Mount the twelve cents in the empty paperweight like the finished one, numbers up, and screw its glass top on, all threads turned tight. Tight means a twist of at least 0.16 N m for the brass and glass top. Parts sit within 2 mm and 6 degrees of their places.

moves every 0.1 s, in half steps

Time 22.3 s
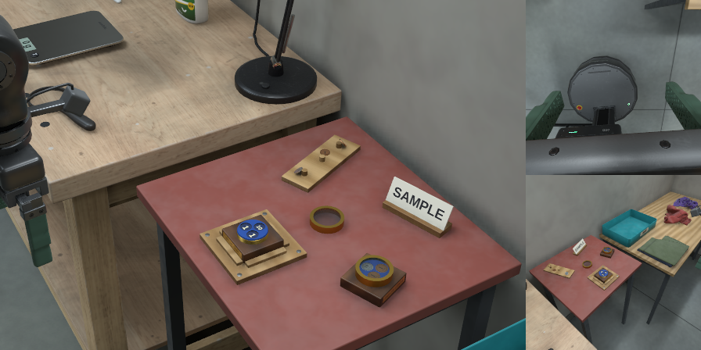C537 R426667446500600500557500418110e341583421

R497498499
B503500500
B510500500
B520500500
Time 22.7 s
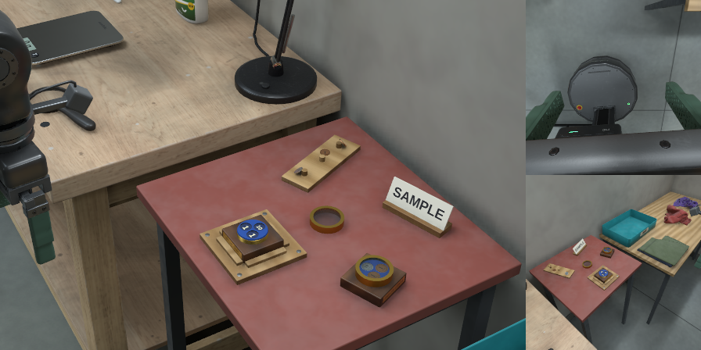C537 R428667447500600500557500418110e342583422

R504502503 B530500500
B539500500
B547500500
B553500500
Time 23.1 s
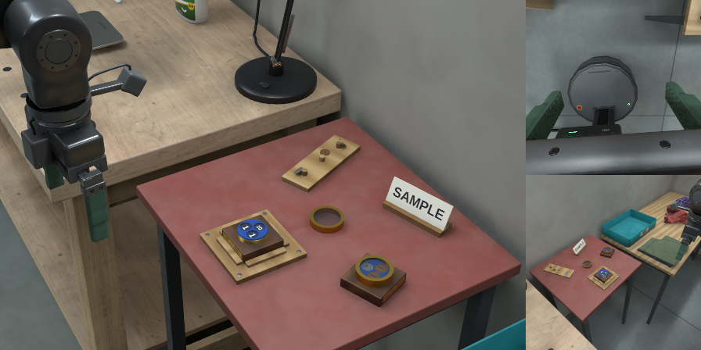C537 R443667458500600500557500418110e356583431

B559500500
B563500500
B566500500
B567500500
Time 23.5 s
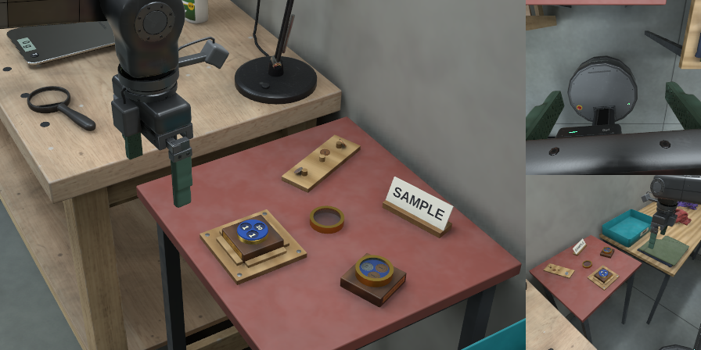C537 R467667474500600500557500418110e378583447

B567500500
B565500500
B562500500
B557500499
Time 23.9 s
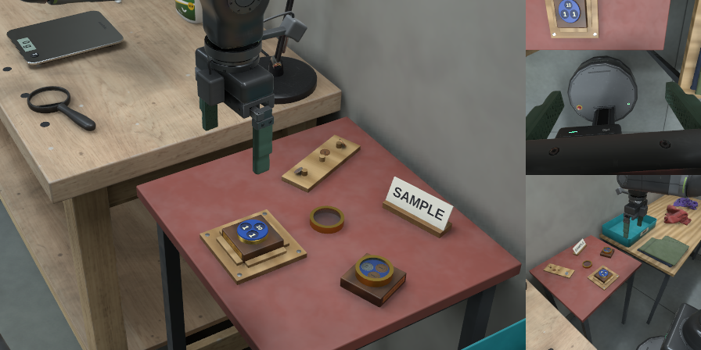C537 R490667491500600500557500418110e402583464

B551500499
B544500500
B537500500
B528500500
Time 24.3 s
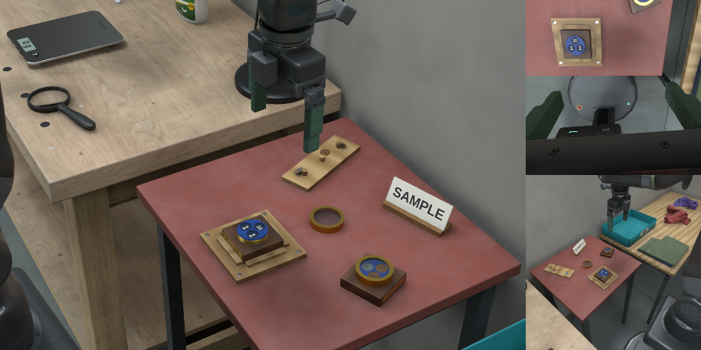C537 R505667501500600500557500418110e418583475

B518500500
B508500500
hold
hold
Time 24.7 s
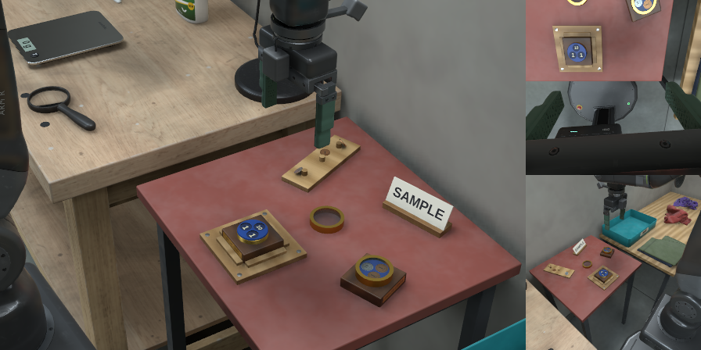C537 R508667503500600500557500418110e422583478

hold
hold
hold
hold
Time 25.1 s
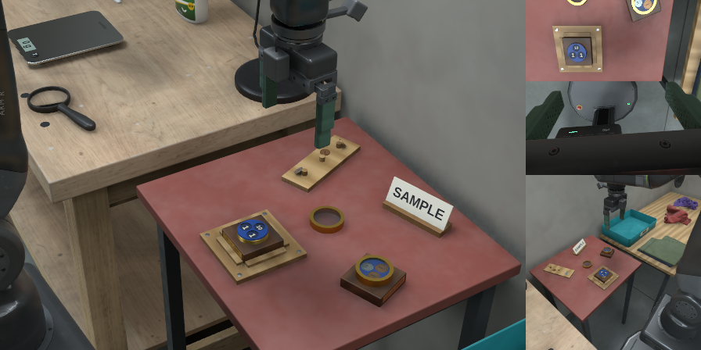C537 R508667503500600500557500418110e422583478

R502502512500500500460
R506508528500500500460
R515518553500502500460
R520526574500504500500
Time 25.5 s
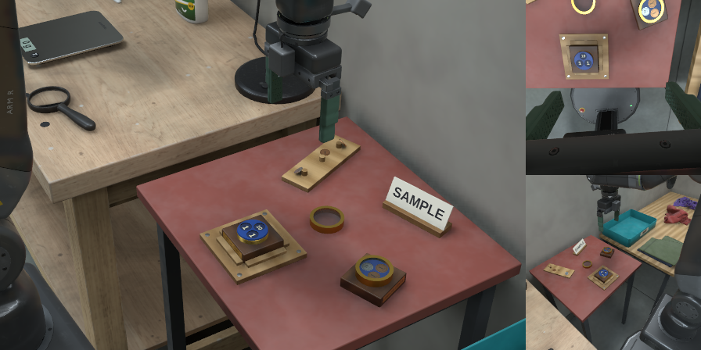C537 R510670511500600500556500417104e426584481

R526536589500504500500
R527542595502506499460
R528546597502508499460
R527548595502508499475
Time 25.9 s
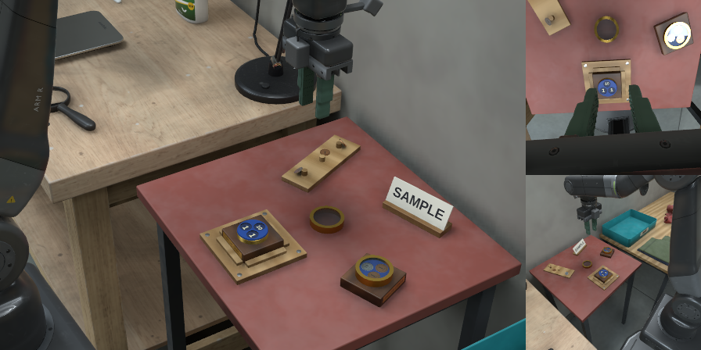C537 R517680532500600500552500415028e437590493

R526552593500506500500
R526554593502506499500
R526556593502508499500
R526556589502508499500
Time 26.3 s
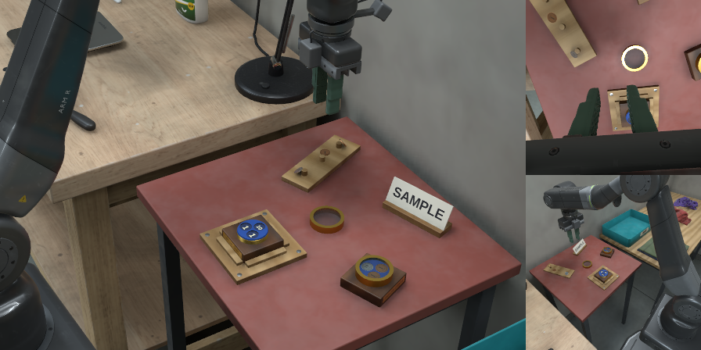C537 R523692553499600499547500412028e447599507

R525560587502506499500
R525562587502506499500
R524564585500508500500
R523566583499508498500
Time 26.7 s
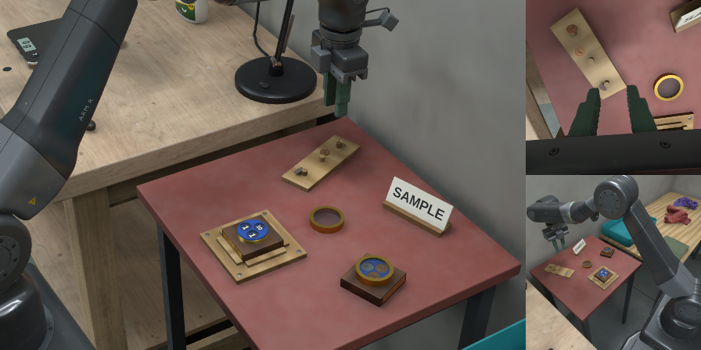C537 R529707573499600499542499409028e456613522

R524570581501506497500
R523572576502506499500
R521572564502506499500
R514568551502504499500
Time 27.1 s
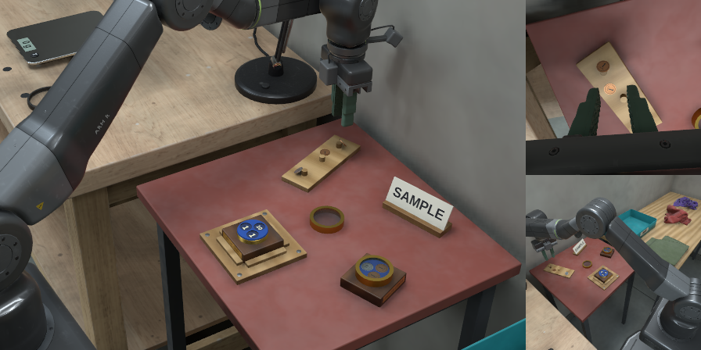C537 R534723588500600499538499408028e463631535

R508552532502502499500
R505534513
R501514502
R499502498
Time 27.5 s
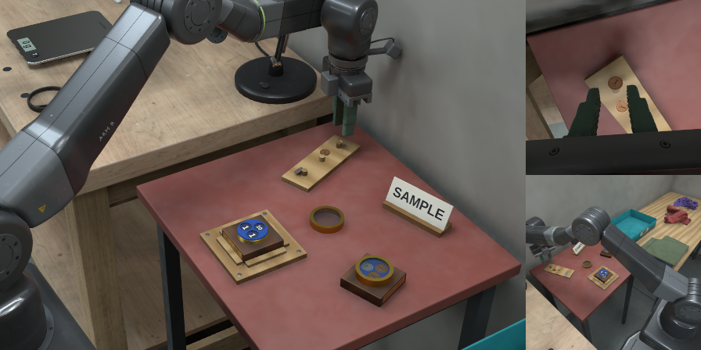C537 R535729592500600500538500407028e465639539

hold
hold
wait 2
R498496496
R497496495
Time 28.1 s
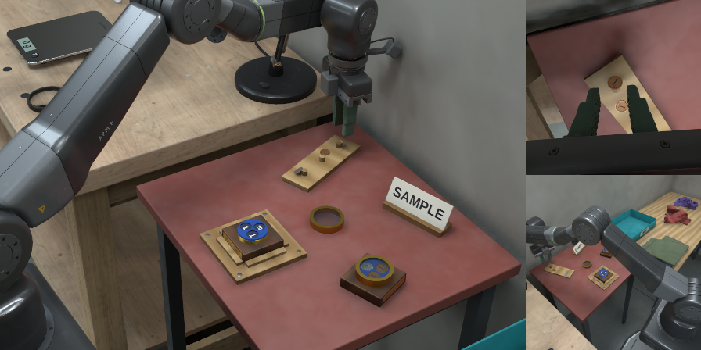C537 R535729592500600500538500407028e465639539

hold
hold
hold
R501506497
R501516497
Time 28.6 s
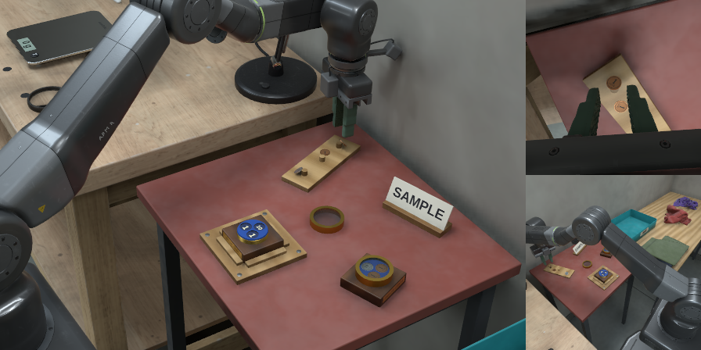C537 R535730591500600500538500407028e465638539

R503528496
R501532497
R501526497
R499516498
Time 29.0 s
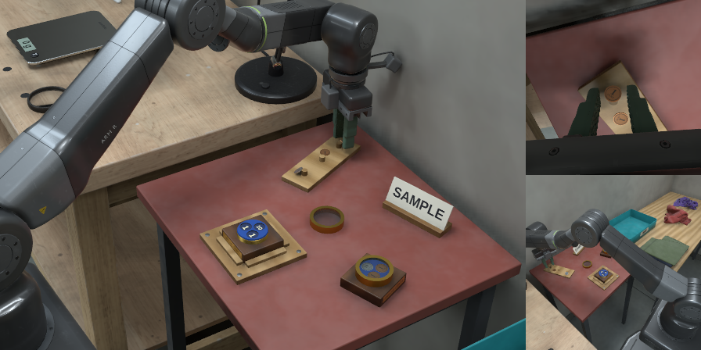C537 R535737591500600500538500407028e467642540

hold
hold
R499498498500498500497
R499498498500498500496
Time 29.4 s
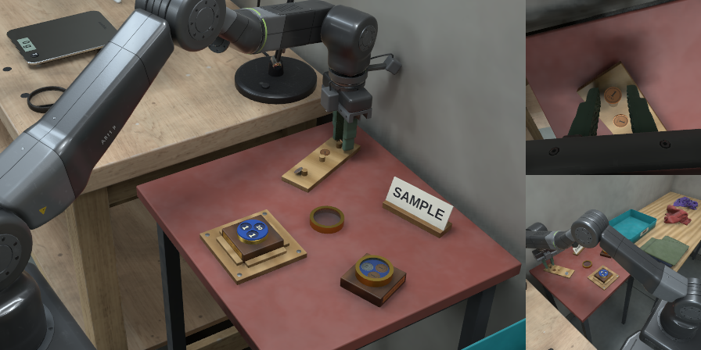C537 R535737591500600500538500408028e467642540

hold
hold
hold
R499498498500500500497
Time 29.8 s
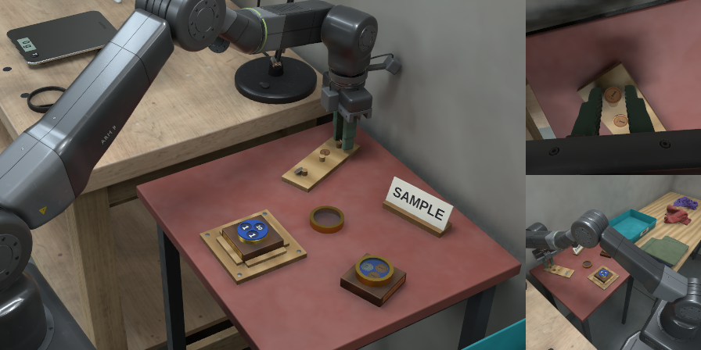C537 R535737591500600500539500408021e467642540

hold
R499500498502500499497
hold
R499498498500500500497
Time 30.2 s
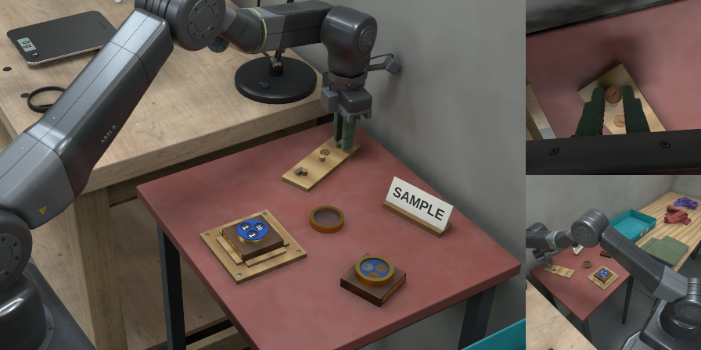C537 R535737591500600500539500408019e467642540

hold
hold
hold
R498494496
R496488497
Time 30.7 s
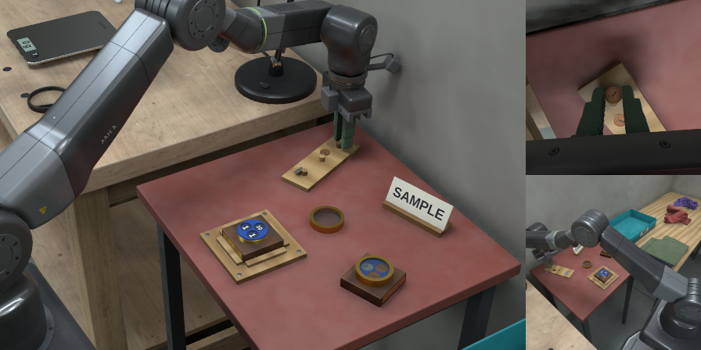C537 R535737591500600500539500408018e467642540

R493484495
R487484493
R487490493
R490498494
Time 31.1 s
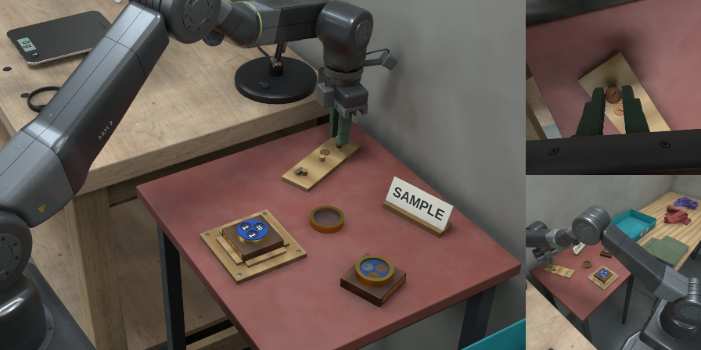C537 R533734590500600500539500408018e465638539

R494502497
R494502497
R496504497
R499504498
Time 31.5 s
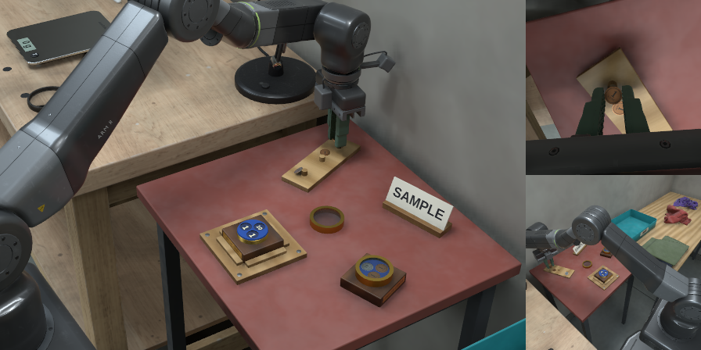C537 R532735590500600500539500408018e465638539

R500506500
R502506499
R502504499
R502502499
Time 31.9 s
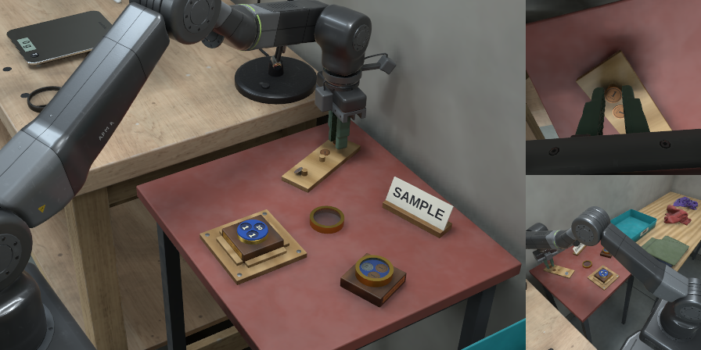C537 R533736590500600500539500408018e465639539

R502502499
hold
hold
R497488495
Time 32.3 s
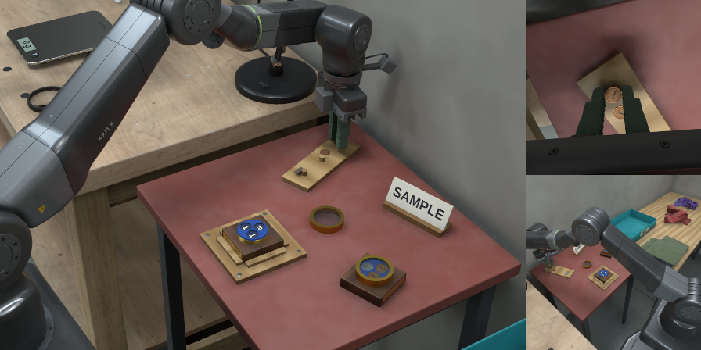C537 R533736590500600500539500408018e465639539

R494472489
R484452470500494500500
R471442447500488500500
R459446425500480500500
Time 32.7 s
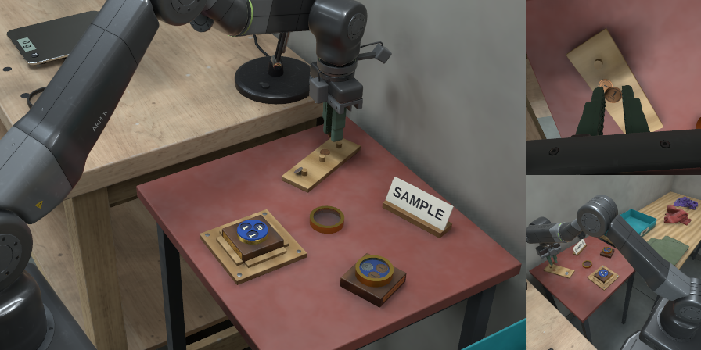C537 R528726582500600500544500410018e462629534

R451456411500472500500
R447468403500470500500
R446476402500470500500
R445484400498468501500
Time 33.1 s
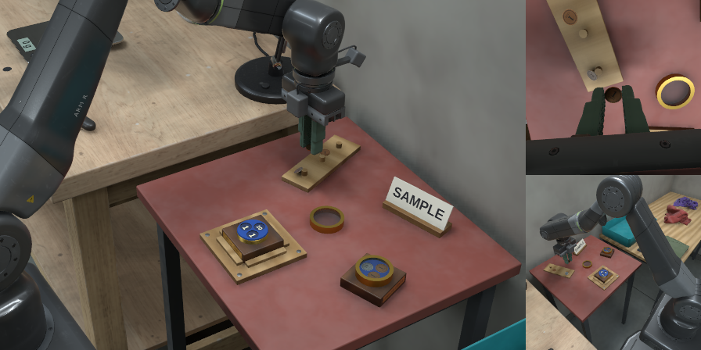C537 R517720561501600500564500423018e453610521

R444488401498468501500
R444492401498470501500
R445496400498470501500
R445500400500470500500
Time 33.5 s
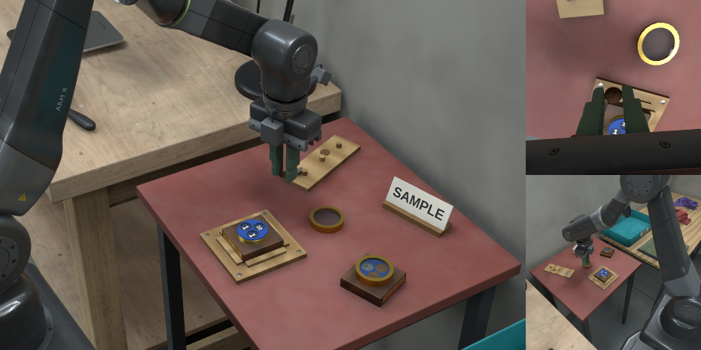C537 R505719539501600500580500441018e445599508

R446504402500470500500
R448508410498474501500
R455514422498478501500
R468516447
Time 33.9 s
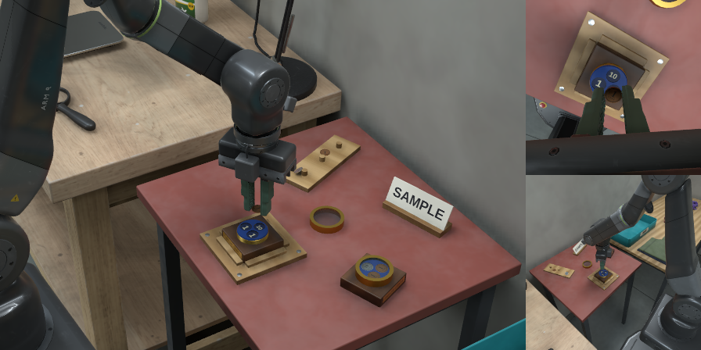C537 R495721523500600500590500455018e439592498

R483514468500496500500
R492510486
hold
hold
hold
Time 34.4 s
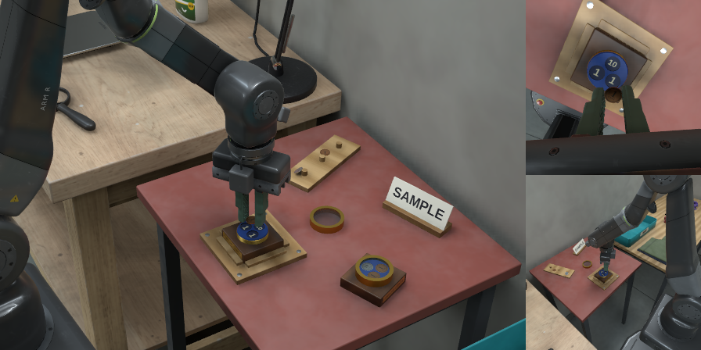C537 R493724518500600500590500457018e439592497

hold
hold
R498500501
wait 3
R500508500
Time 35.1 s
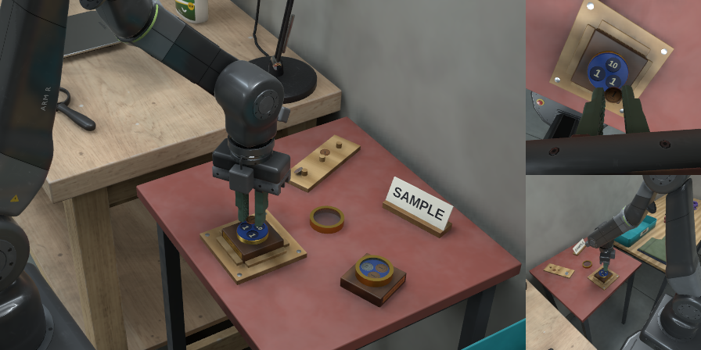C537 R493724519500600500590500457018e440592498

R500518500500498500500
R498526501
R498528501500498500500
R500522500
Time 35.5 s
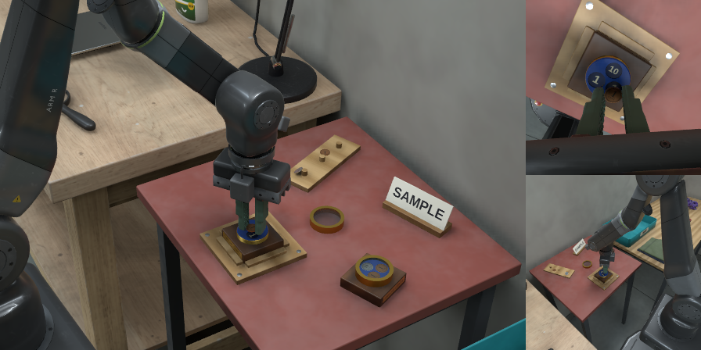C537 R493729519500600500591500458018e443595501

R500514500
hold
R497500499500500500505
hold
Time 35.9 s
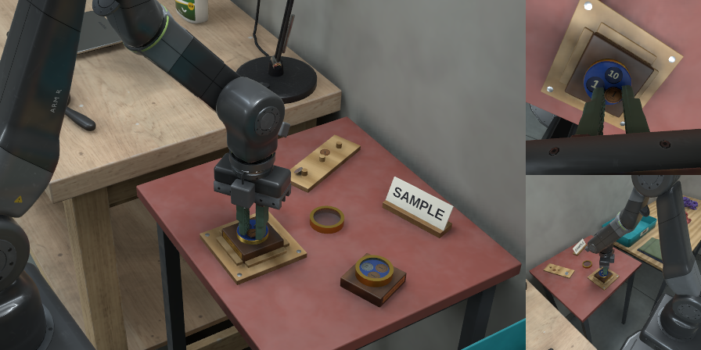C537 R493731519500600500591500458018e444595502

hold
hold
hold
hold
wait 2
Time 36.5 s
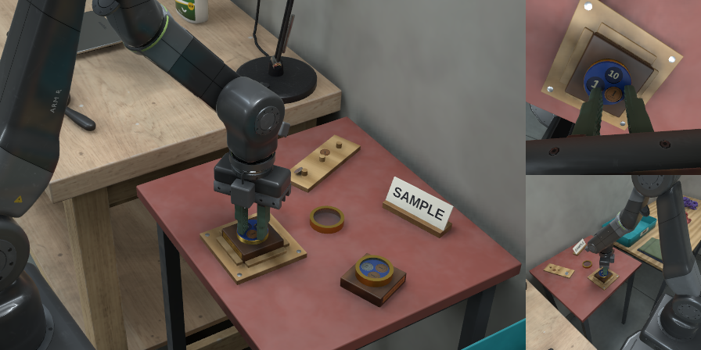C537 R493731519500600500591500458023e444595502

R499500498500510500500
R499500498500524500503
R499498498500544500500
R497498499500562500500
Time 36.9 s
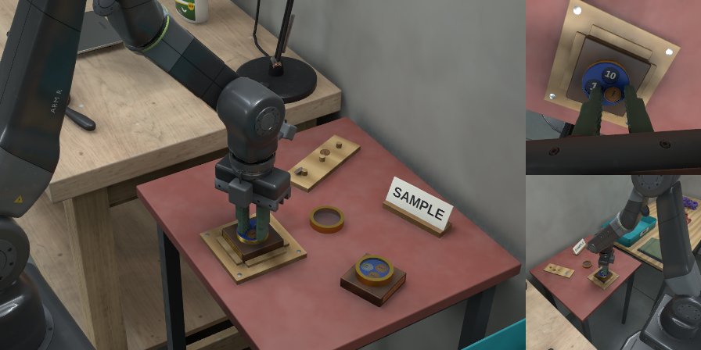C537 R493731519500600500585500447023e444596502

R497498499500572500500
R498500501500572500500
R500500500500560500500
R499500498500544500500
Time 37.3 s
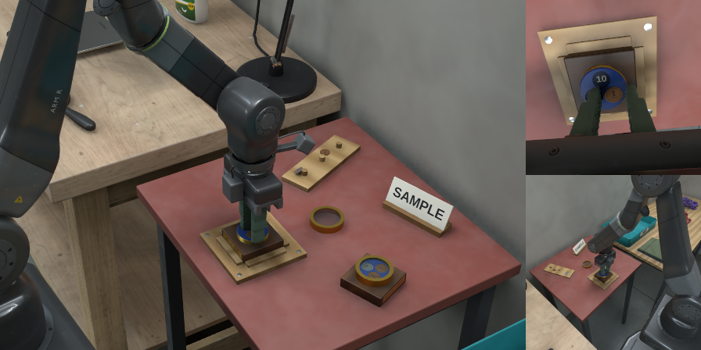C537 R493731519500600500543500410026e445596502

R500498496501524497500
R501498493
R501498493500502500500
hold
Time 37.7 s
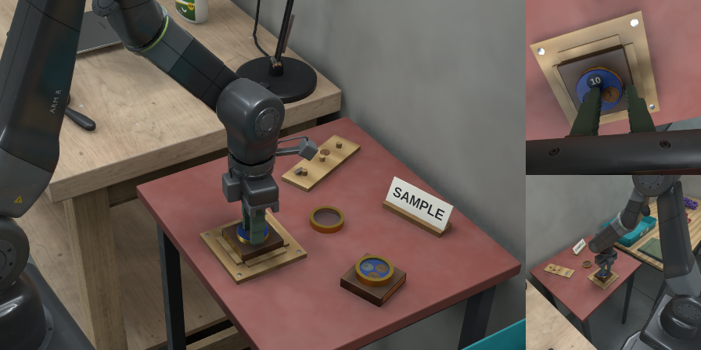C537 R493731518501600500533500405026e445595501

R498500496
hold
hold
hold
R501488502
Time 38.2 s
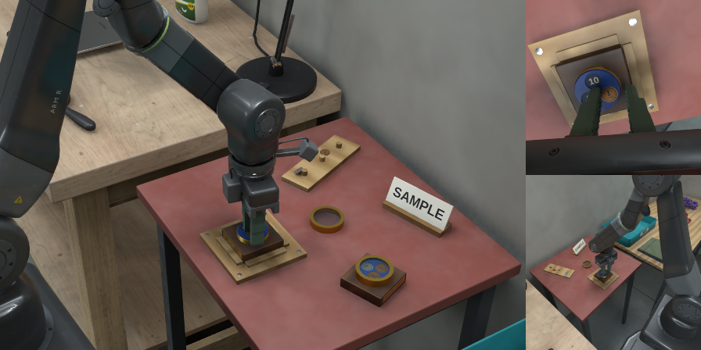C537 R493731518500600500532500405026e445595501

R501476506
R507464521500508500500
R514456542500520500500
R522458565500528500500
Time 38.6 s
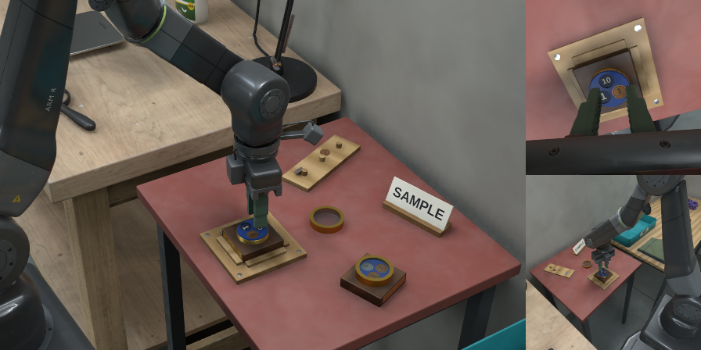C537 R495724523500600500525500403026e441594500

R529468582500534500500
R534478591500538500500
R535486593500538500500
R535496593502538499500
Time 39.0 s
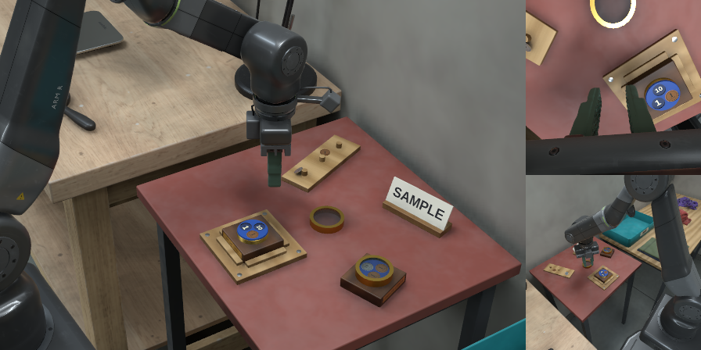C537 R502719540500600499501499400026e444598508

R533506594502538499500
R533516589502538499500
R531526586502538499500
R526536568502532499500
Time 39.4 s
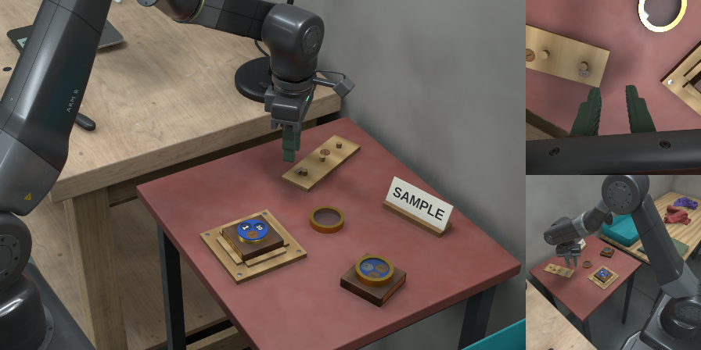C537 R510722563500600499469499405026e450608520

R518542549502524499500
R510536526502514499500
R503524510500506500500
R500512500
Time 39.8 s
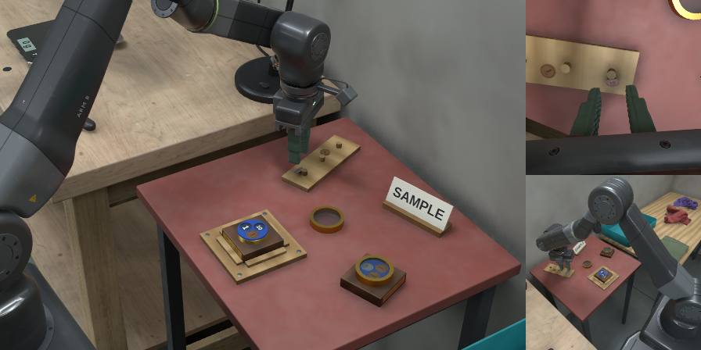C537 R513730570500600499457499410026e454615527

hold
hold
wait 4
R498498496
hold
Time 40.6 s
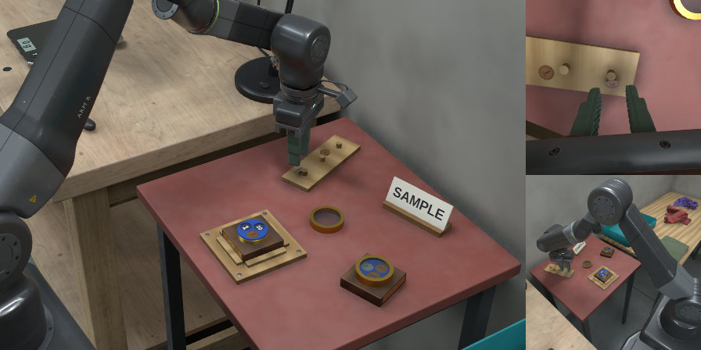C537 R513731570500600499457500409026e454615527

hold
R499498498
hold
R500506500
R500514500502502499500
R499522498
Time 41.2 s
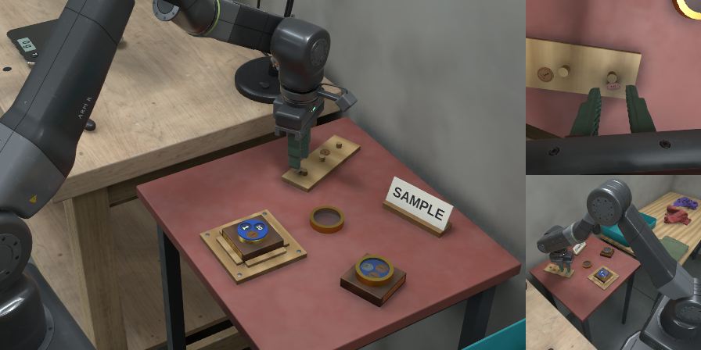C537 R513733570500600500457500410026e454616528

R499526498
R499524498
R499516498
hold
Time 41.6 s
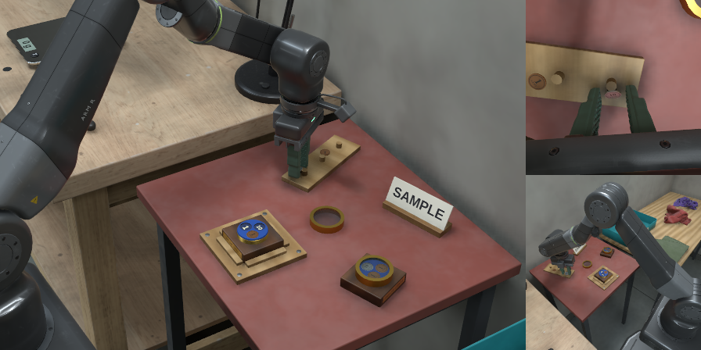C537 R513738570500600500457500410026e456618529

hold
R499498498500500500497
R499498498500500500496
hold
hold
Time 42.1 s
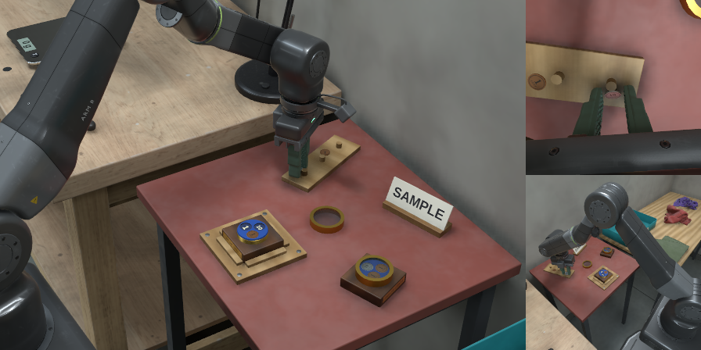C537 R513738570500600500457500410022e456618529

R499500498500500500497
hold
R500498500500500500497
hold
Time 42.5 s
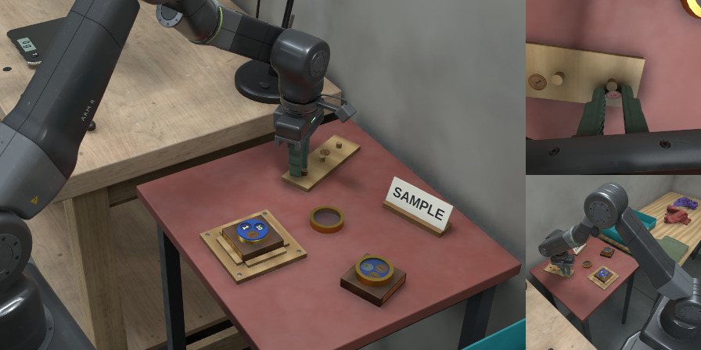C537 R514738570500600500457500410017e456619529

R499498498500500500497
R498494496
R501488497
R511484494
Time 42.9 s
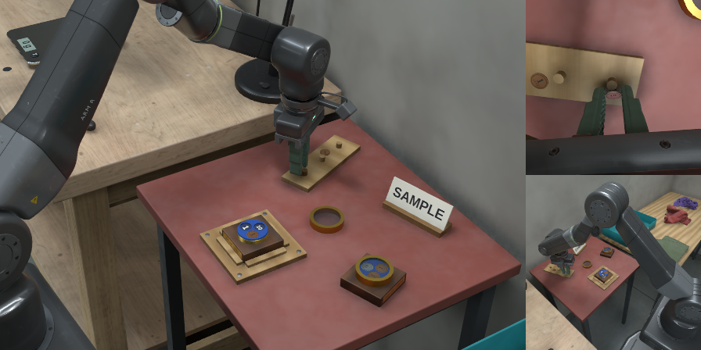C537 R514736570500600500457500410017e456618529

R518484490
R517492489
R512498493
R505502497
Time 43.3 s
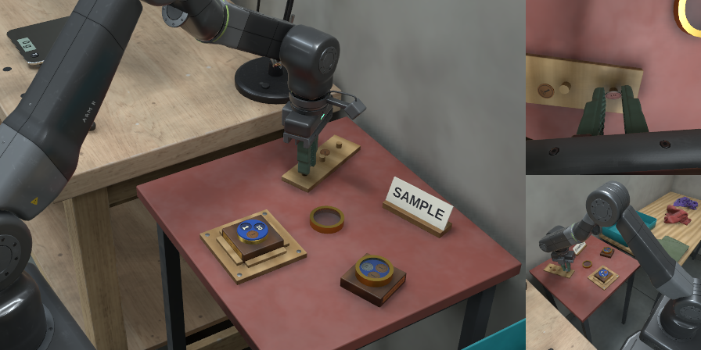C537 R517735569500600500457500410017e457618528

R501502497
R499504498
R499504498
R497506499
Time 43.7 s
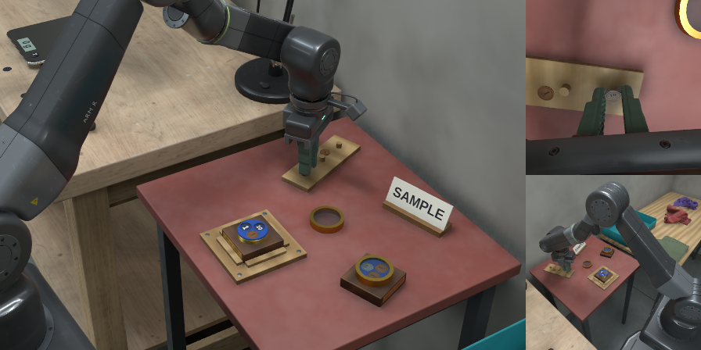C537 R518736568500600500457500410017e457619528

R496506500
R494504501500500500496
R494502501500500500508
hold
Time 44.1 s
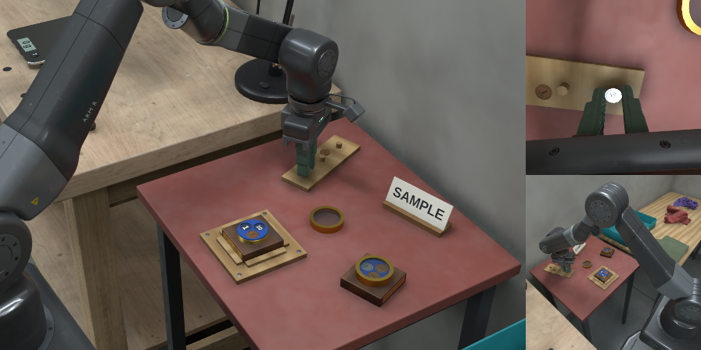C537 R517737569500600500457500410017e457619528

hold
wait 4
R498488496
R496472493
R491450480500490500500
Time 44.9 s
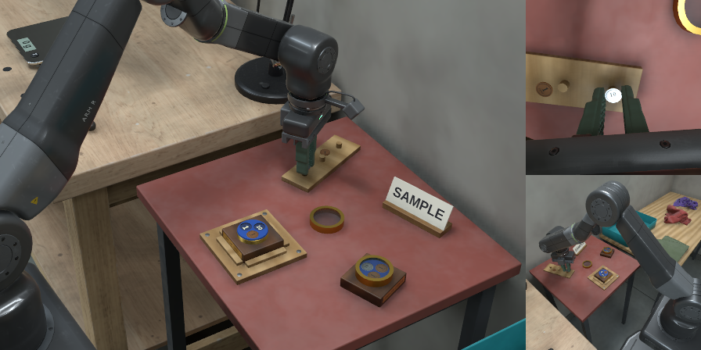C537 R516734568500600500457500410017e456617527

R484436463500478500500
R472438440500466500500
R463448420500456500500
R458462407500450500500
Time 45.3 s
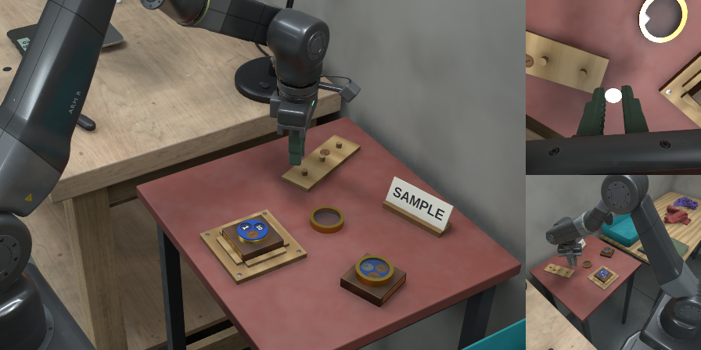C537 R511721556501600500480500402017e449605517

R456474403498448501500
R453488402498450501500
R454498404498452501500
R459506413500456500500
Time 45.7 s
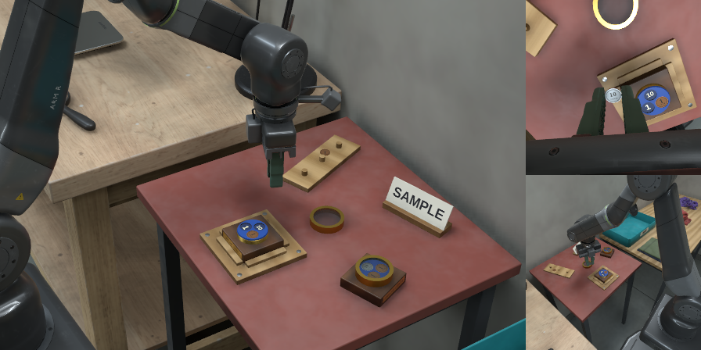C537 R501718535500600500518500402017e442595504

R468514429500464500500
R479518452498480501500
R488518474498492501500
R494510489
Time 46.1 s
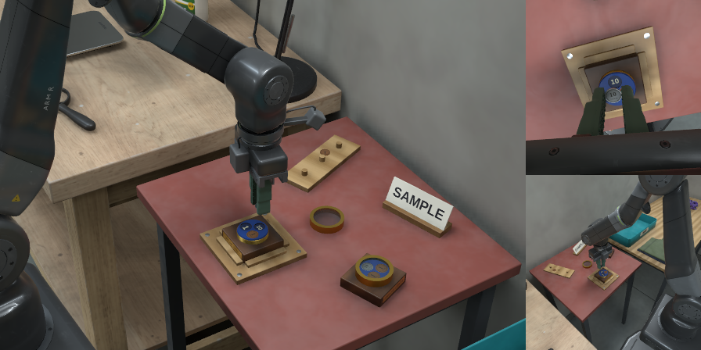C537 R496722524500600500536500407017e441593500

hold
hold
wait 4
R498500501
hold
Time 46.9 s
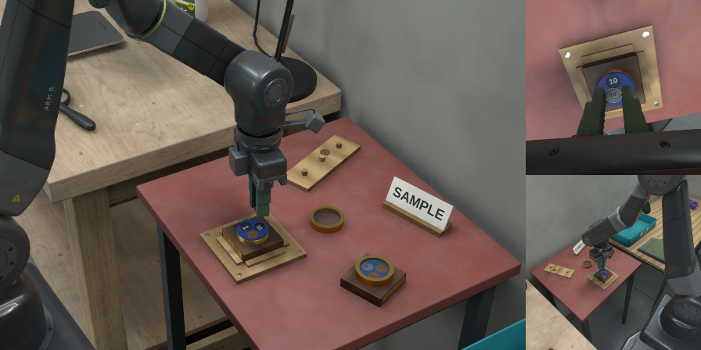C537 R496723524500600500536500407017e441593500

hold
hold
R498510496
R498520496
R499530498
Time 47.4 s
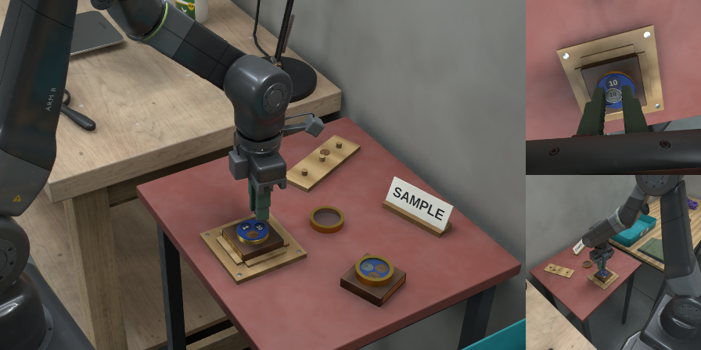C537 R496725524500600500536500407017e442594501

R500534500
R497526499
R497514499
R499506498
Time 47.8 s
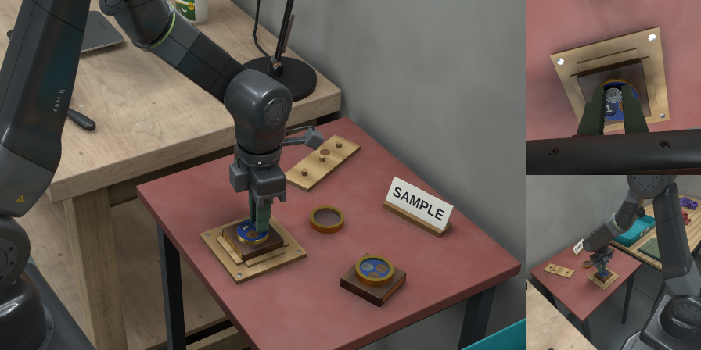C537 R496731524500600500536500407017e445597504

R499502498500498500510
R499498498502498499505
R497498499
hold
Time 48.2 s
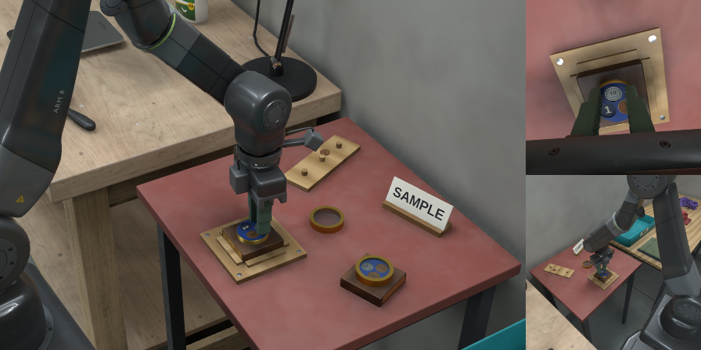C537 R496731524500600500536500407027e446597504

hold
hold
hold
hold
R499498498500492500500
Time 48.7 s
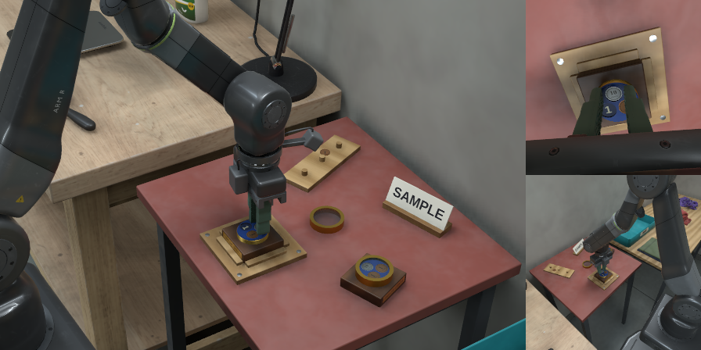C537 R496731524500600500537500407022e446597504

R499498498500480500500
R499498498500460500503
R499500498500444500500
R499500498500434500500
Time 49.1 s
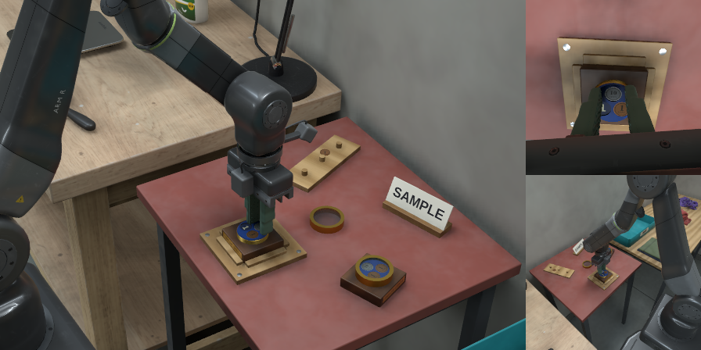C537 R496731524500600500561500421025e446597504

R497498499499430498500
R497498499499428498500
R499498498500428500500
R500500500500428500500
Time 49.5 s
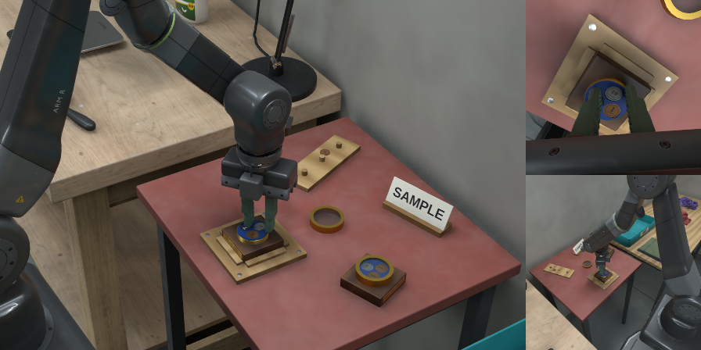C537 R496731524500600500595500470025e446597504

R500500500500430500500
R497498499500430500500
R499498498500434500500
R499498498500450500500
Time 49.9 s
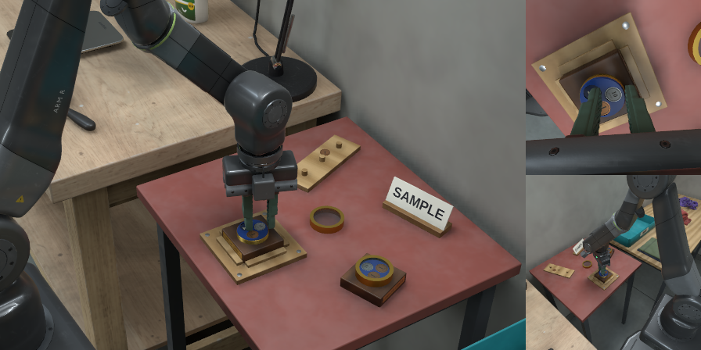C537 R496731524500600500598500520025e446597504

R496500497500468500500
R494500497500484500500
R494498497
R495498498
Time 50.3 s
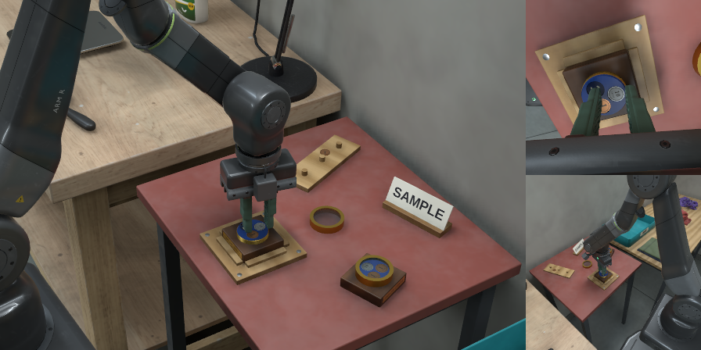C537 R495731524500600500595500531025e445597504

R495498498
hold
hold
hold
R499488503500500500503
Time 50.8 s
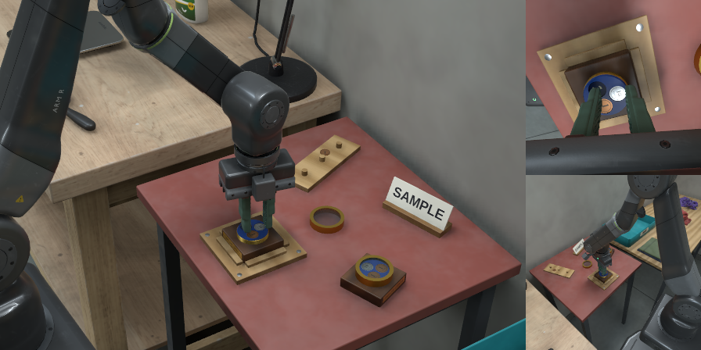C537 R495731524500600500595500530025e445597504

R502476508
R512464526500506500500
R522458545500512500500
R532462567500518500500
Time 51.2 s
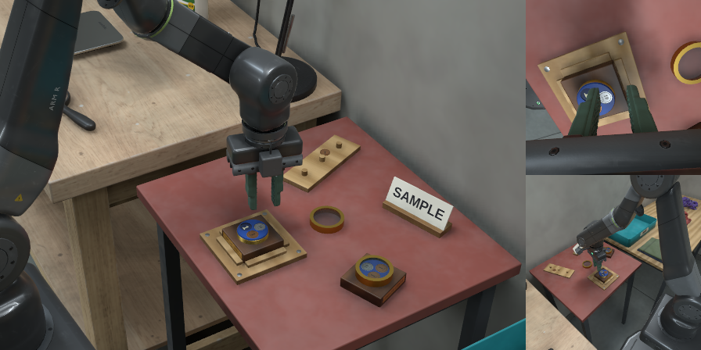C537 R498724529500600500597500526028e443595503

R540470581500524500500
R544478590500526500500
R544486590500526500500
R544492590502526499500
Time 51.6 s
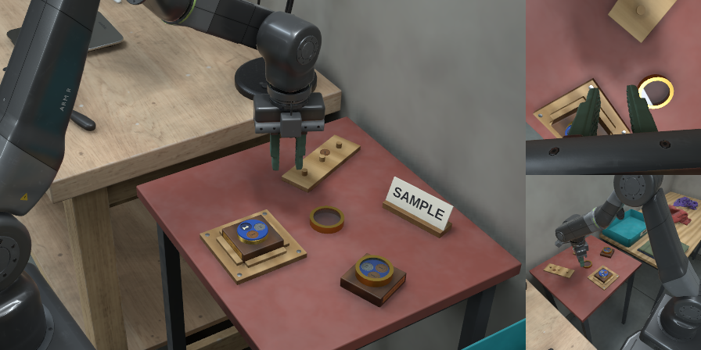C537 R509719551500600499600500505028e447601512

R544498590502526499500
R544504590502524499500
R544510590500524500500
R544518588500526500500
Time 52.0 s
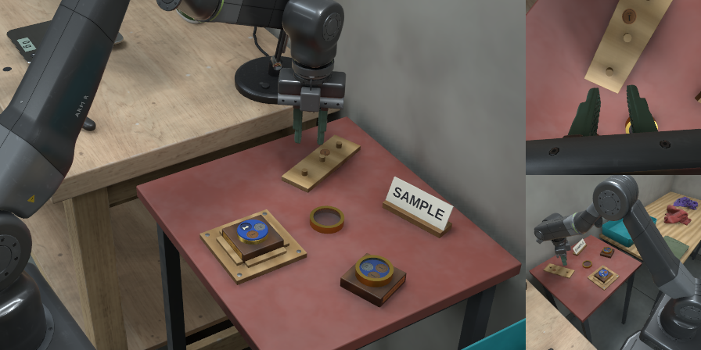C537 R519721571500600499599500486028e453612523

R542528584502526499500
R534538570502520499500
R526544552502516499500
R515538528502510499500
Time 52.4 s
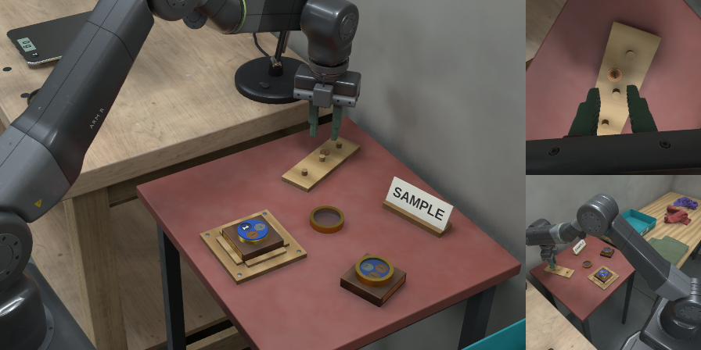C537 R526729585500600499596500471028e460627534

R506526511
R500512500
hold
hold
hold
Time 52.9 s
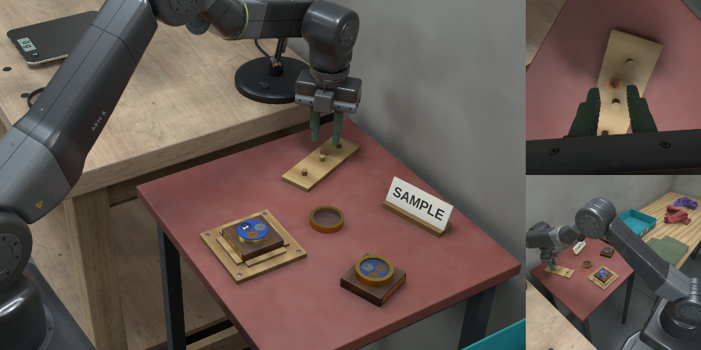C537 R526732586500600500596500471028e461630536

hold
R499506498
R499514498
R499522498
R499526498
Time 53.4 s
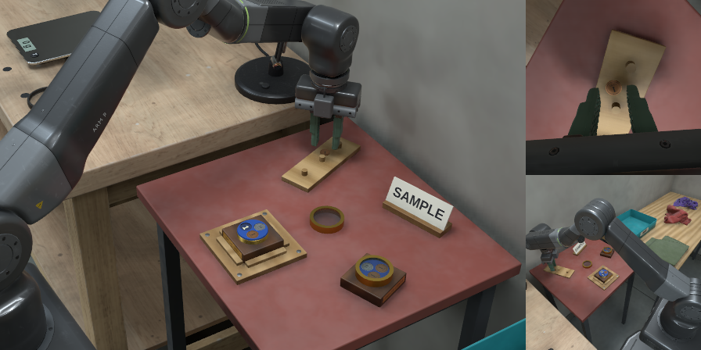C537 R526735586500600500596500471028e462632537

R499522498
R499514498
R499506498
hold
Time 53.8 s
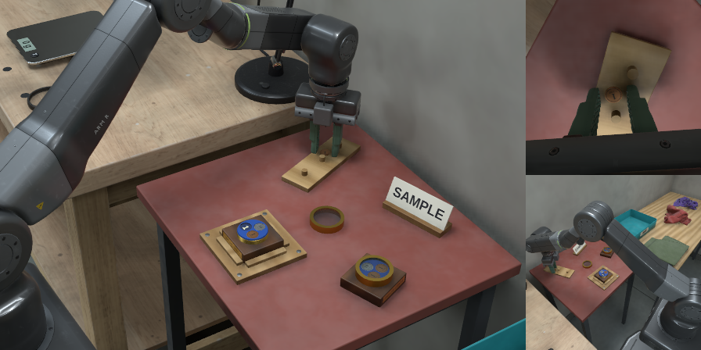C537 R526739586500600500596500471028e463633537

R499502498500500500497
hold
hold
hold
R499502498500500500497
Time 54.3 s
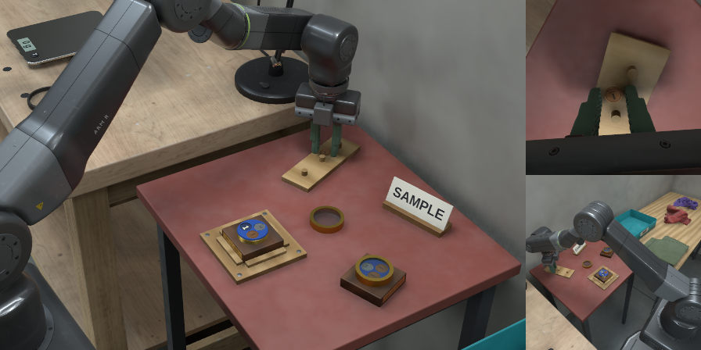C537 R527739586500600500596500471025e463633537

hold
R499502498500500500497
hold
R499502498500500500497
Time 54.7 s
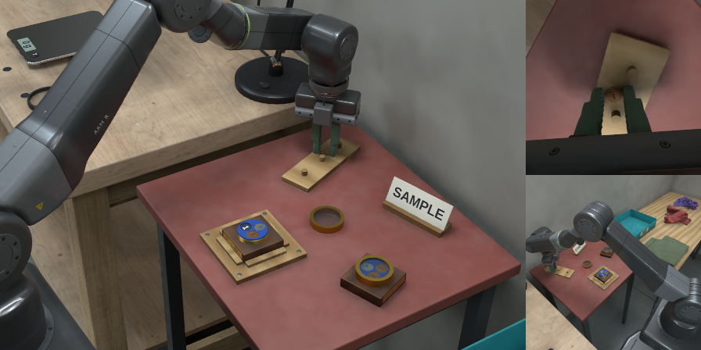C537 R527739586500600500596500471021e463633537

hold
hold
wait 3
R498490496
R496476493
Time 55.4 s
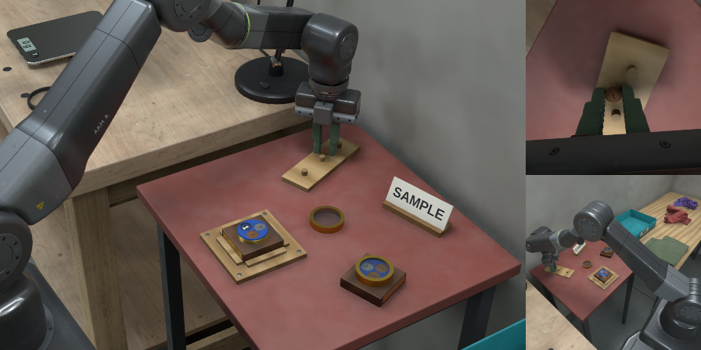C537 R526738586500600500596500471019e462633537

R490456482500490500500
R482442471500476500500
R474442457500454500500
R470452446500436500500
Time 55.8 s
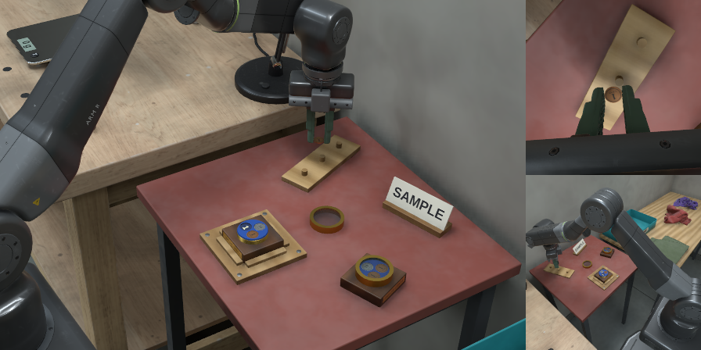C537 R522727579500600500600500496019e458623532

R466462439500430500500
R462470434500428500500
R461476433500428500500
R461480433500428500500
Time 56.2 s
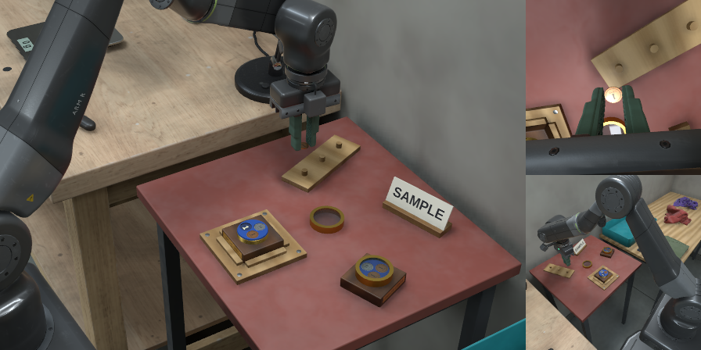C537 R514720565500600500587500549019e452610522

R460484431498428501500
R460488431498428501500
R460492431500428500500
R460494431500428500500
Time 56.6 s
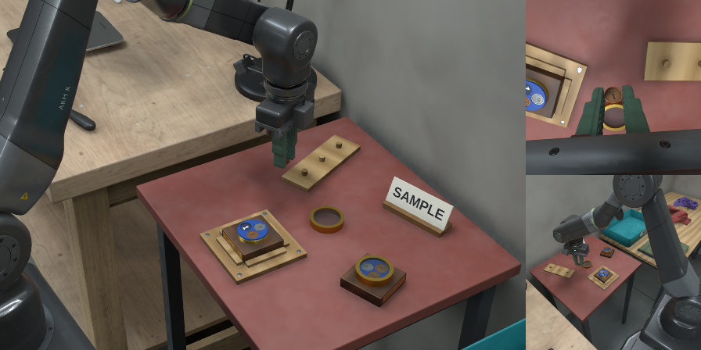C537 R505718550500600500549500587019e446601513

R459496429500428500500
R460498431500428500500
R460502431500428500500
R461506433497430499500
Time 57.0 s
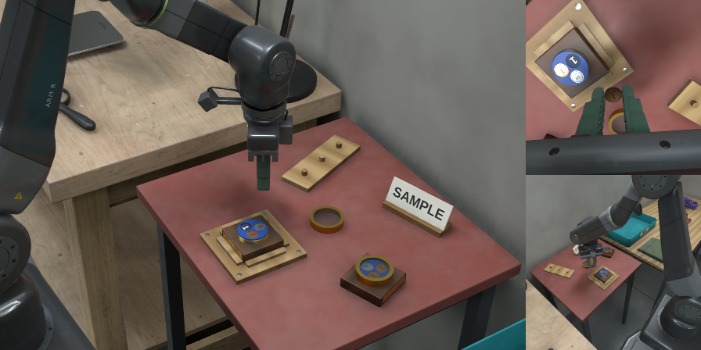C537 R496719534500600500496500600019e440594504

R464510438497440499500
R468512447500454500500
R477514462500474500500
R486514478500488500500
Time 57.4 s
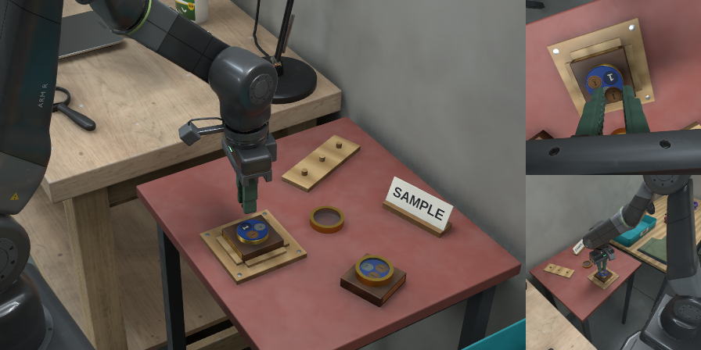C537 R490722525501600500467500595019e437592499

R492508490
hold
hold
hold
R500510500500502500500
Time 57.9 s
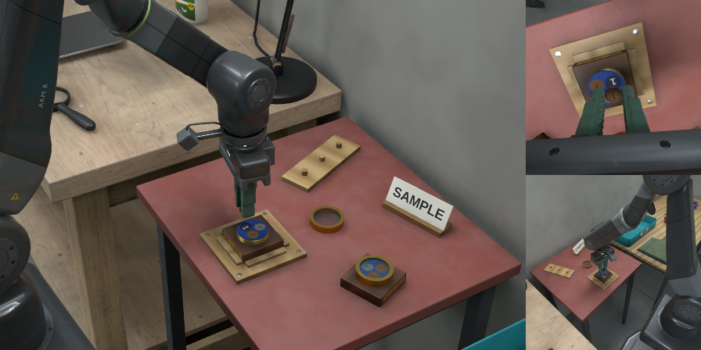C537 R490723524501600500467500594019e437592499

R500522500
R499532498500502500500
R499534498500502500500
R499526498
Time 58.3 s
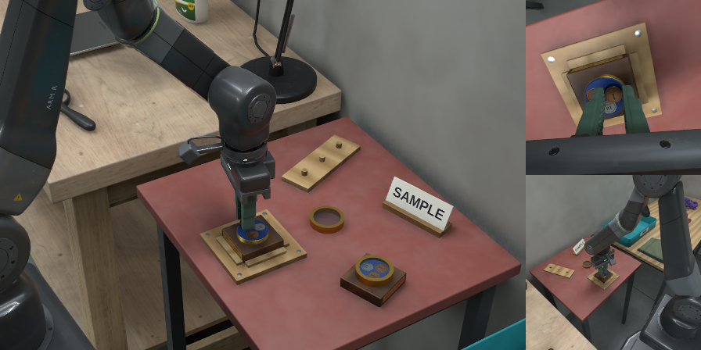C537 R490730524500600500468500595019e441594503

R499514498
R499506498
R499500498500500500505
hold
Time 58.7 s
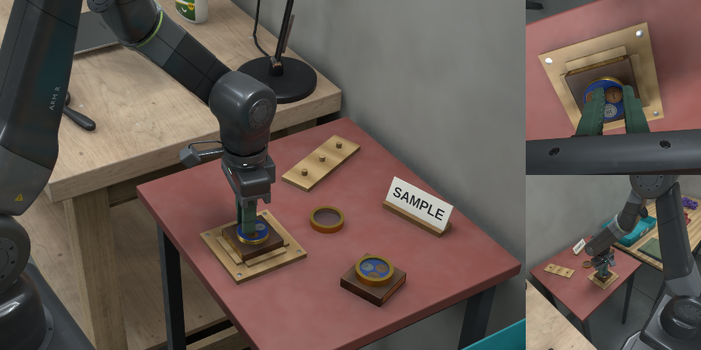C537 R490731524500600500468500595019e443596504

hold
hold
hold
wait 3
R500486500500502500540
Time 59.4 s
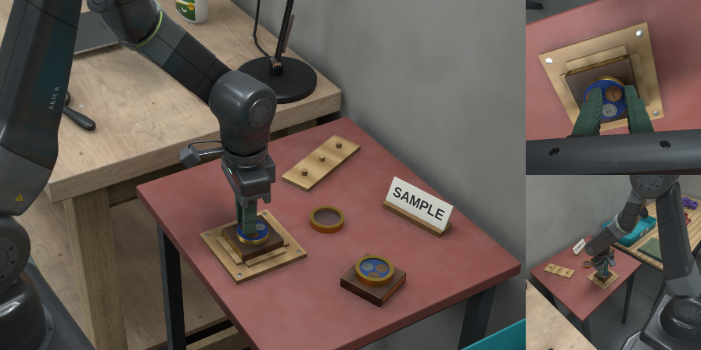C537 R490731524500600500468500595024e443595504

R506472503500504500540
R524456510500516500540
R546448518500528500540
R573456529500538500540
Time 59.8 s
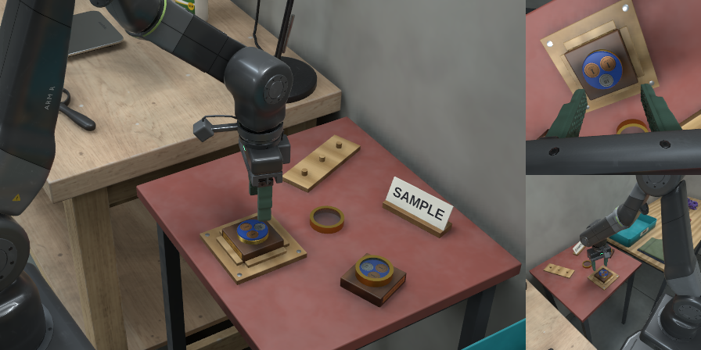C537 R496722526500600500480500598058e441594501

R592474539500544500500
R598498542500548500500
R595522539502548499500
R574544530502542499500
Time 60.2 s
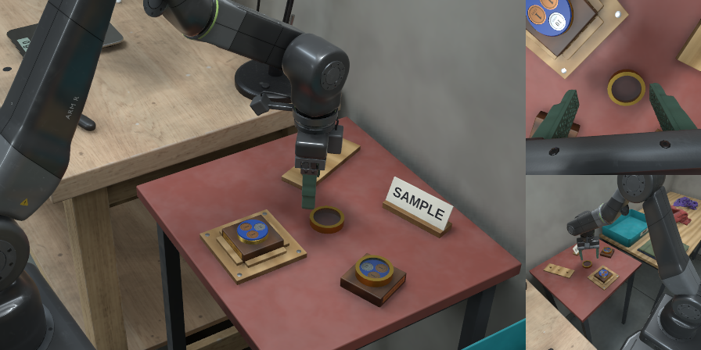C537 R519723536500600500519500598076e453602507

R552554520499534498500
R526548511499520498500
R509534504502508499500
R500516500
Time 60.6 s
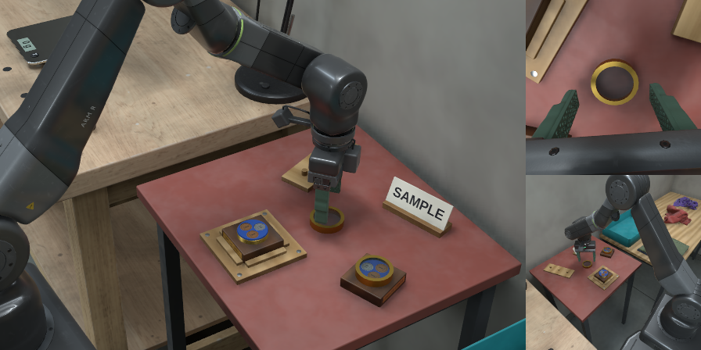C537 R524732538500600500532500595076e461610512

hold
R498498501499500498500
hold
hold
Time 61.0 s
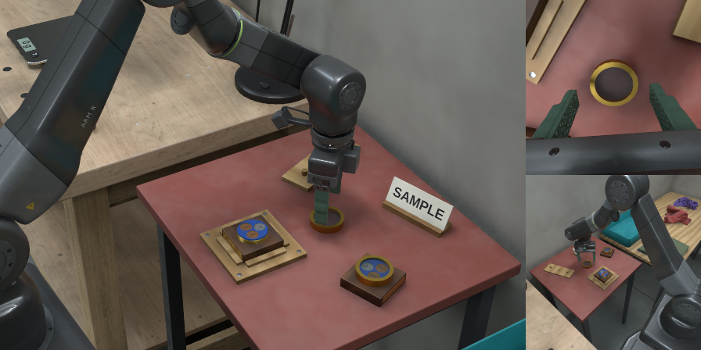C537 R524732538500600500532500595076e461611512

R499506498
R499514498
R498526501
R498532501
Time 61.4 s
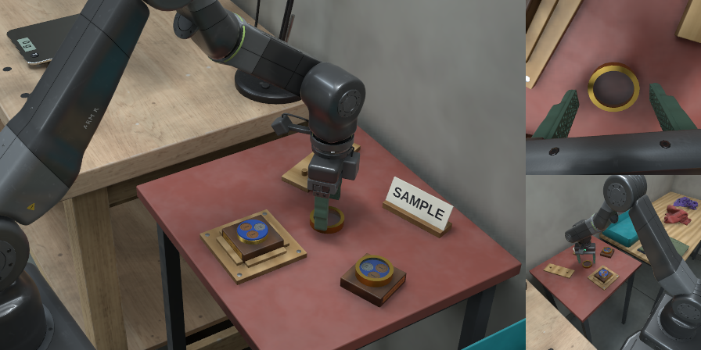C537 R525737538500600500532500595076e463612513

R498528501
R499518498
hold
hold
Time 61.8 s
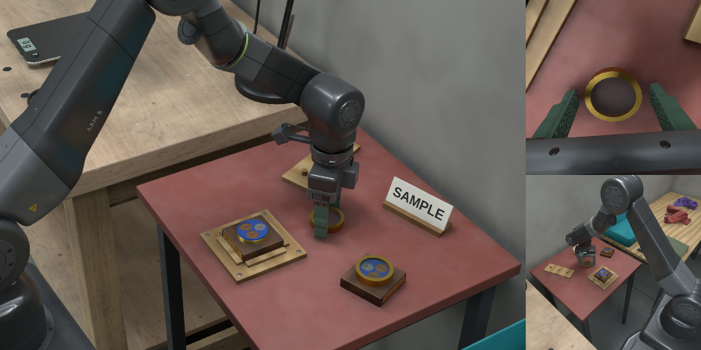C537 R525740538500600500532500595076e465615515

R497498499500500500495
hold
hold
hold
R499500498500500500495
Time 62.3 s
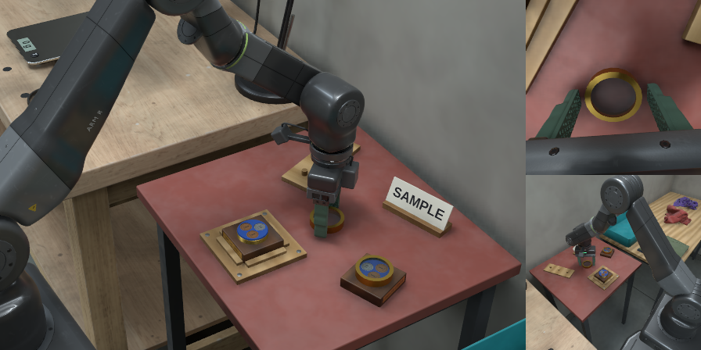C537 R524740538500600500532500595066e465615515

hold
R500498500502500499495
hold
R497498499500500500495
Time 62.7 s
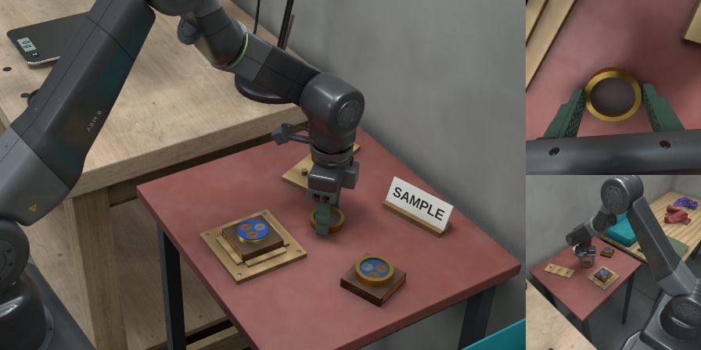C537 R525740538500600500532500595058e465615514

hold
R497498499500500500495
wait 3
R499488498
R496474497
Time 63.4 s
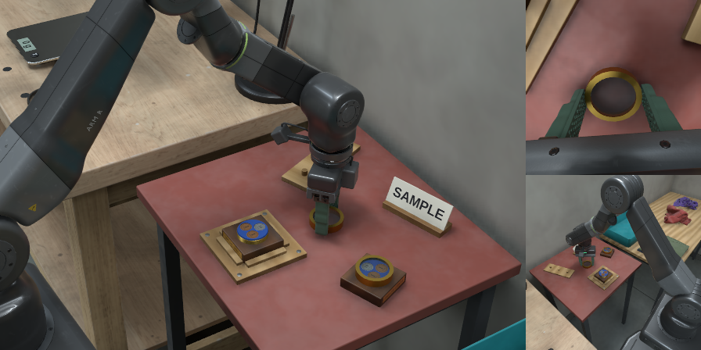C537 R524740538500600500532500595058e464614514

R493454495500492500500
R485438493500482500500
R466430484500466500500
R449430473500452500500
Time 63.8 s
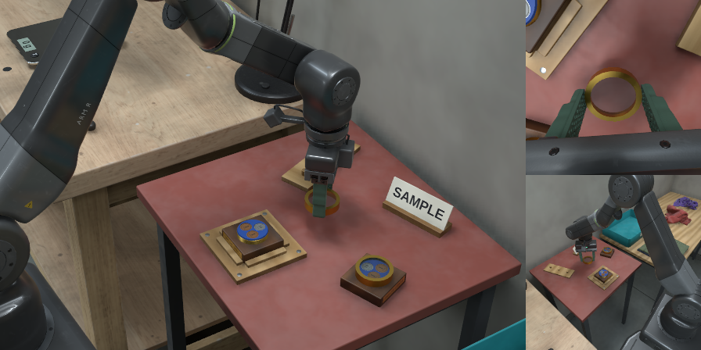C537 R521728537500600500518500598058e457606509

R432442464500446500500
R421460459500446500500
R417484457498446501500
R420504457498448501500
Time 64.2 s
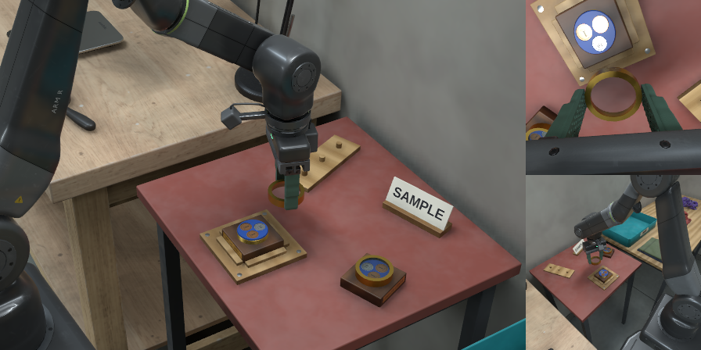C537 R504719528501600500476500597058e444595501

R433522466499456503500
R450532475501468502500
R471532484500480500500
R487522493
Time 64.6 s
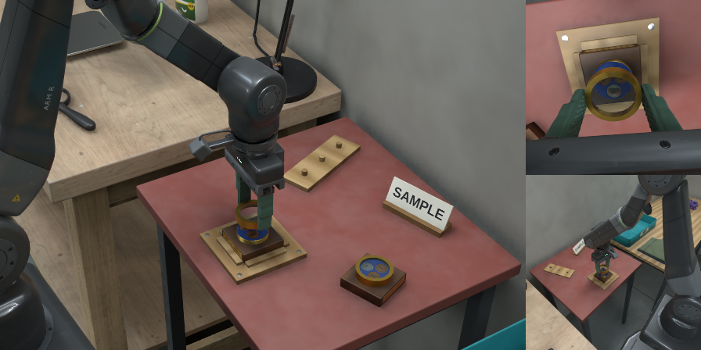C537 R493725522500600500452500588058e441593500

R496512497500498500500
hold
hold
hold
R500500500
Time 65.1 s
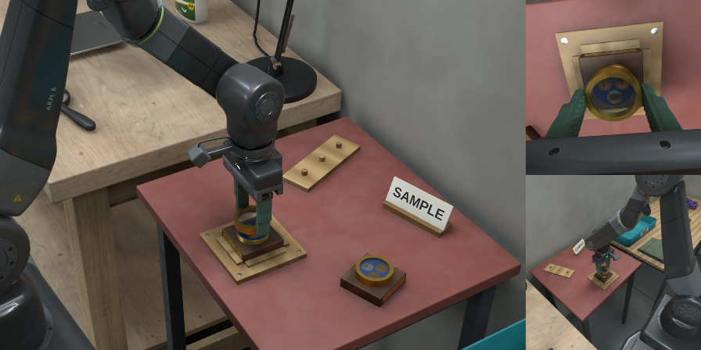C537 R493727522500600500451500587058e442594501

R500504500
R499510498
R497514499
R497518499
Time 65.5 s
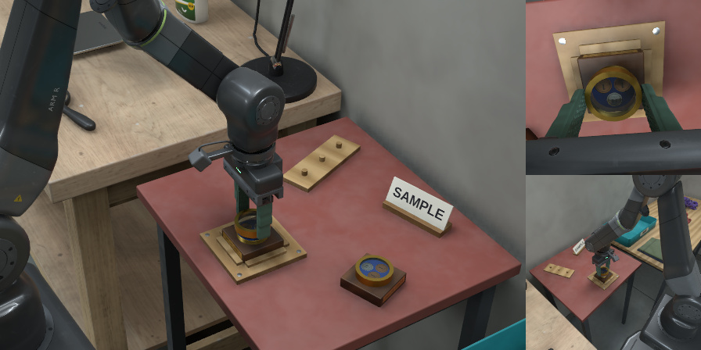C537 R493729522500600500451500587058e443595502

R499518498
hold
R499500498500504500500
R499500498500528500500
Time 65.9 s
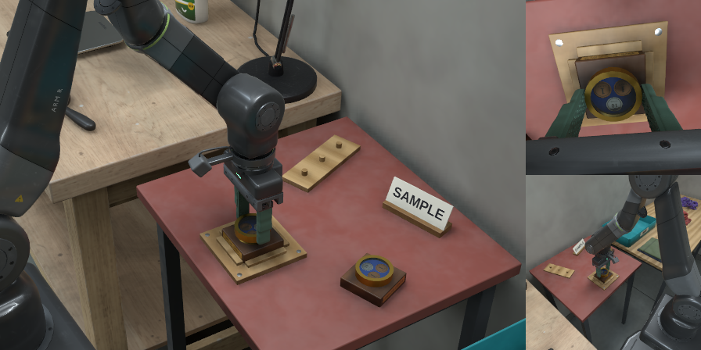C537 R493731522500600500452500588058e445596503

R499500498500556500500
R499500498500582500500
R499500498500602500500
R499500498500608500500
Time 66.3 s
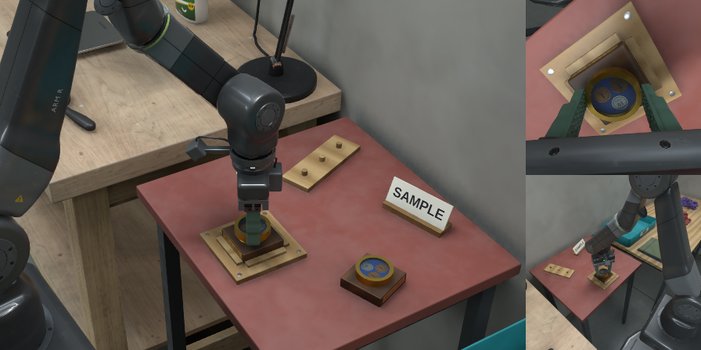C537 R493731522500600500509500600058e445596503

R497500499500608500500
R497500499500610500500
R497500499500610500500
R497500499500610500500
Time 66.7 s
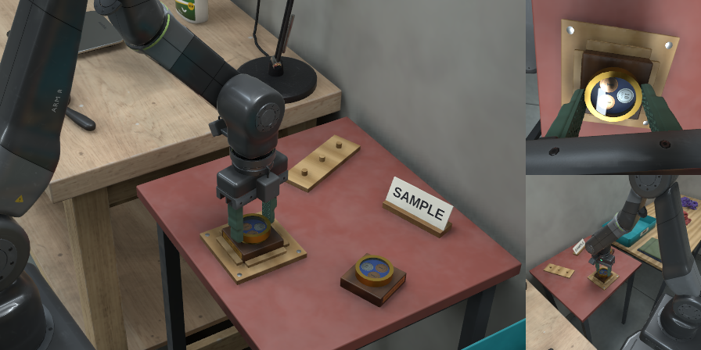C537 R493731522500600500573500569058e445596503

R497500499500610500500
R498500501500610500500
R498500501500608500500
R498500501500608500500
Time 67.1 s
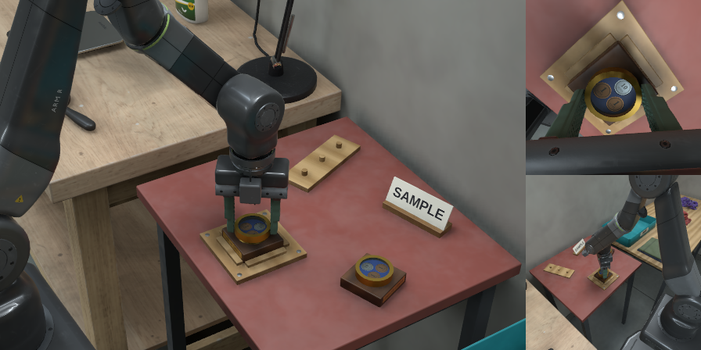C537 R493731522500600500598500482058e445596503

R500500500500610500500
R500500500500610500500
R500500500500610500500
R500500500500610500500
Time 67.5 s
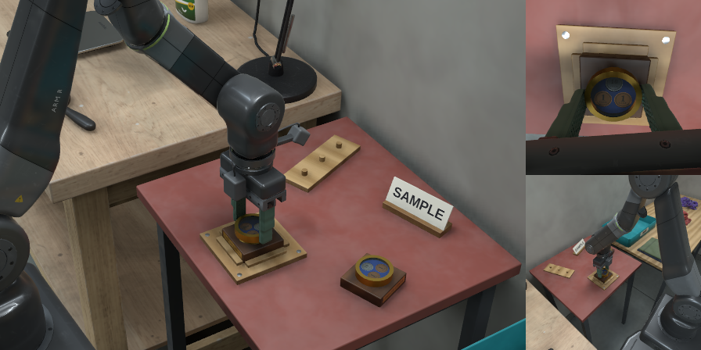C537 R493731522500600500561500421058e445596503

R500500500499608498500
R500500500499608498500
R500500500500610500500
R499500498500610500500
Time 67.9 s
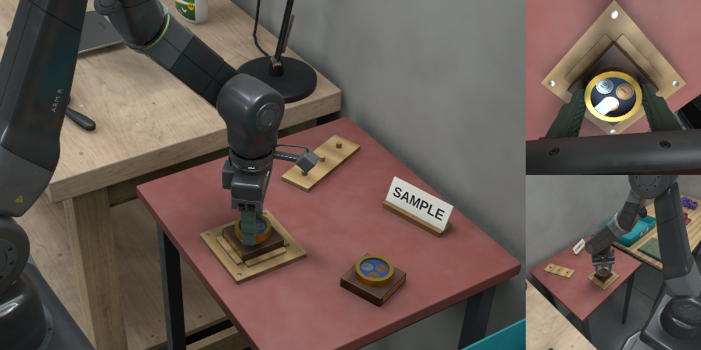C537 R493732522500600500473500404058e445596503

R499500498499610498500
R499500498499610498500
R499500498500610500500
R499500498500608500500
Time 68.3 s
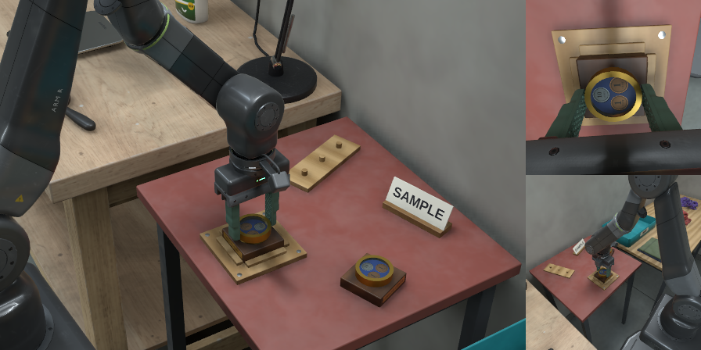C537 R493732523500600500410500456058e445596503

R499500498500608500500
R499500498500610500500
R499500498500608500500
R499500498500592500500
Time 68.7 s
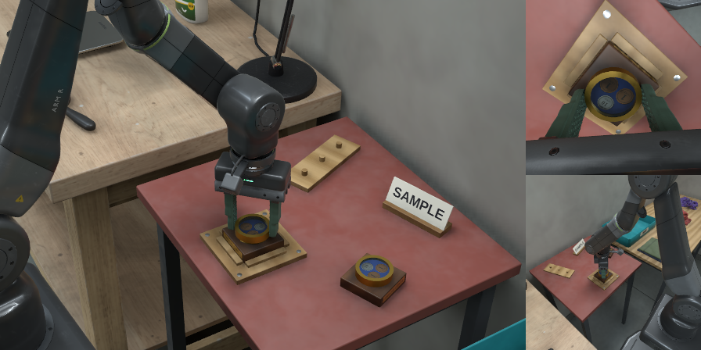C537 R493732523500600500404500526058e445596503

R499500498500570500510
R499500498500538500507
R499500498500512500500
hold
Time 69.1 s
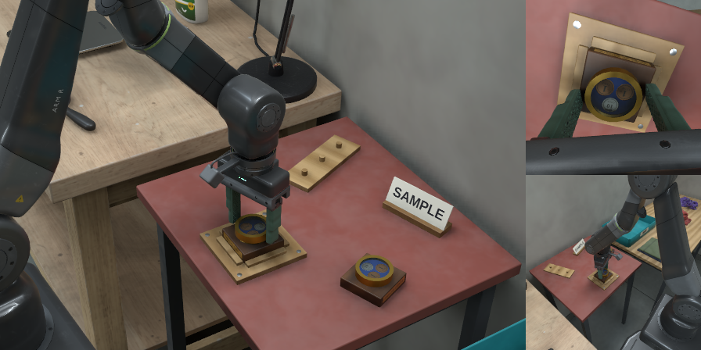C537 R493732522500600500423500564068e445596504

hold
R497498499
hold
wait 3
R499498498500472500500
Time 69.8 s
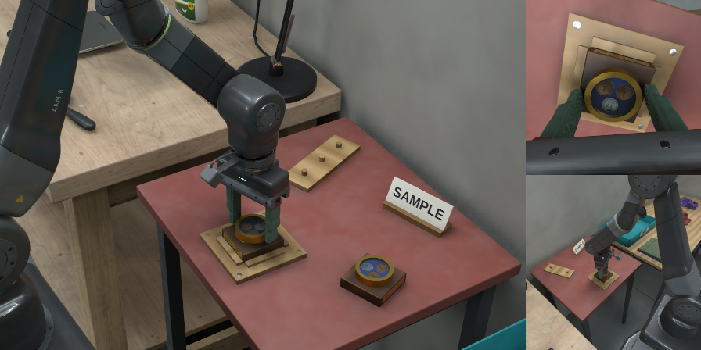C537 R493732522500600500423500564065e445596504

R499498498500442500500
R497498499502418499500
R497498499502400499500
R499498498500392500500
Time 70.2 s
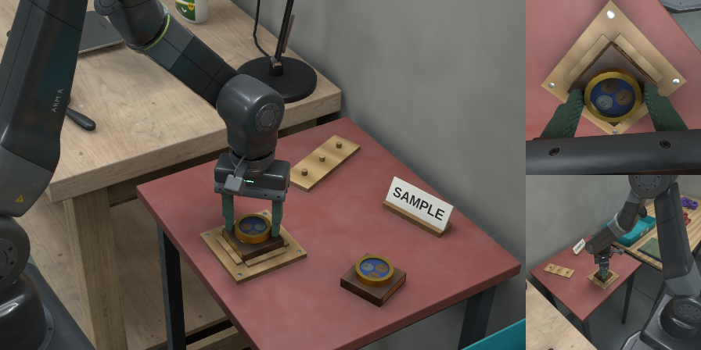C537 R493732522500600500401500510065e445596503

R499498498500390500500
R499498498500390500500
R499498498500392500500
R498500501500392500500
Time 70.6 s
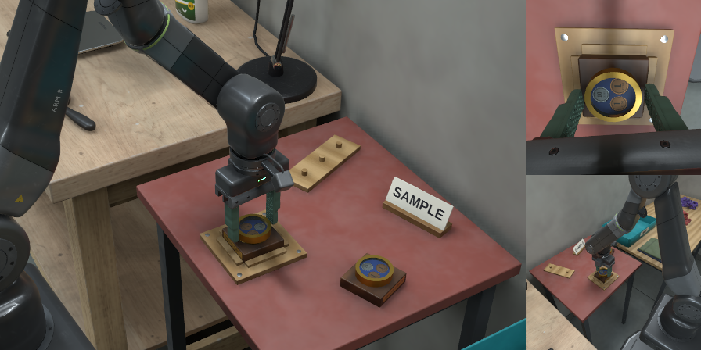C537 R493731522500600500425500434065e445596503

R497500499500390500500
R499498498500390500500
R499498498500390500500
R499498498500390500500
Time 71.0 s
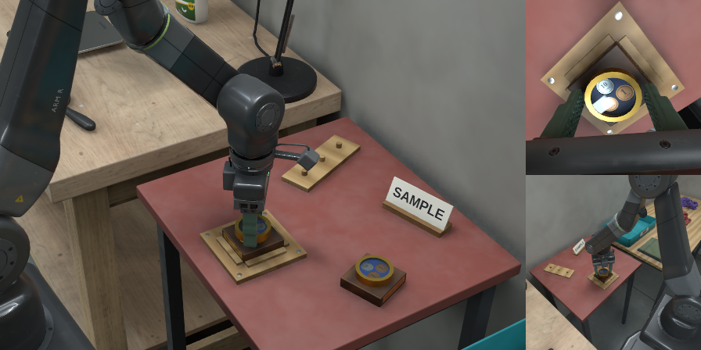C537 R493731522500600500489500401065e445596503

R497500499500392500500
R497498499500392500500
R499498498500390500500
R499498498500390500500
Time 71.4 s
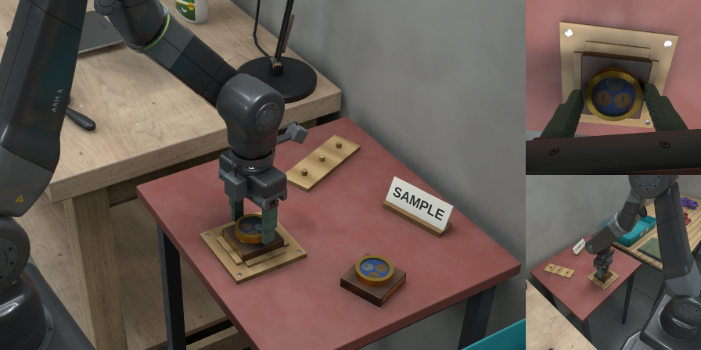C537 R493731522500600500574500432065e445596503

R499500498500392500500
R498500501500392500500
R498498501500390500500
R499498498500390500500
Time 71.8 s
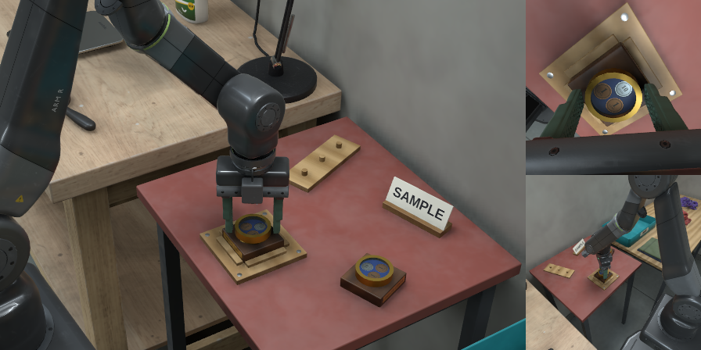C537 R493732523500600500600500509065e445596503

R499498498500390500500
R499500498500390500500
R497500499500392500500
R497498499500392500500
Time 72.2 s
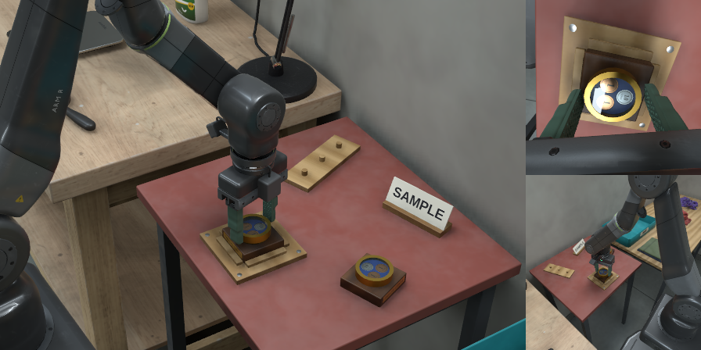C537 R493732522500600500561501579065e445596503

R499498498502390499500
R499498498502390499500
R499498498500394500500
R497500499500410500500
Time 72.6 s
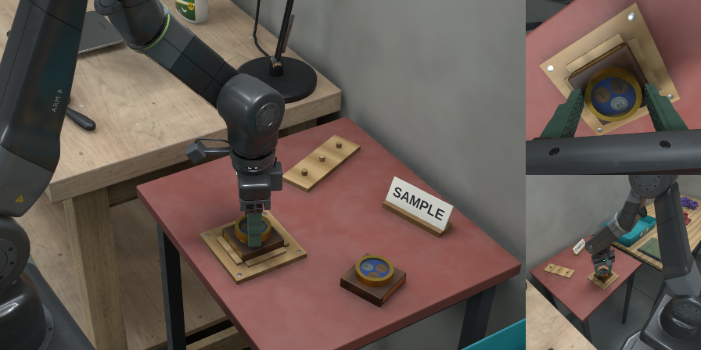C537 R493731522500600500483500598065e445596503

R497500499500430500495
R499498498500460500500
hold
hold
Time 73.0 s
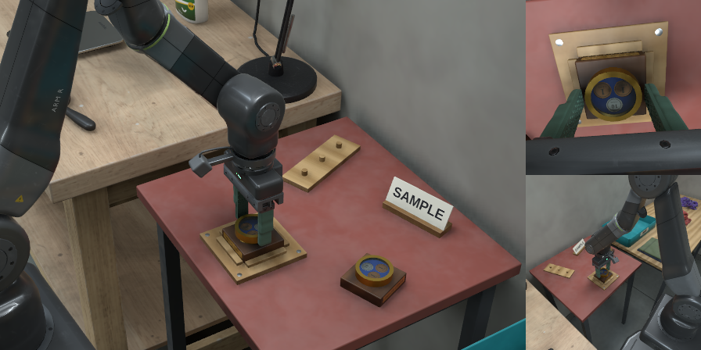C537 R493731522500600500451500587061e445596503

R497500499500500500495
hold
R497500499500500500495
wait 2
R497500499500528500500
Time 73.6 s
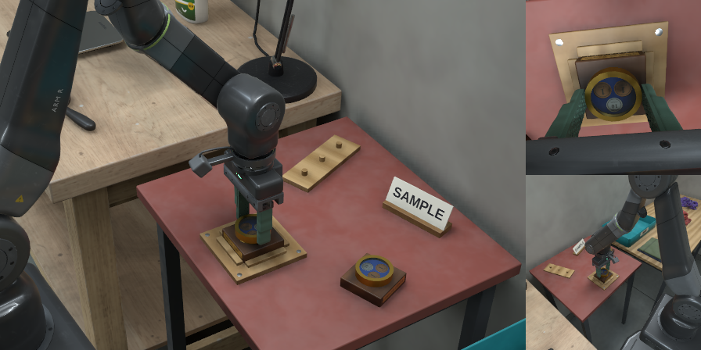C537 R493731522500600500451500587059e445596503

R497500499500560500500
R499500498500584500500
R499500498500600500500
R499500498500608500500
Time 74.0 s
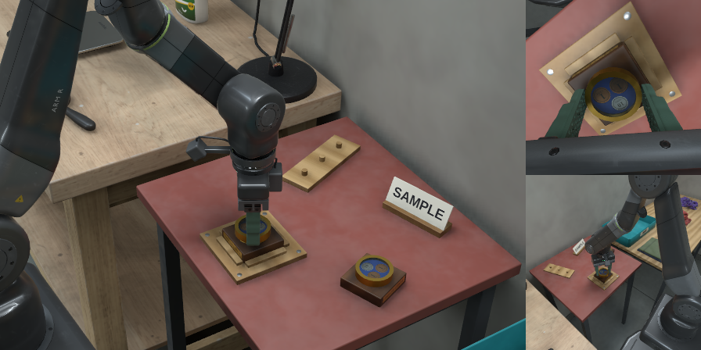C537 R493731522500600500498500600059e445596503

R497500499500610500500
R497500499500610500500
R497500499500608500500
R499500498500608500500
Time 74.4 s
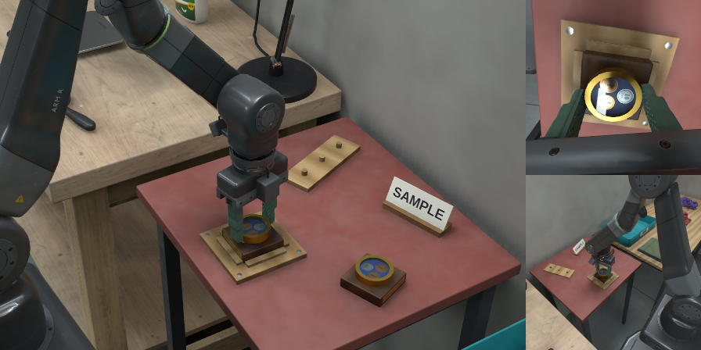C537 R493732522500600500579500561059e445596503

R499500498500610500500
R499500498500610500500
R500500500500610500500
R500500500500610500500
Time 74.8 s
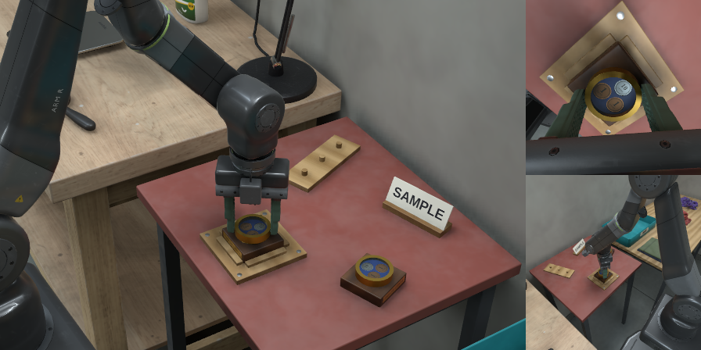C537 R493732522500600500598500482059e445596503

R500500500500608500500
R500500500500608500500
R499500498500610500500
R499500498500610500500
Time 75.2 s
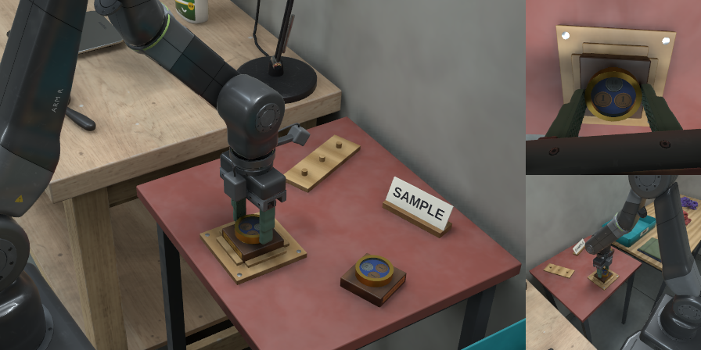C537 R493732522500600500553500415059e445596503

R499500498500610500500
R499500498500610500500
R499500498500610500500
R499500498500608500500
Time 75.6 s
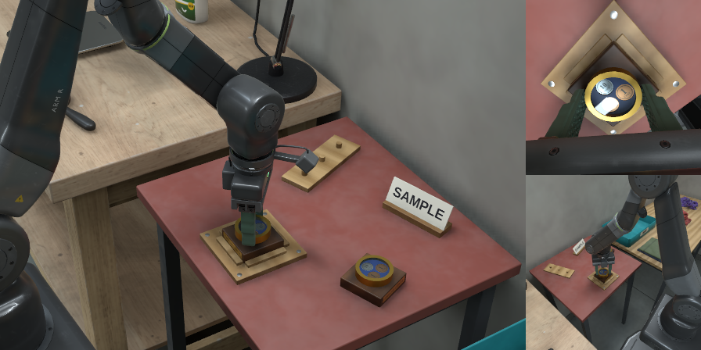C537 R493732522500600500472500404059e445596503

R499500498500608500500
R499500498500610500500
R499500498500610500500
R499500498500610500500
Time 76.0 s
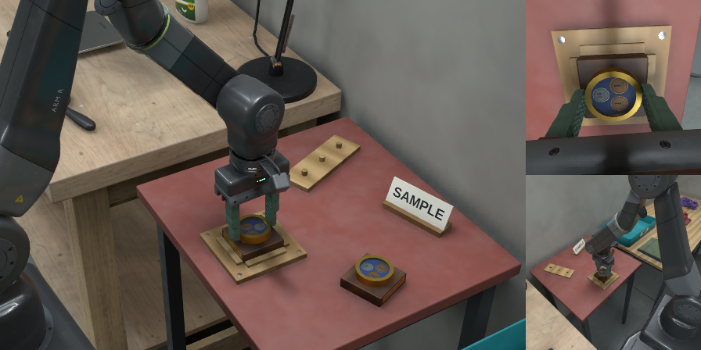C537 R493732522500600500410500456059e445596503

R499500498500610500500
R499500498500610500500
R499500498500606500500
R499500498500590500500
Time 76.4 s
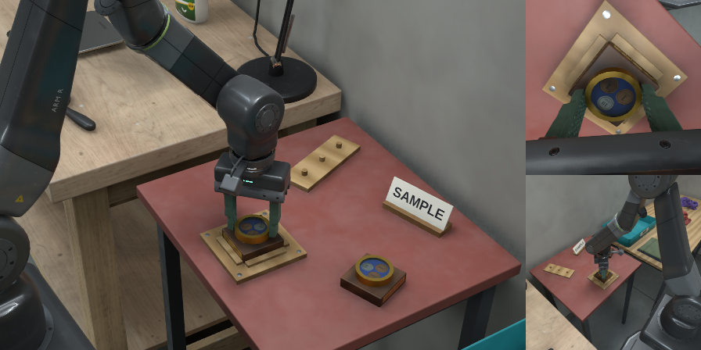C537 R493732522500600500407500536059e445596503

R499500498500570500510
R499500498500540500507
hold
hold
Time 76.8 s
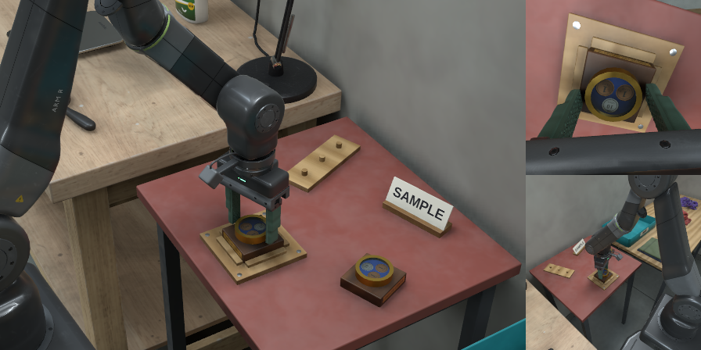C537 R493732522500600500424500564069e445596503

hold
hold
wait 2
R497498499500472500500
R497498499500442500500
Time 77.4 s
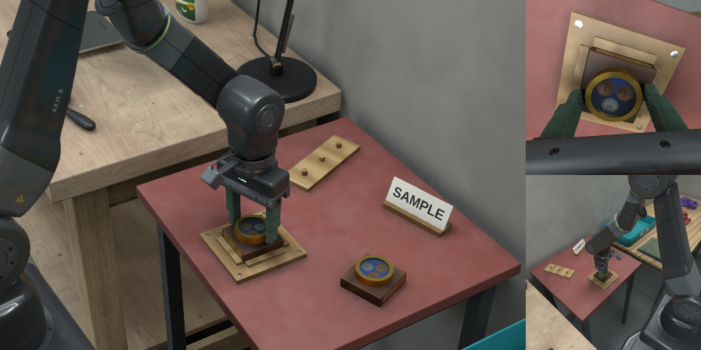C537 R493732522500600500418500557066e445596503

R499498498500416500500
R499498498500400500500
R499498498500392500500
R497500499500390500500
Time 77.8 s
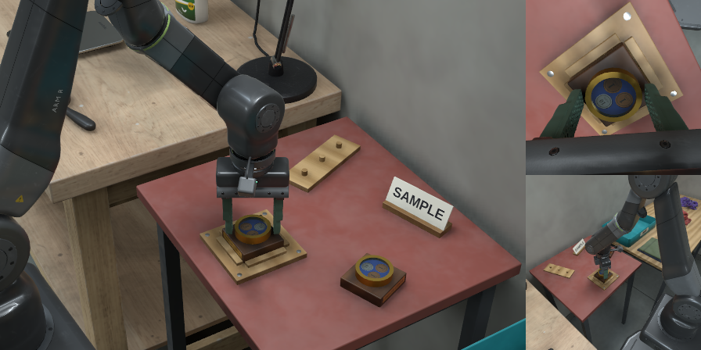C537 R493732522500600500401500489066e445596503

R497500499500392500500
R500498500500392500500
R500498500500390500500
R499498498500390500500
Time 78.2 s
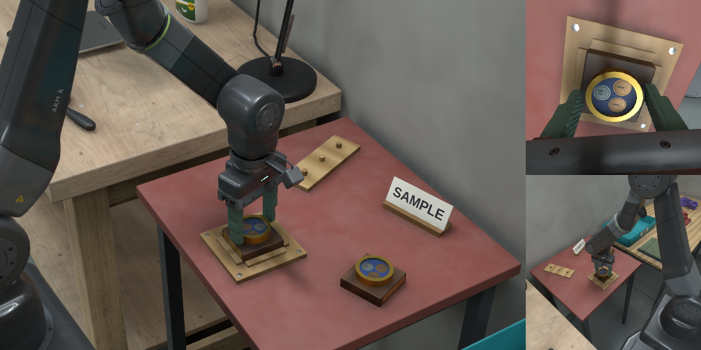C537 R493732522500600500441500419066e445596504

R497500499500390500500
R497500499500392500500
R499498498500392500500
R499498498500390500500
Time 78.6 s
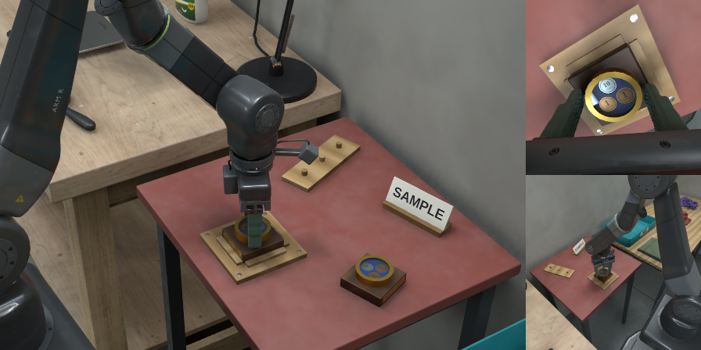C537 R493732522500600500520500402066e445596503

R499498498500390500500
R497500499500390500500
R497500499500392500500
R499498498500392500500
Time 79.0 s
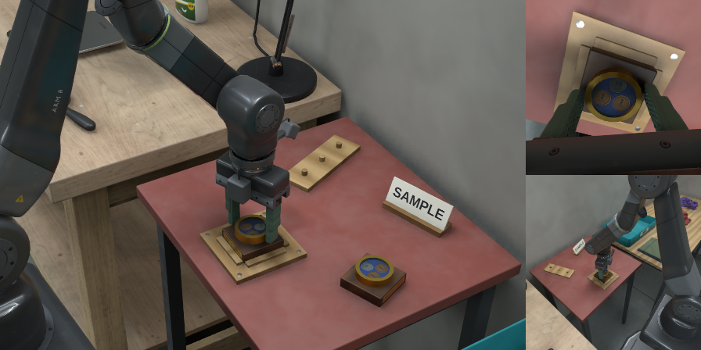C537 R493732522500600500586500449066e445596504

R499498498500390500500
R499498498500390500500
R497500499500390500500
R497500499500390500500
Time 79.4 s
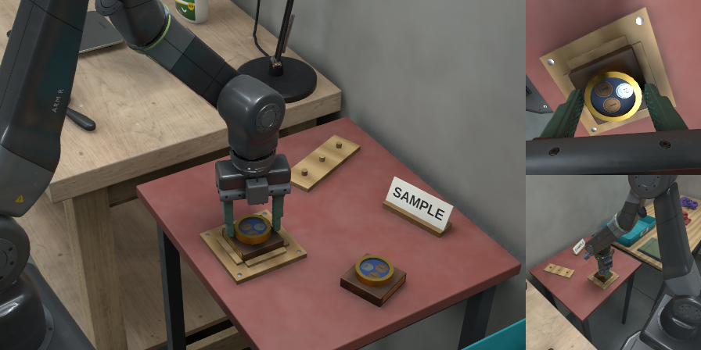C537 R493732522500600500596500529066e445596503

R499498498500392500500
R499498498500392500500
R499498498502390499500
R497500499502390499500
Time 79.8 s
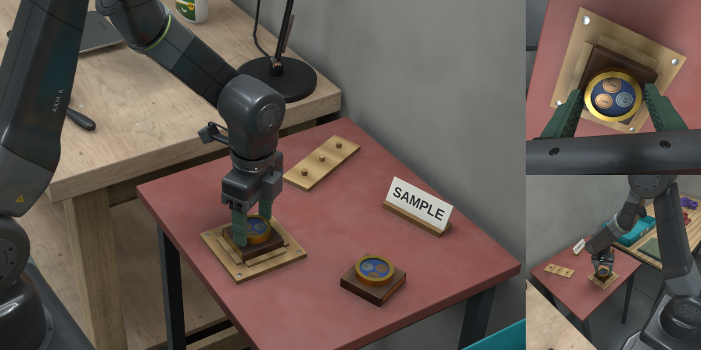C537 R493732522500600500543500590066e445596503

R499498498500392500500
R500498500499394498500
R499498498500408500500
R497500499500430500495
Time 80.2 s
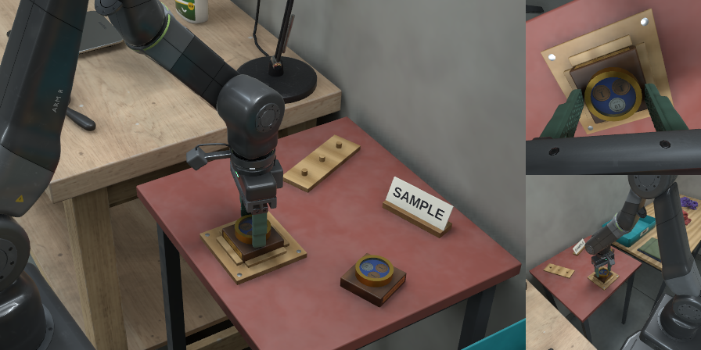C537 R493732522500600500467500594066e445596503

R497500499500462500500
R497498499500488500500
hold
hold
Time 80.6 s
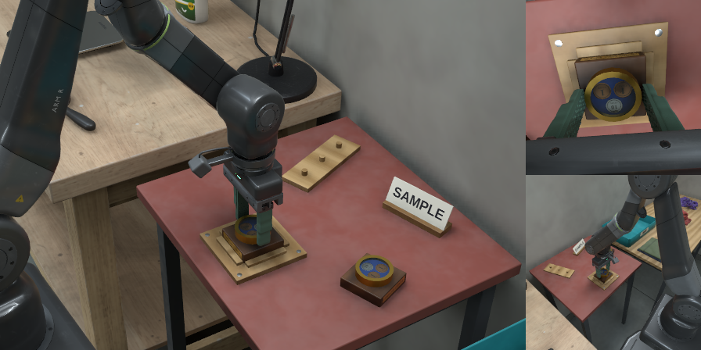C537 R493732522500600500451500587061e445596504

R499500498500500500495
hold
R499500498500500500495
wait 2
R499500498500528500500
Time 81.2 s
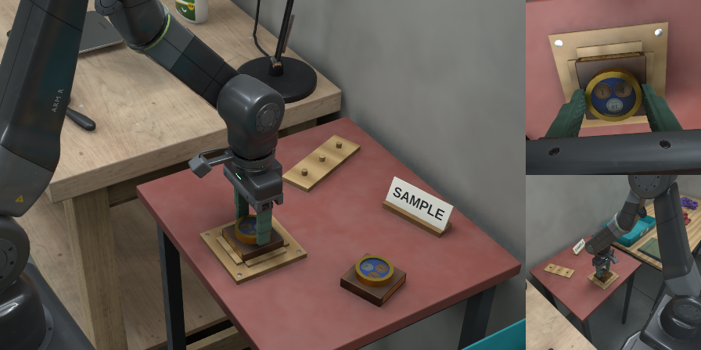C537 R493732522500600500451500587059e445596504

R499500498500558500500
R499500498500584500500
R499500498500600500500
R499500498500608500500
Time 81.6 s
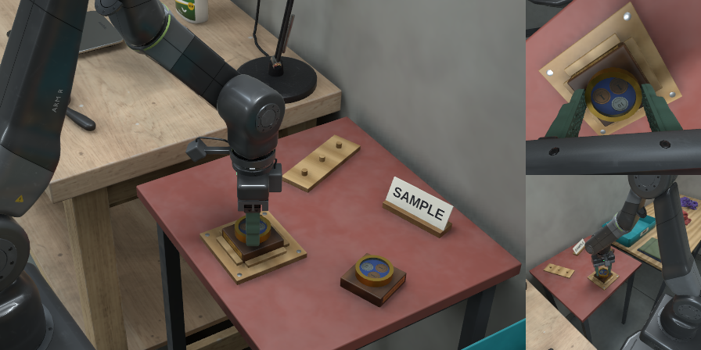C537 R493732522500600500499500600059e445596504

R499500498500610500500
R499500498499610498500
R499500498499608498500
R499500498500608500500
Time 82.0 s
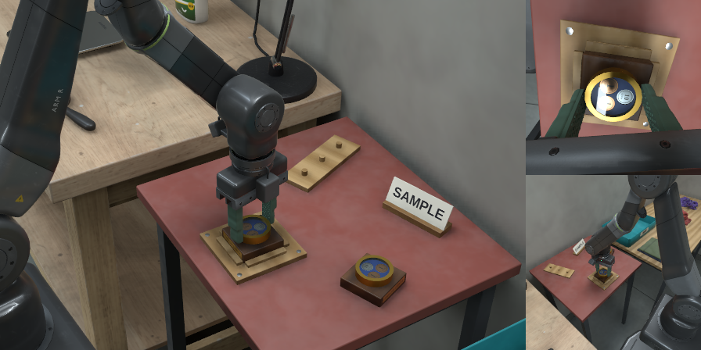C537 R493732522500600500579500561059e445596504

R499500498500610500500
R499500498500610500500
R499500498500610500500
R499500498500610500500
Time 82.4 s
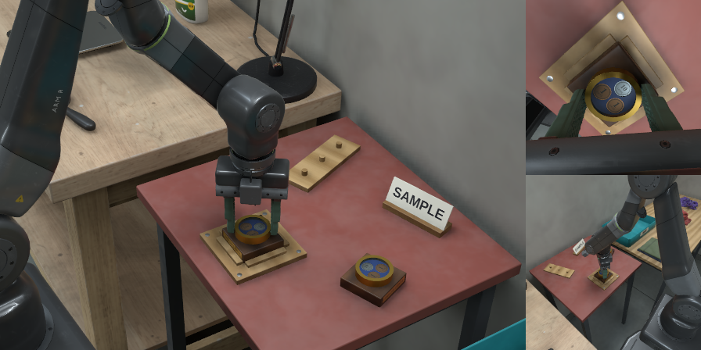C537 R493732522500600500598500482059e445596504

R499500498500610500500
R499500498500608500500
R499500498500608500500
R499500498500610500500
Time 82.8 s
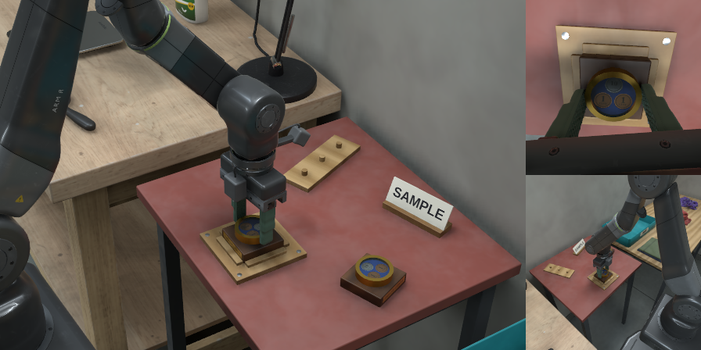C537 R493732522500600500553500415059e445596504

R499500498499610498500
R499500498499610498500
R499500498500610500500
R499500498500610500500
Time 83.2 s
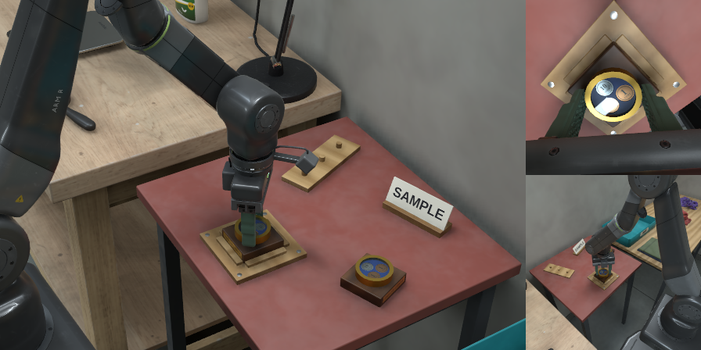C537 R493732522500600500472500404059e445596503

R499500498500608500500
R499500498500608500500
R499500498500610500500
R499500498500610500500
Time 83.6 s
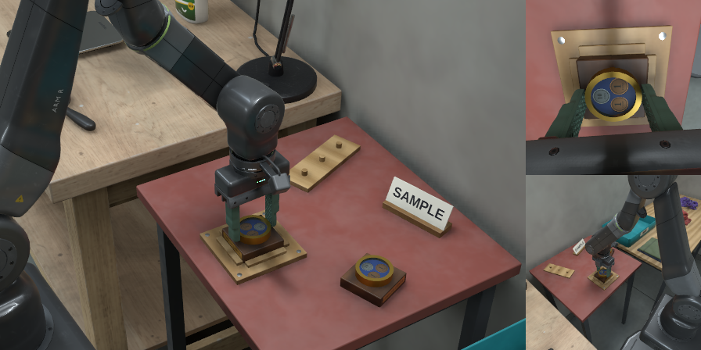C537 R493732522500600500410500456059e445596503

R499500498500610500500
R499500498500610500500
R499500498500606500500
R499500498500590500500
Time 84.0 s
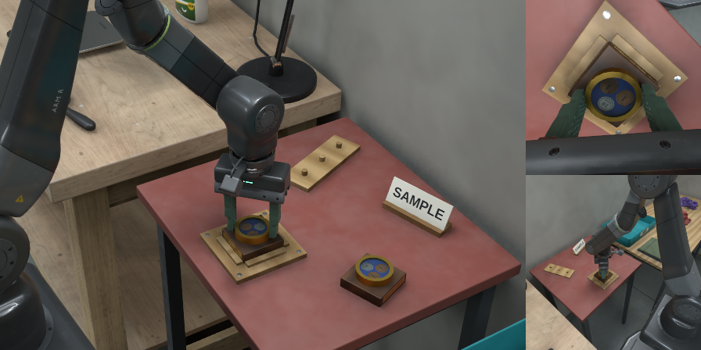C537 R493732522500600500407500536059e445596504

R499500498500570500510
R499500498500540500507
hold
hold
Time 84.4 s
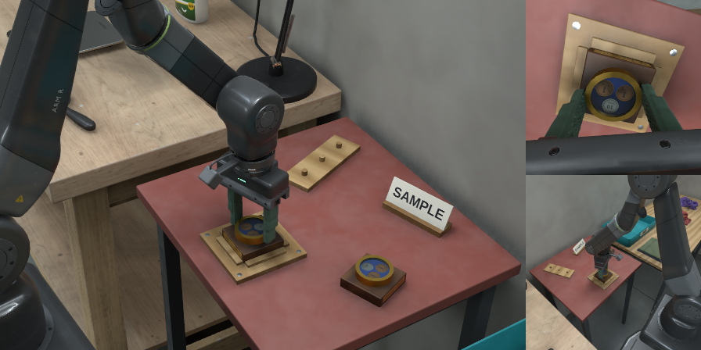C537 R493732522500600500423500564059e445597504

hold
hold
hold
hold
R498498501500474500500
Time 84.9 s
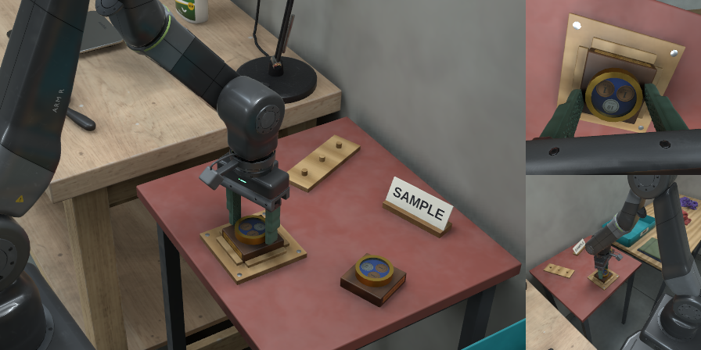C537 R493732522500600500422500562066e445597504

R498498501500446500500
R497498499500424500500
R499498498500408500500
R499500498500400500500
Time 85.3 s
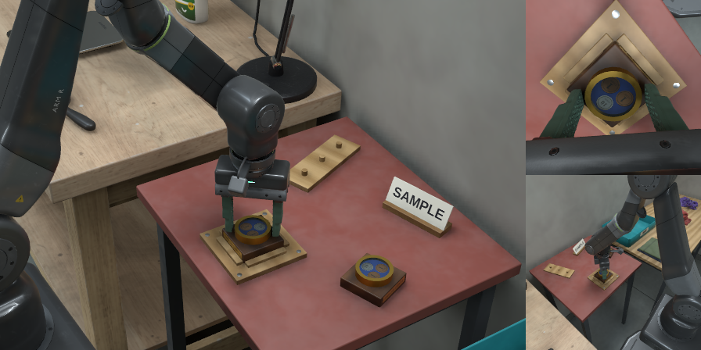C537 R493732522500600500400500505066e445597504

R499500498500398500500
R497498499500398500500
R497498499500398500500
R499498498500400500500
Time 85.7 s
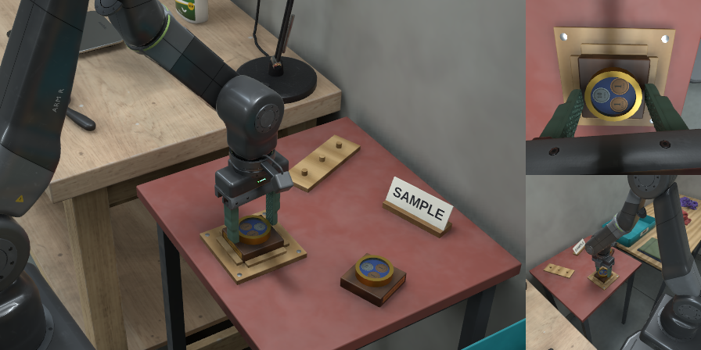C537 R493732522500600500419500441066e445597504

R499500498500402500500
R499500498500416500500
R497498499500436500493
R499498498500464500500
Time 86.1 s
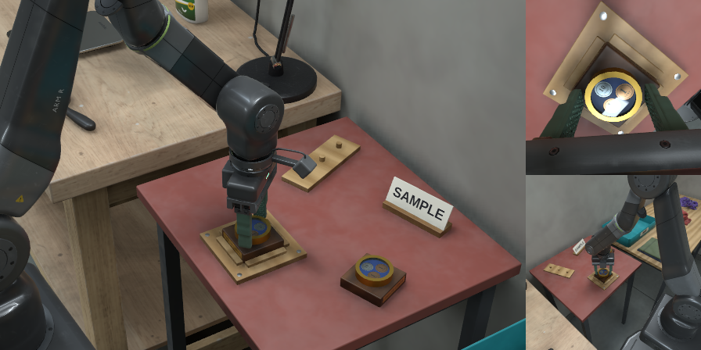C537 R493732522500600500469500405066e445597504

R499498498500488500500
hold
R497500499500500500493
hold
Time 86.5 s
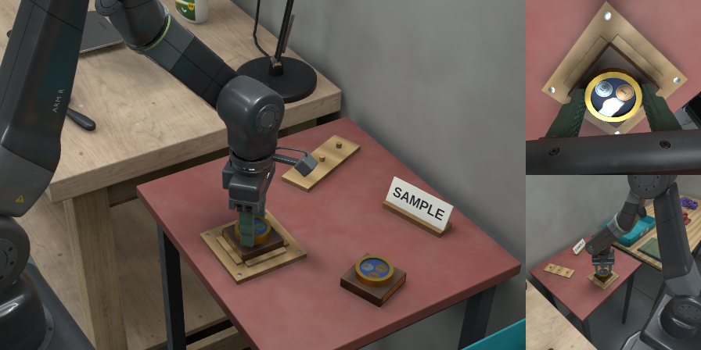C537 R493732522500600500475500403058e445597504

R497500499500504500493
R497500499500524500500
R497500499500546500500
R497500499500568500500
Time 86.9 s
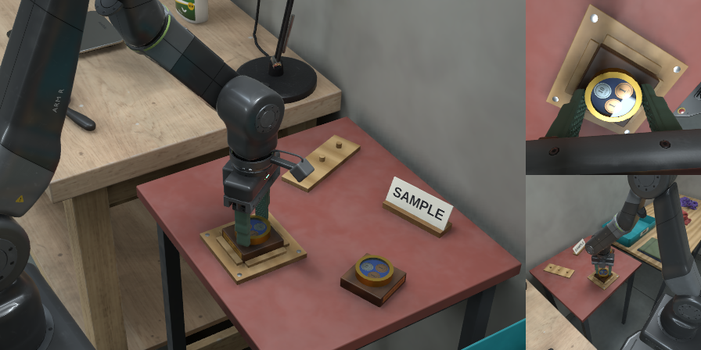C537 R493732522500600500452500412058e445597504

R499500498500584500500
R500500500500590500500
R500500500500590500500
R500500500500590500500
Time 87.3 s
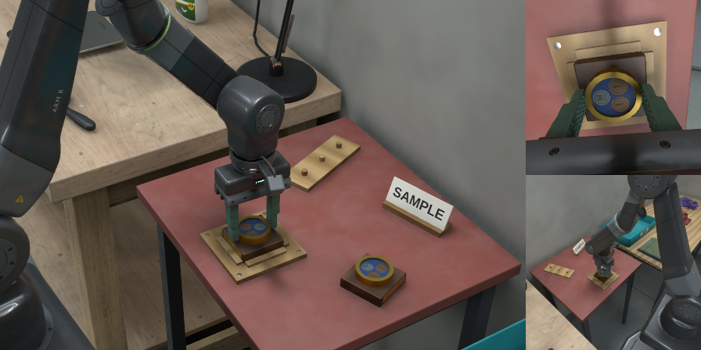C537 R493732522500600500408500462058e445597504

R500500500502588499500
R500500500502576499500
R500500500500560500500
R499500498500536500500
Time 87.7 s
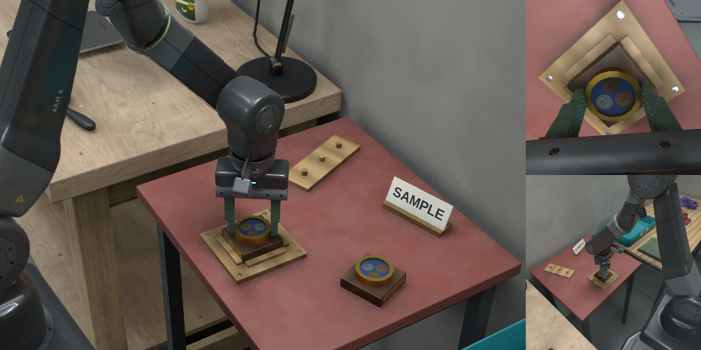C537 R493732522500600500401500510059e445597504

R499500498500514500500
hold
hold
R500500500500504500517
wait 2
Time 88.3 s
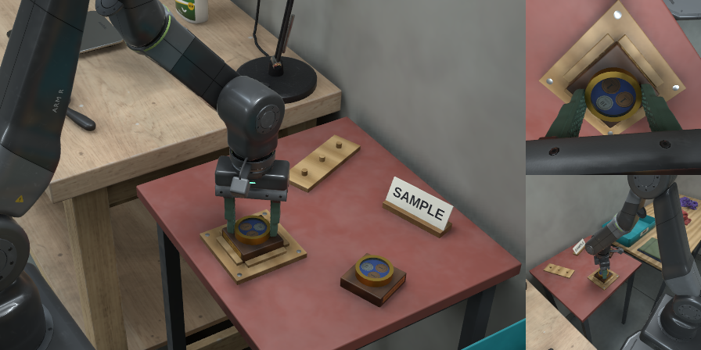C537 R493732522500600500401500512058e445597504

hold
R499500498
hold
R497496499
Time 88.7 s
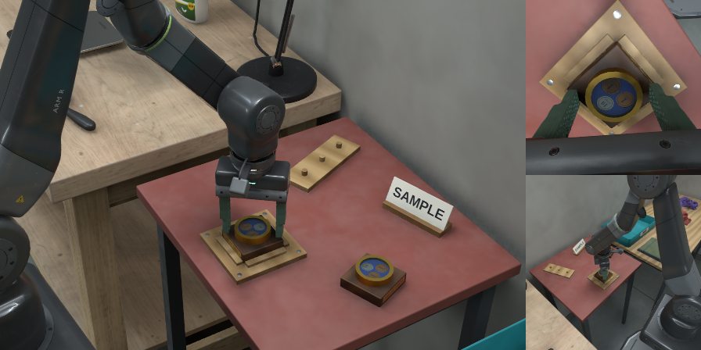C537 R493732522500600500401500514075e445597504

R497488499
R499474498
R499450498
R497432499
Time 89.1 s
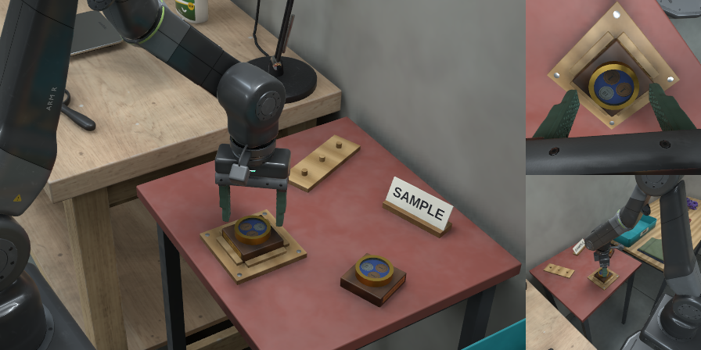C537 R493727522500600500401500514075e442594501

R497424499
R500426500
R499444498
R499466498
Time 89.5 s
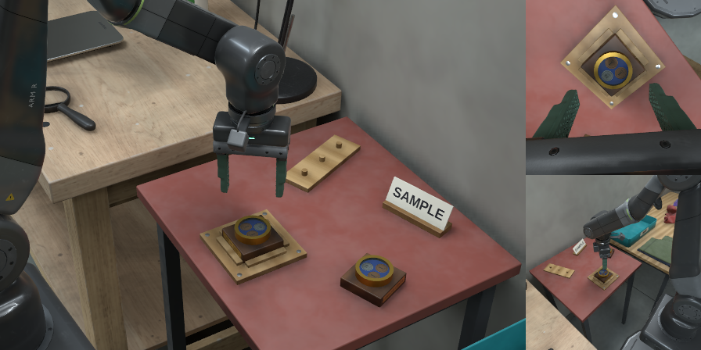C537 R493711522500600500401500514075e433589494

R500486500
hold
R497500499
hold
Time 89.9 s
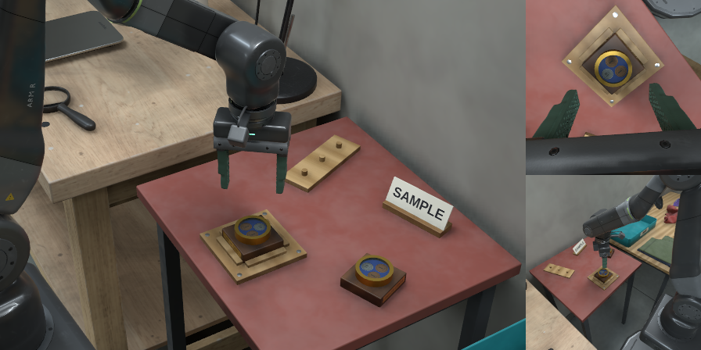C537 R493710522500600500401500514075e432588493

hold
hold
hold
hold
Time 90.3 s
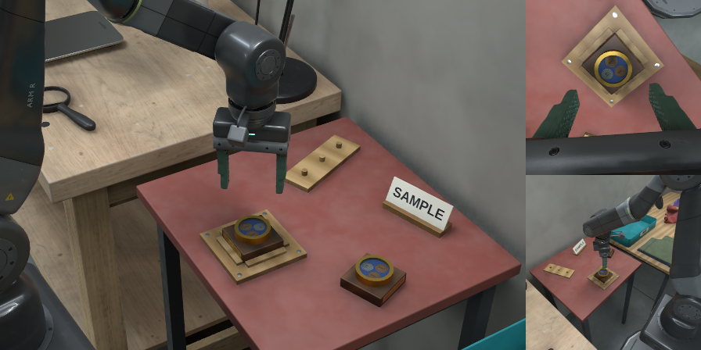C537 R493710522500600500401500514075e432588493

hold
hold
R499498498
done
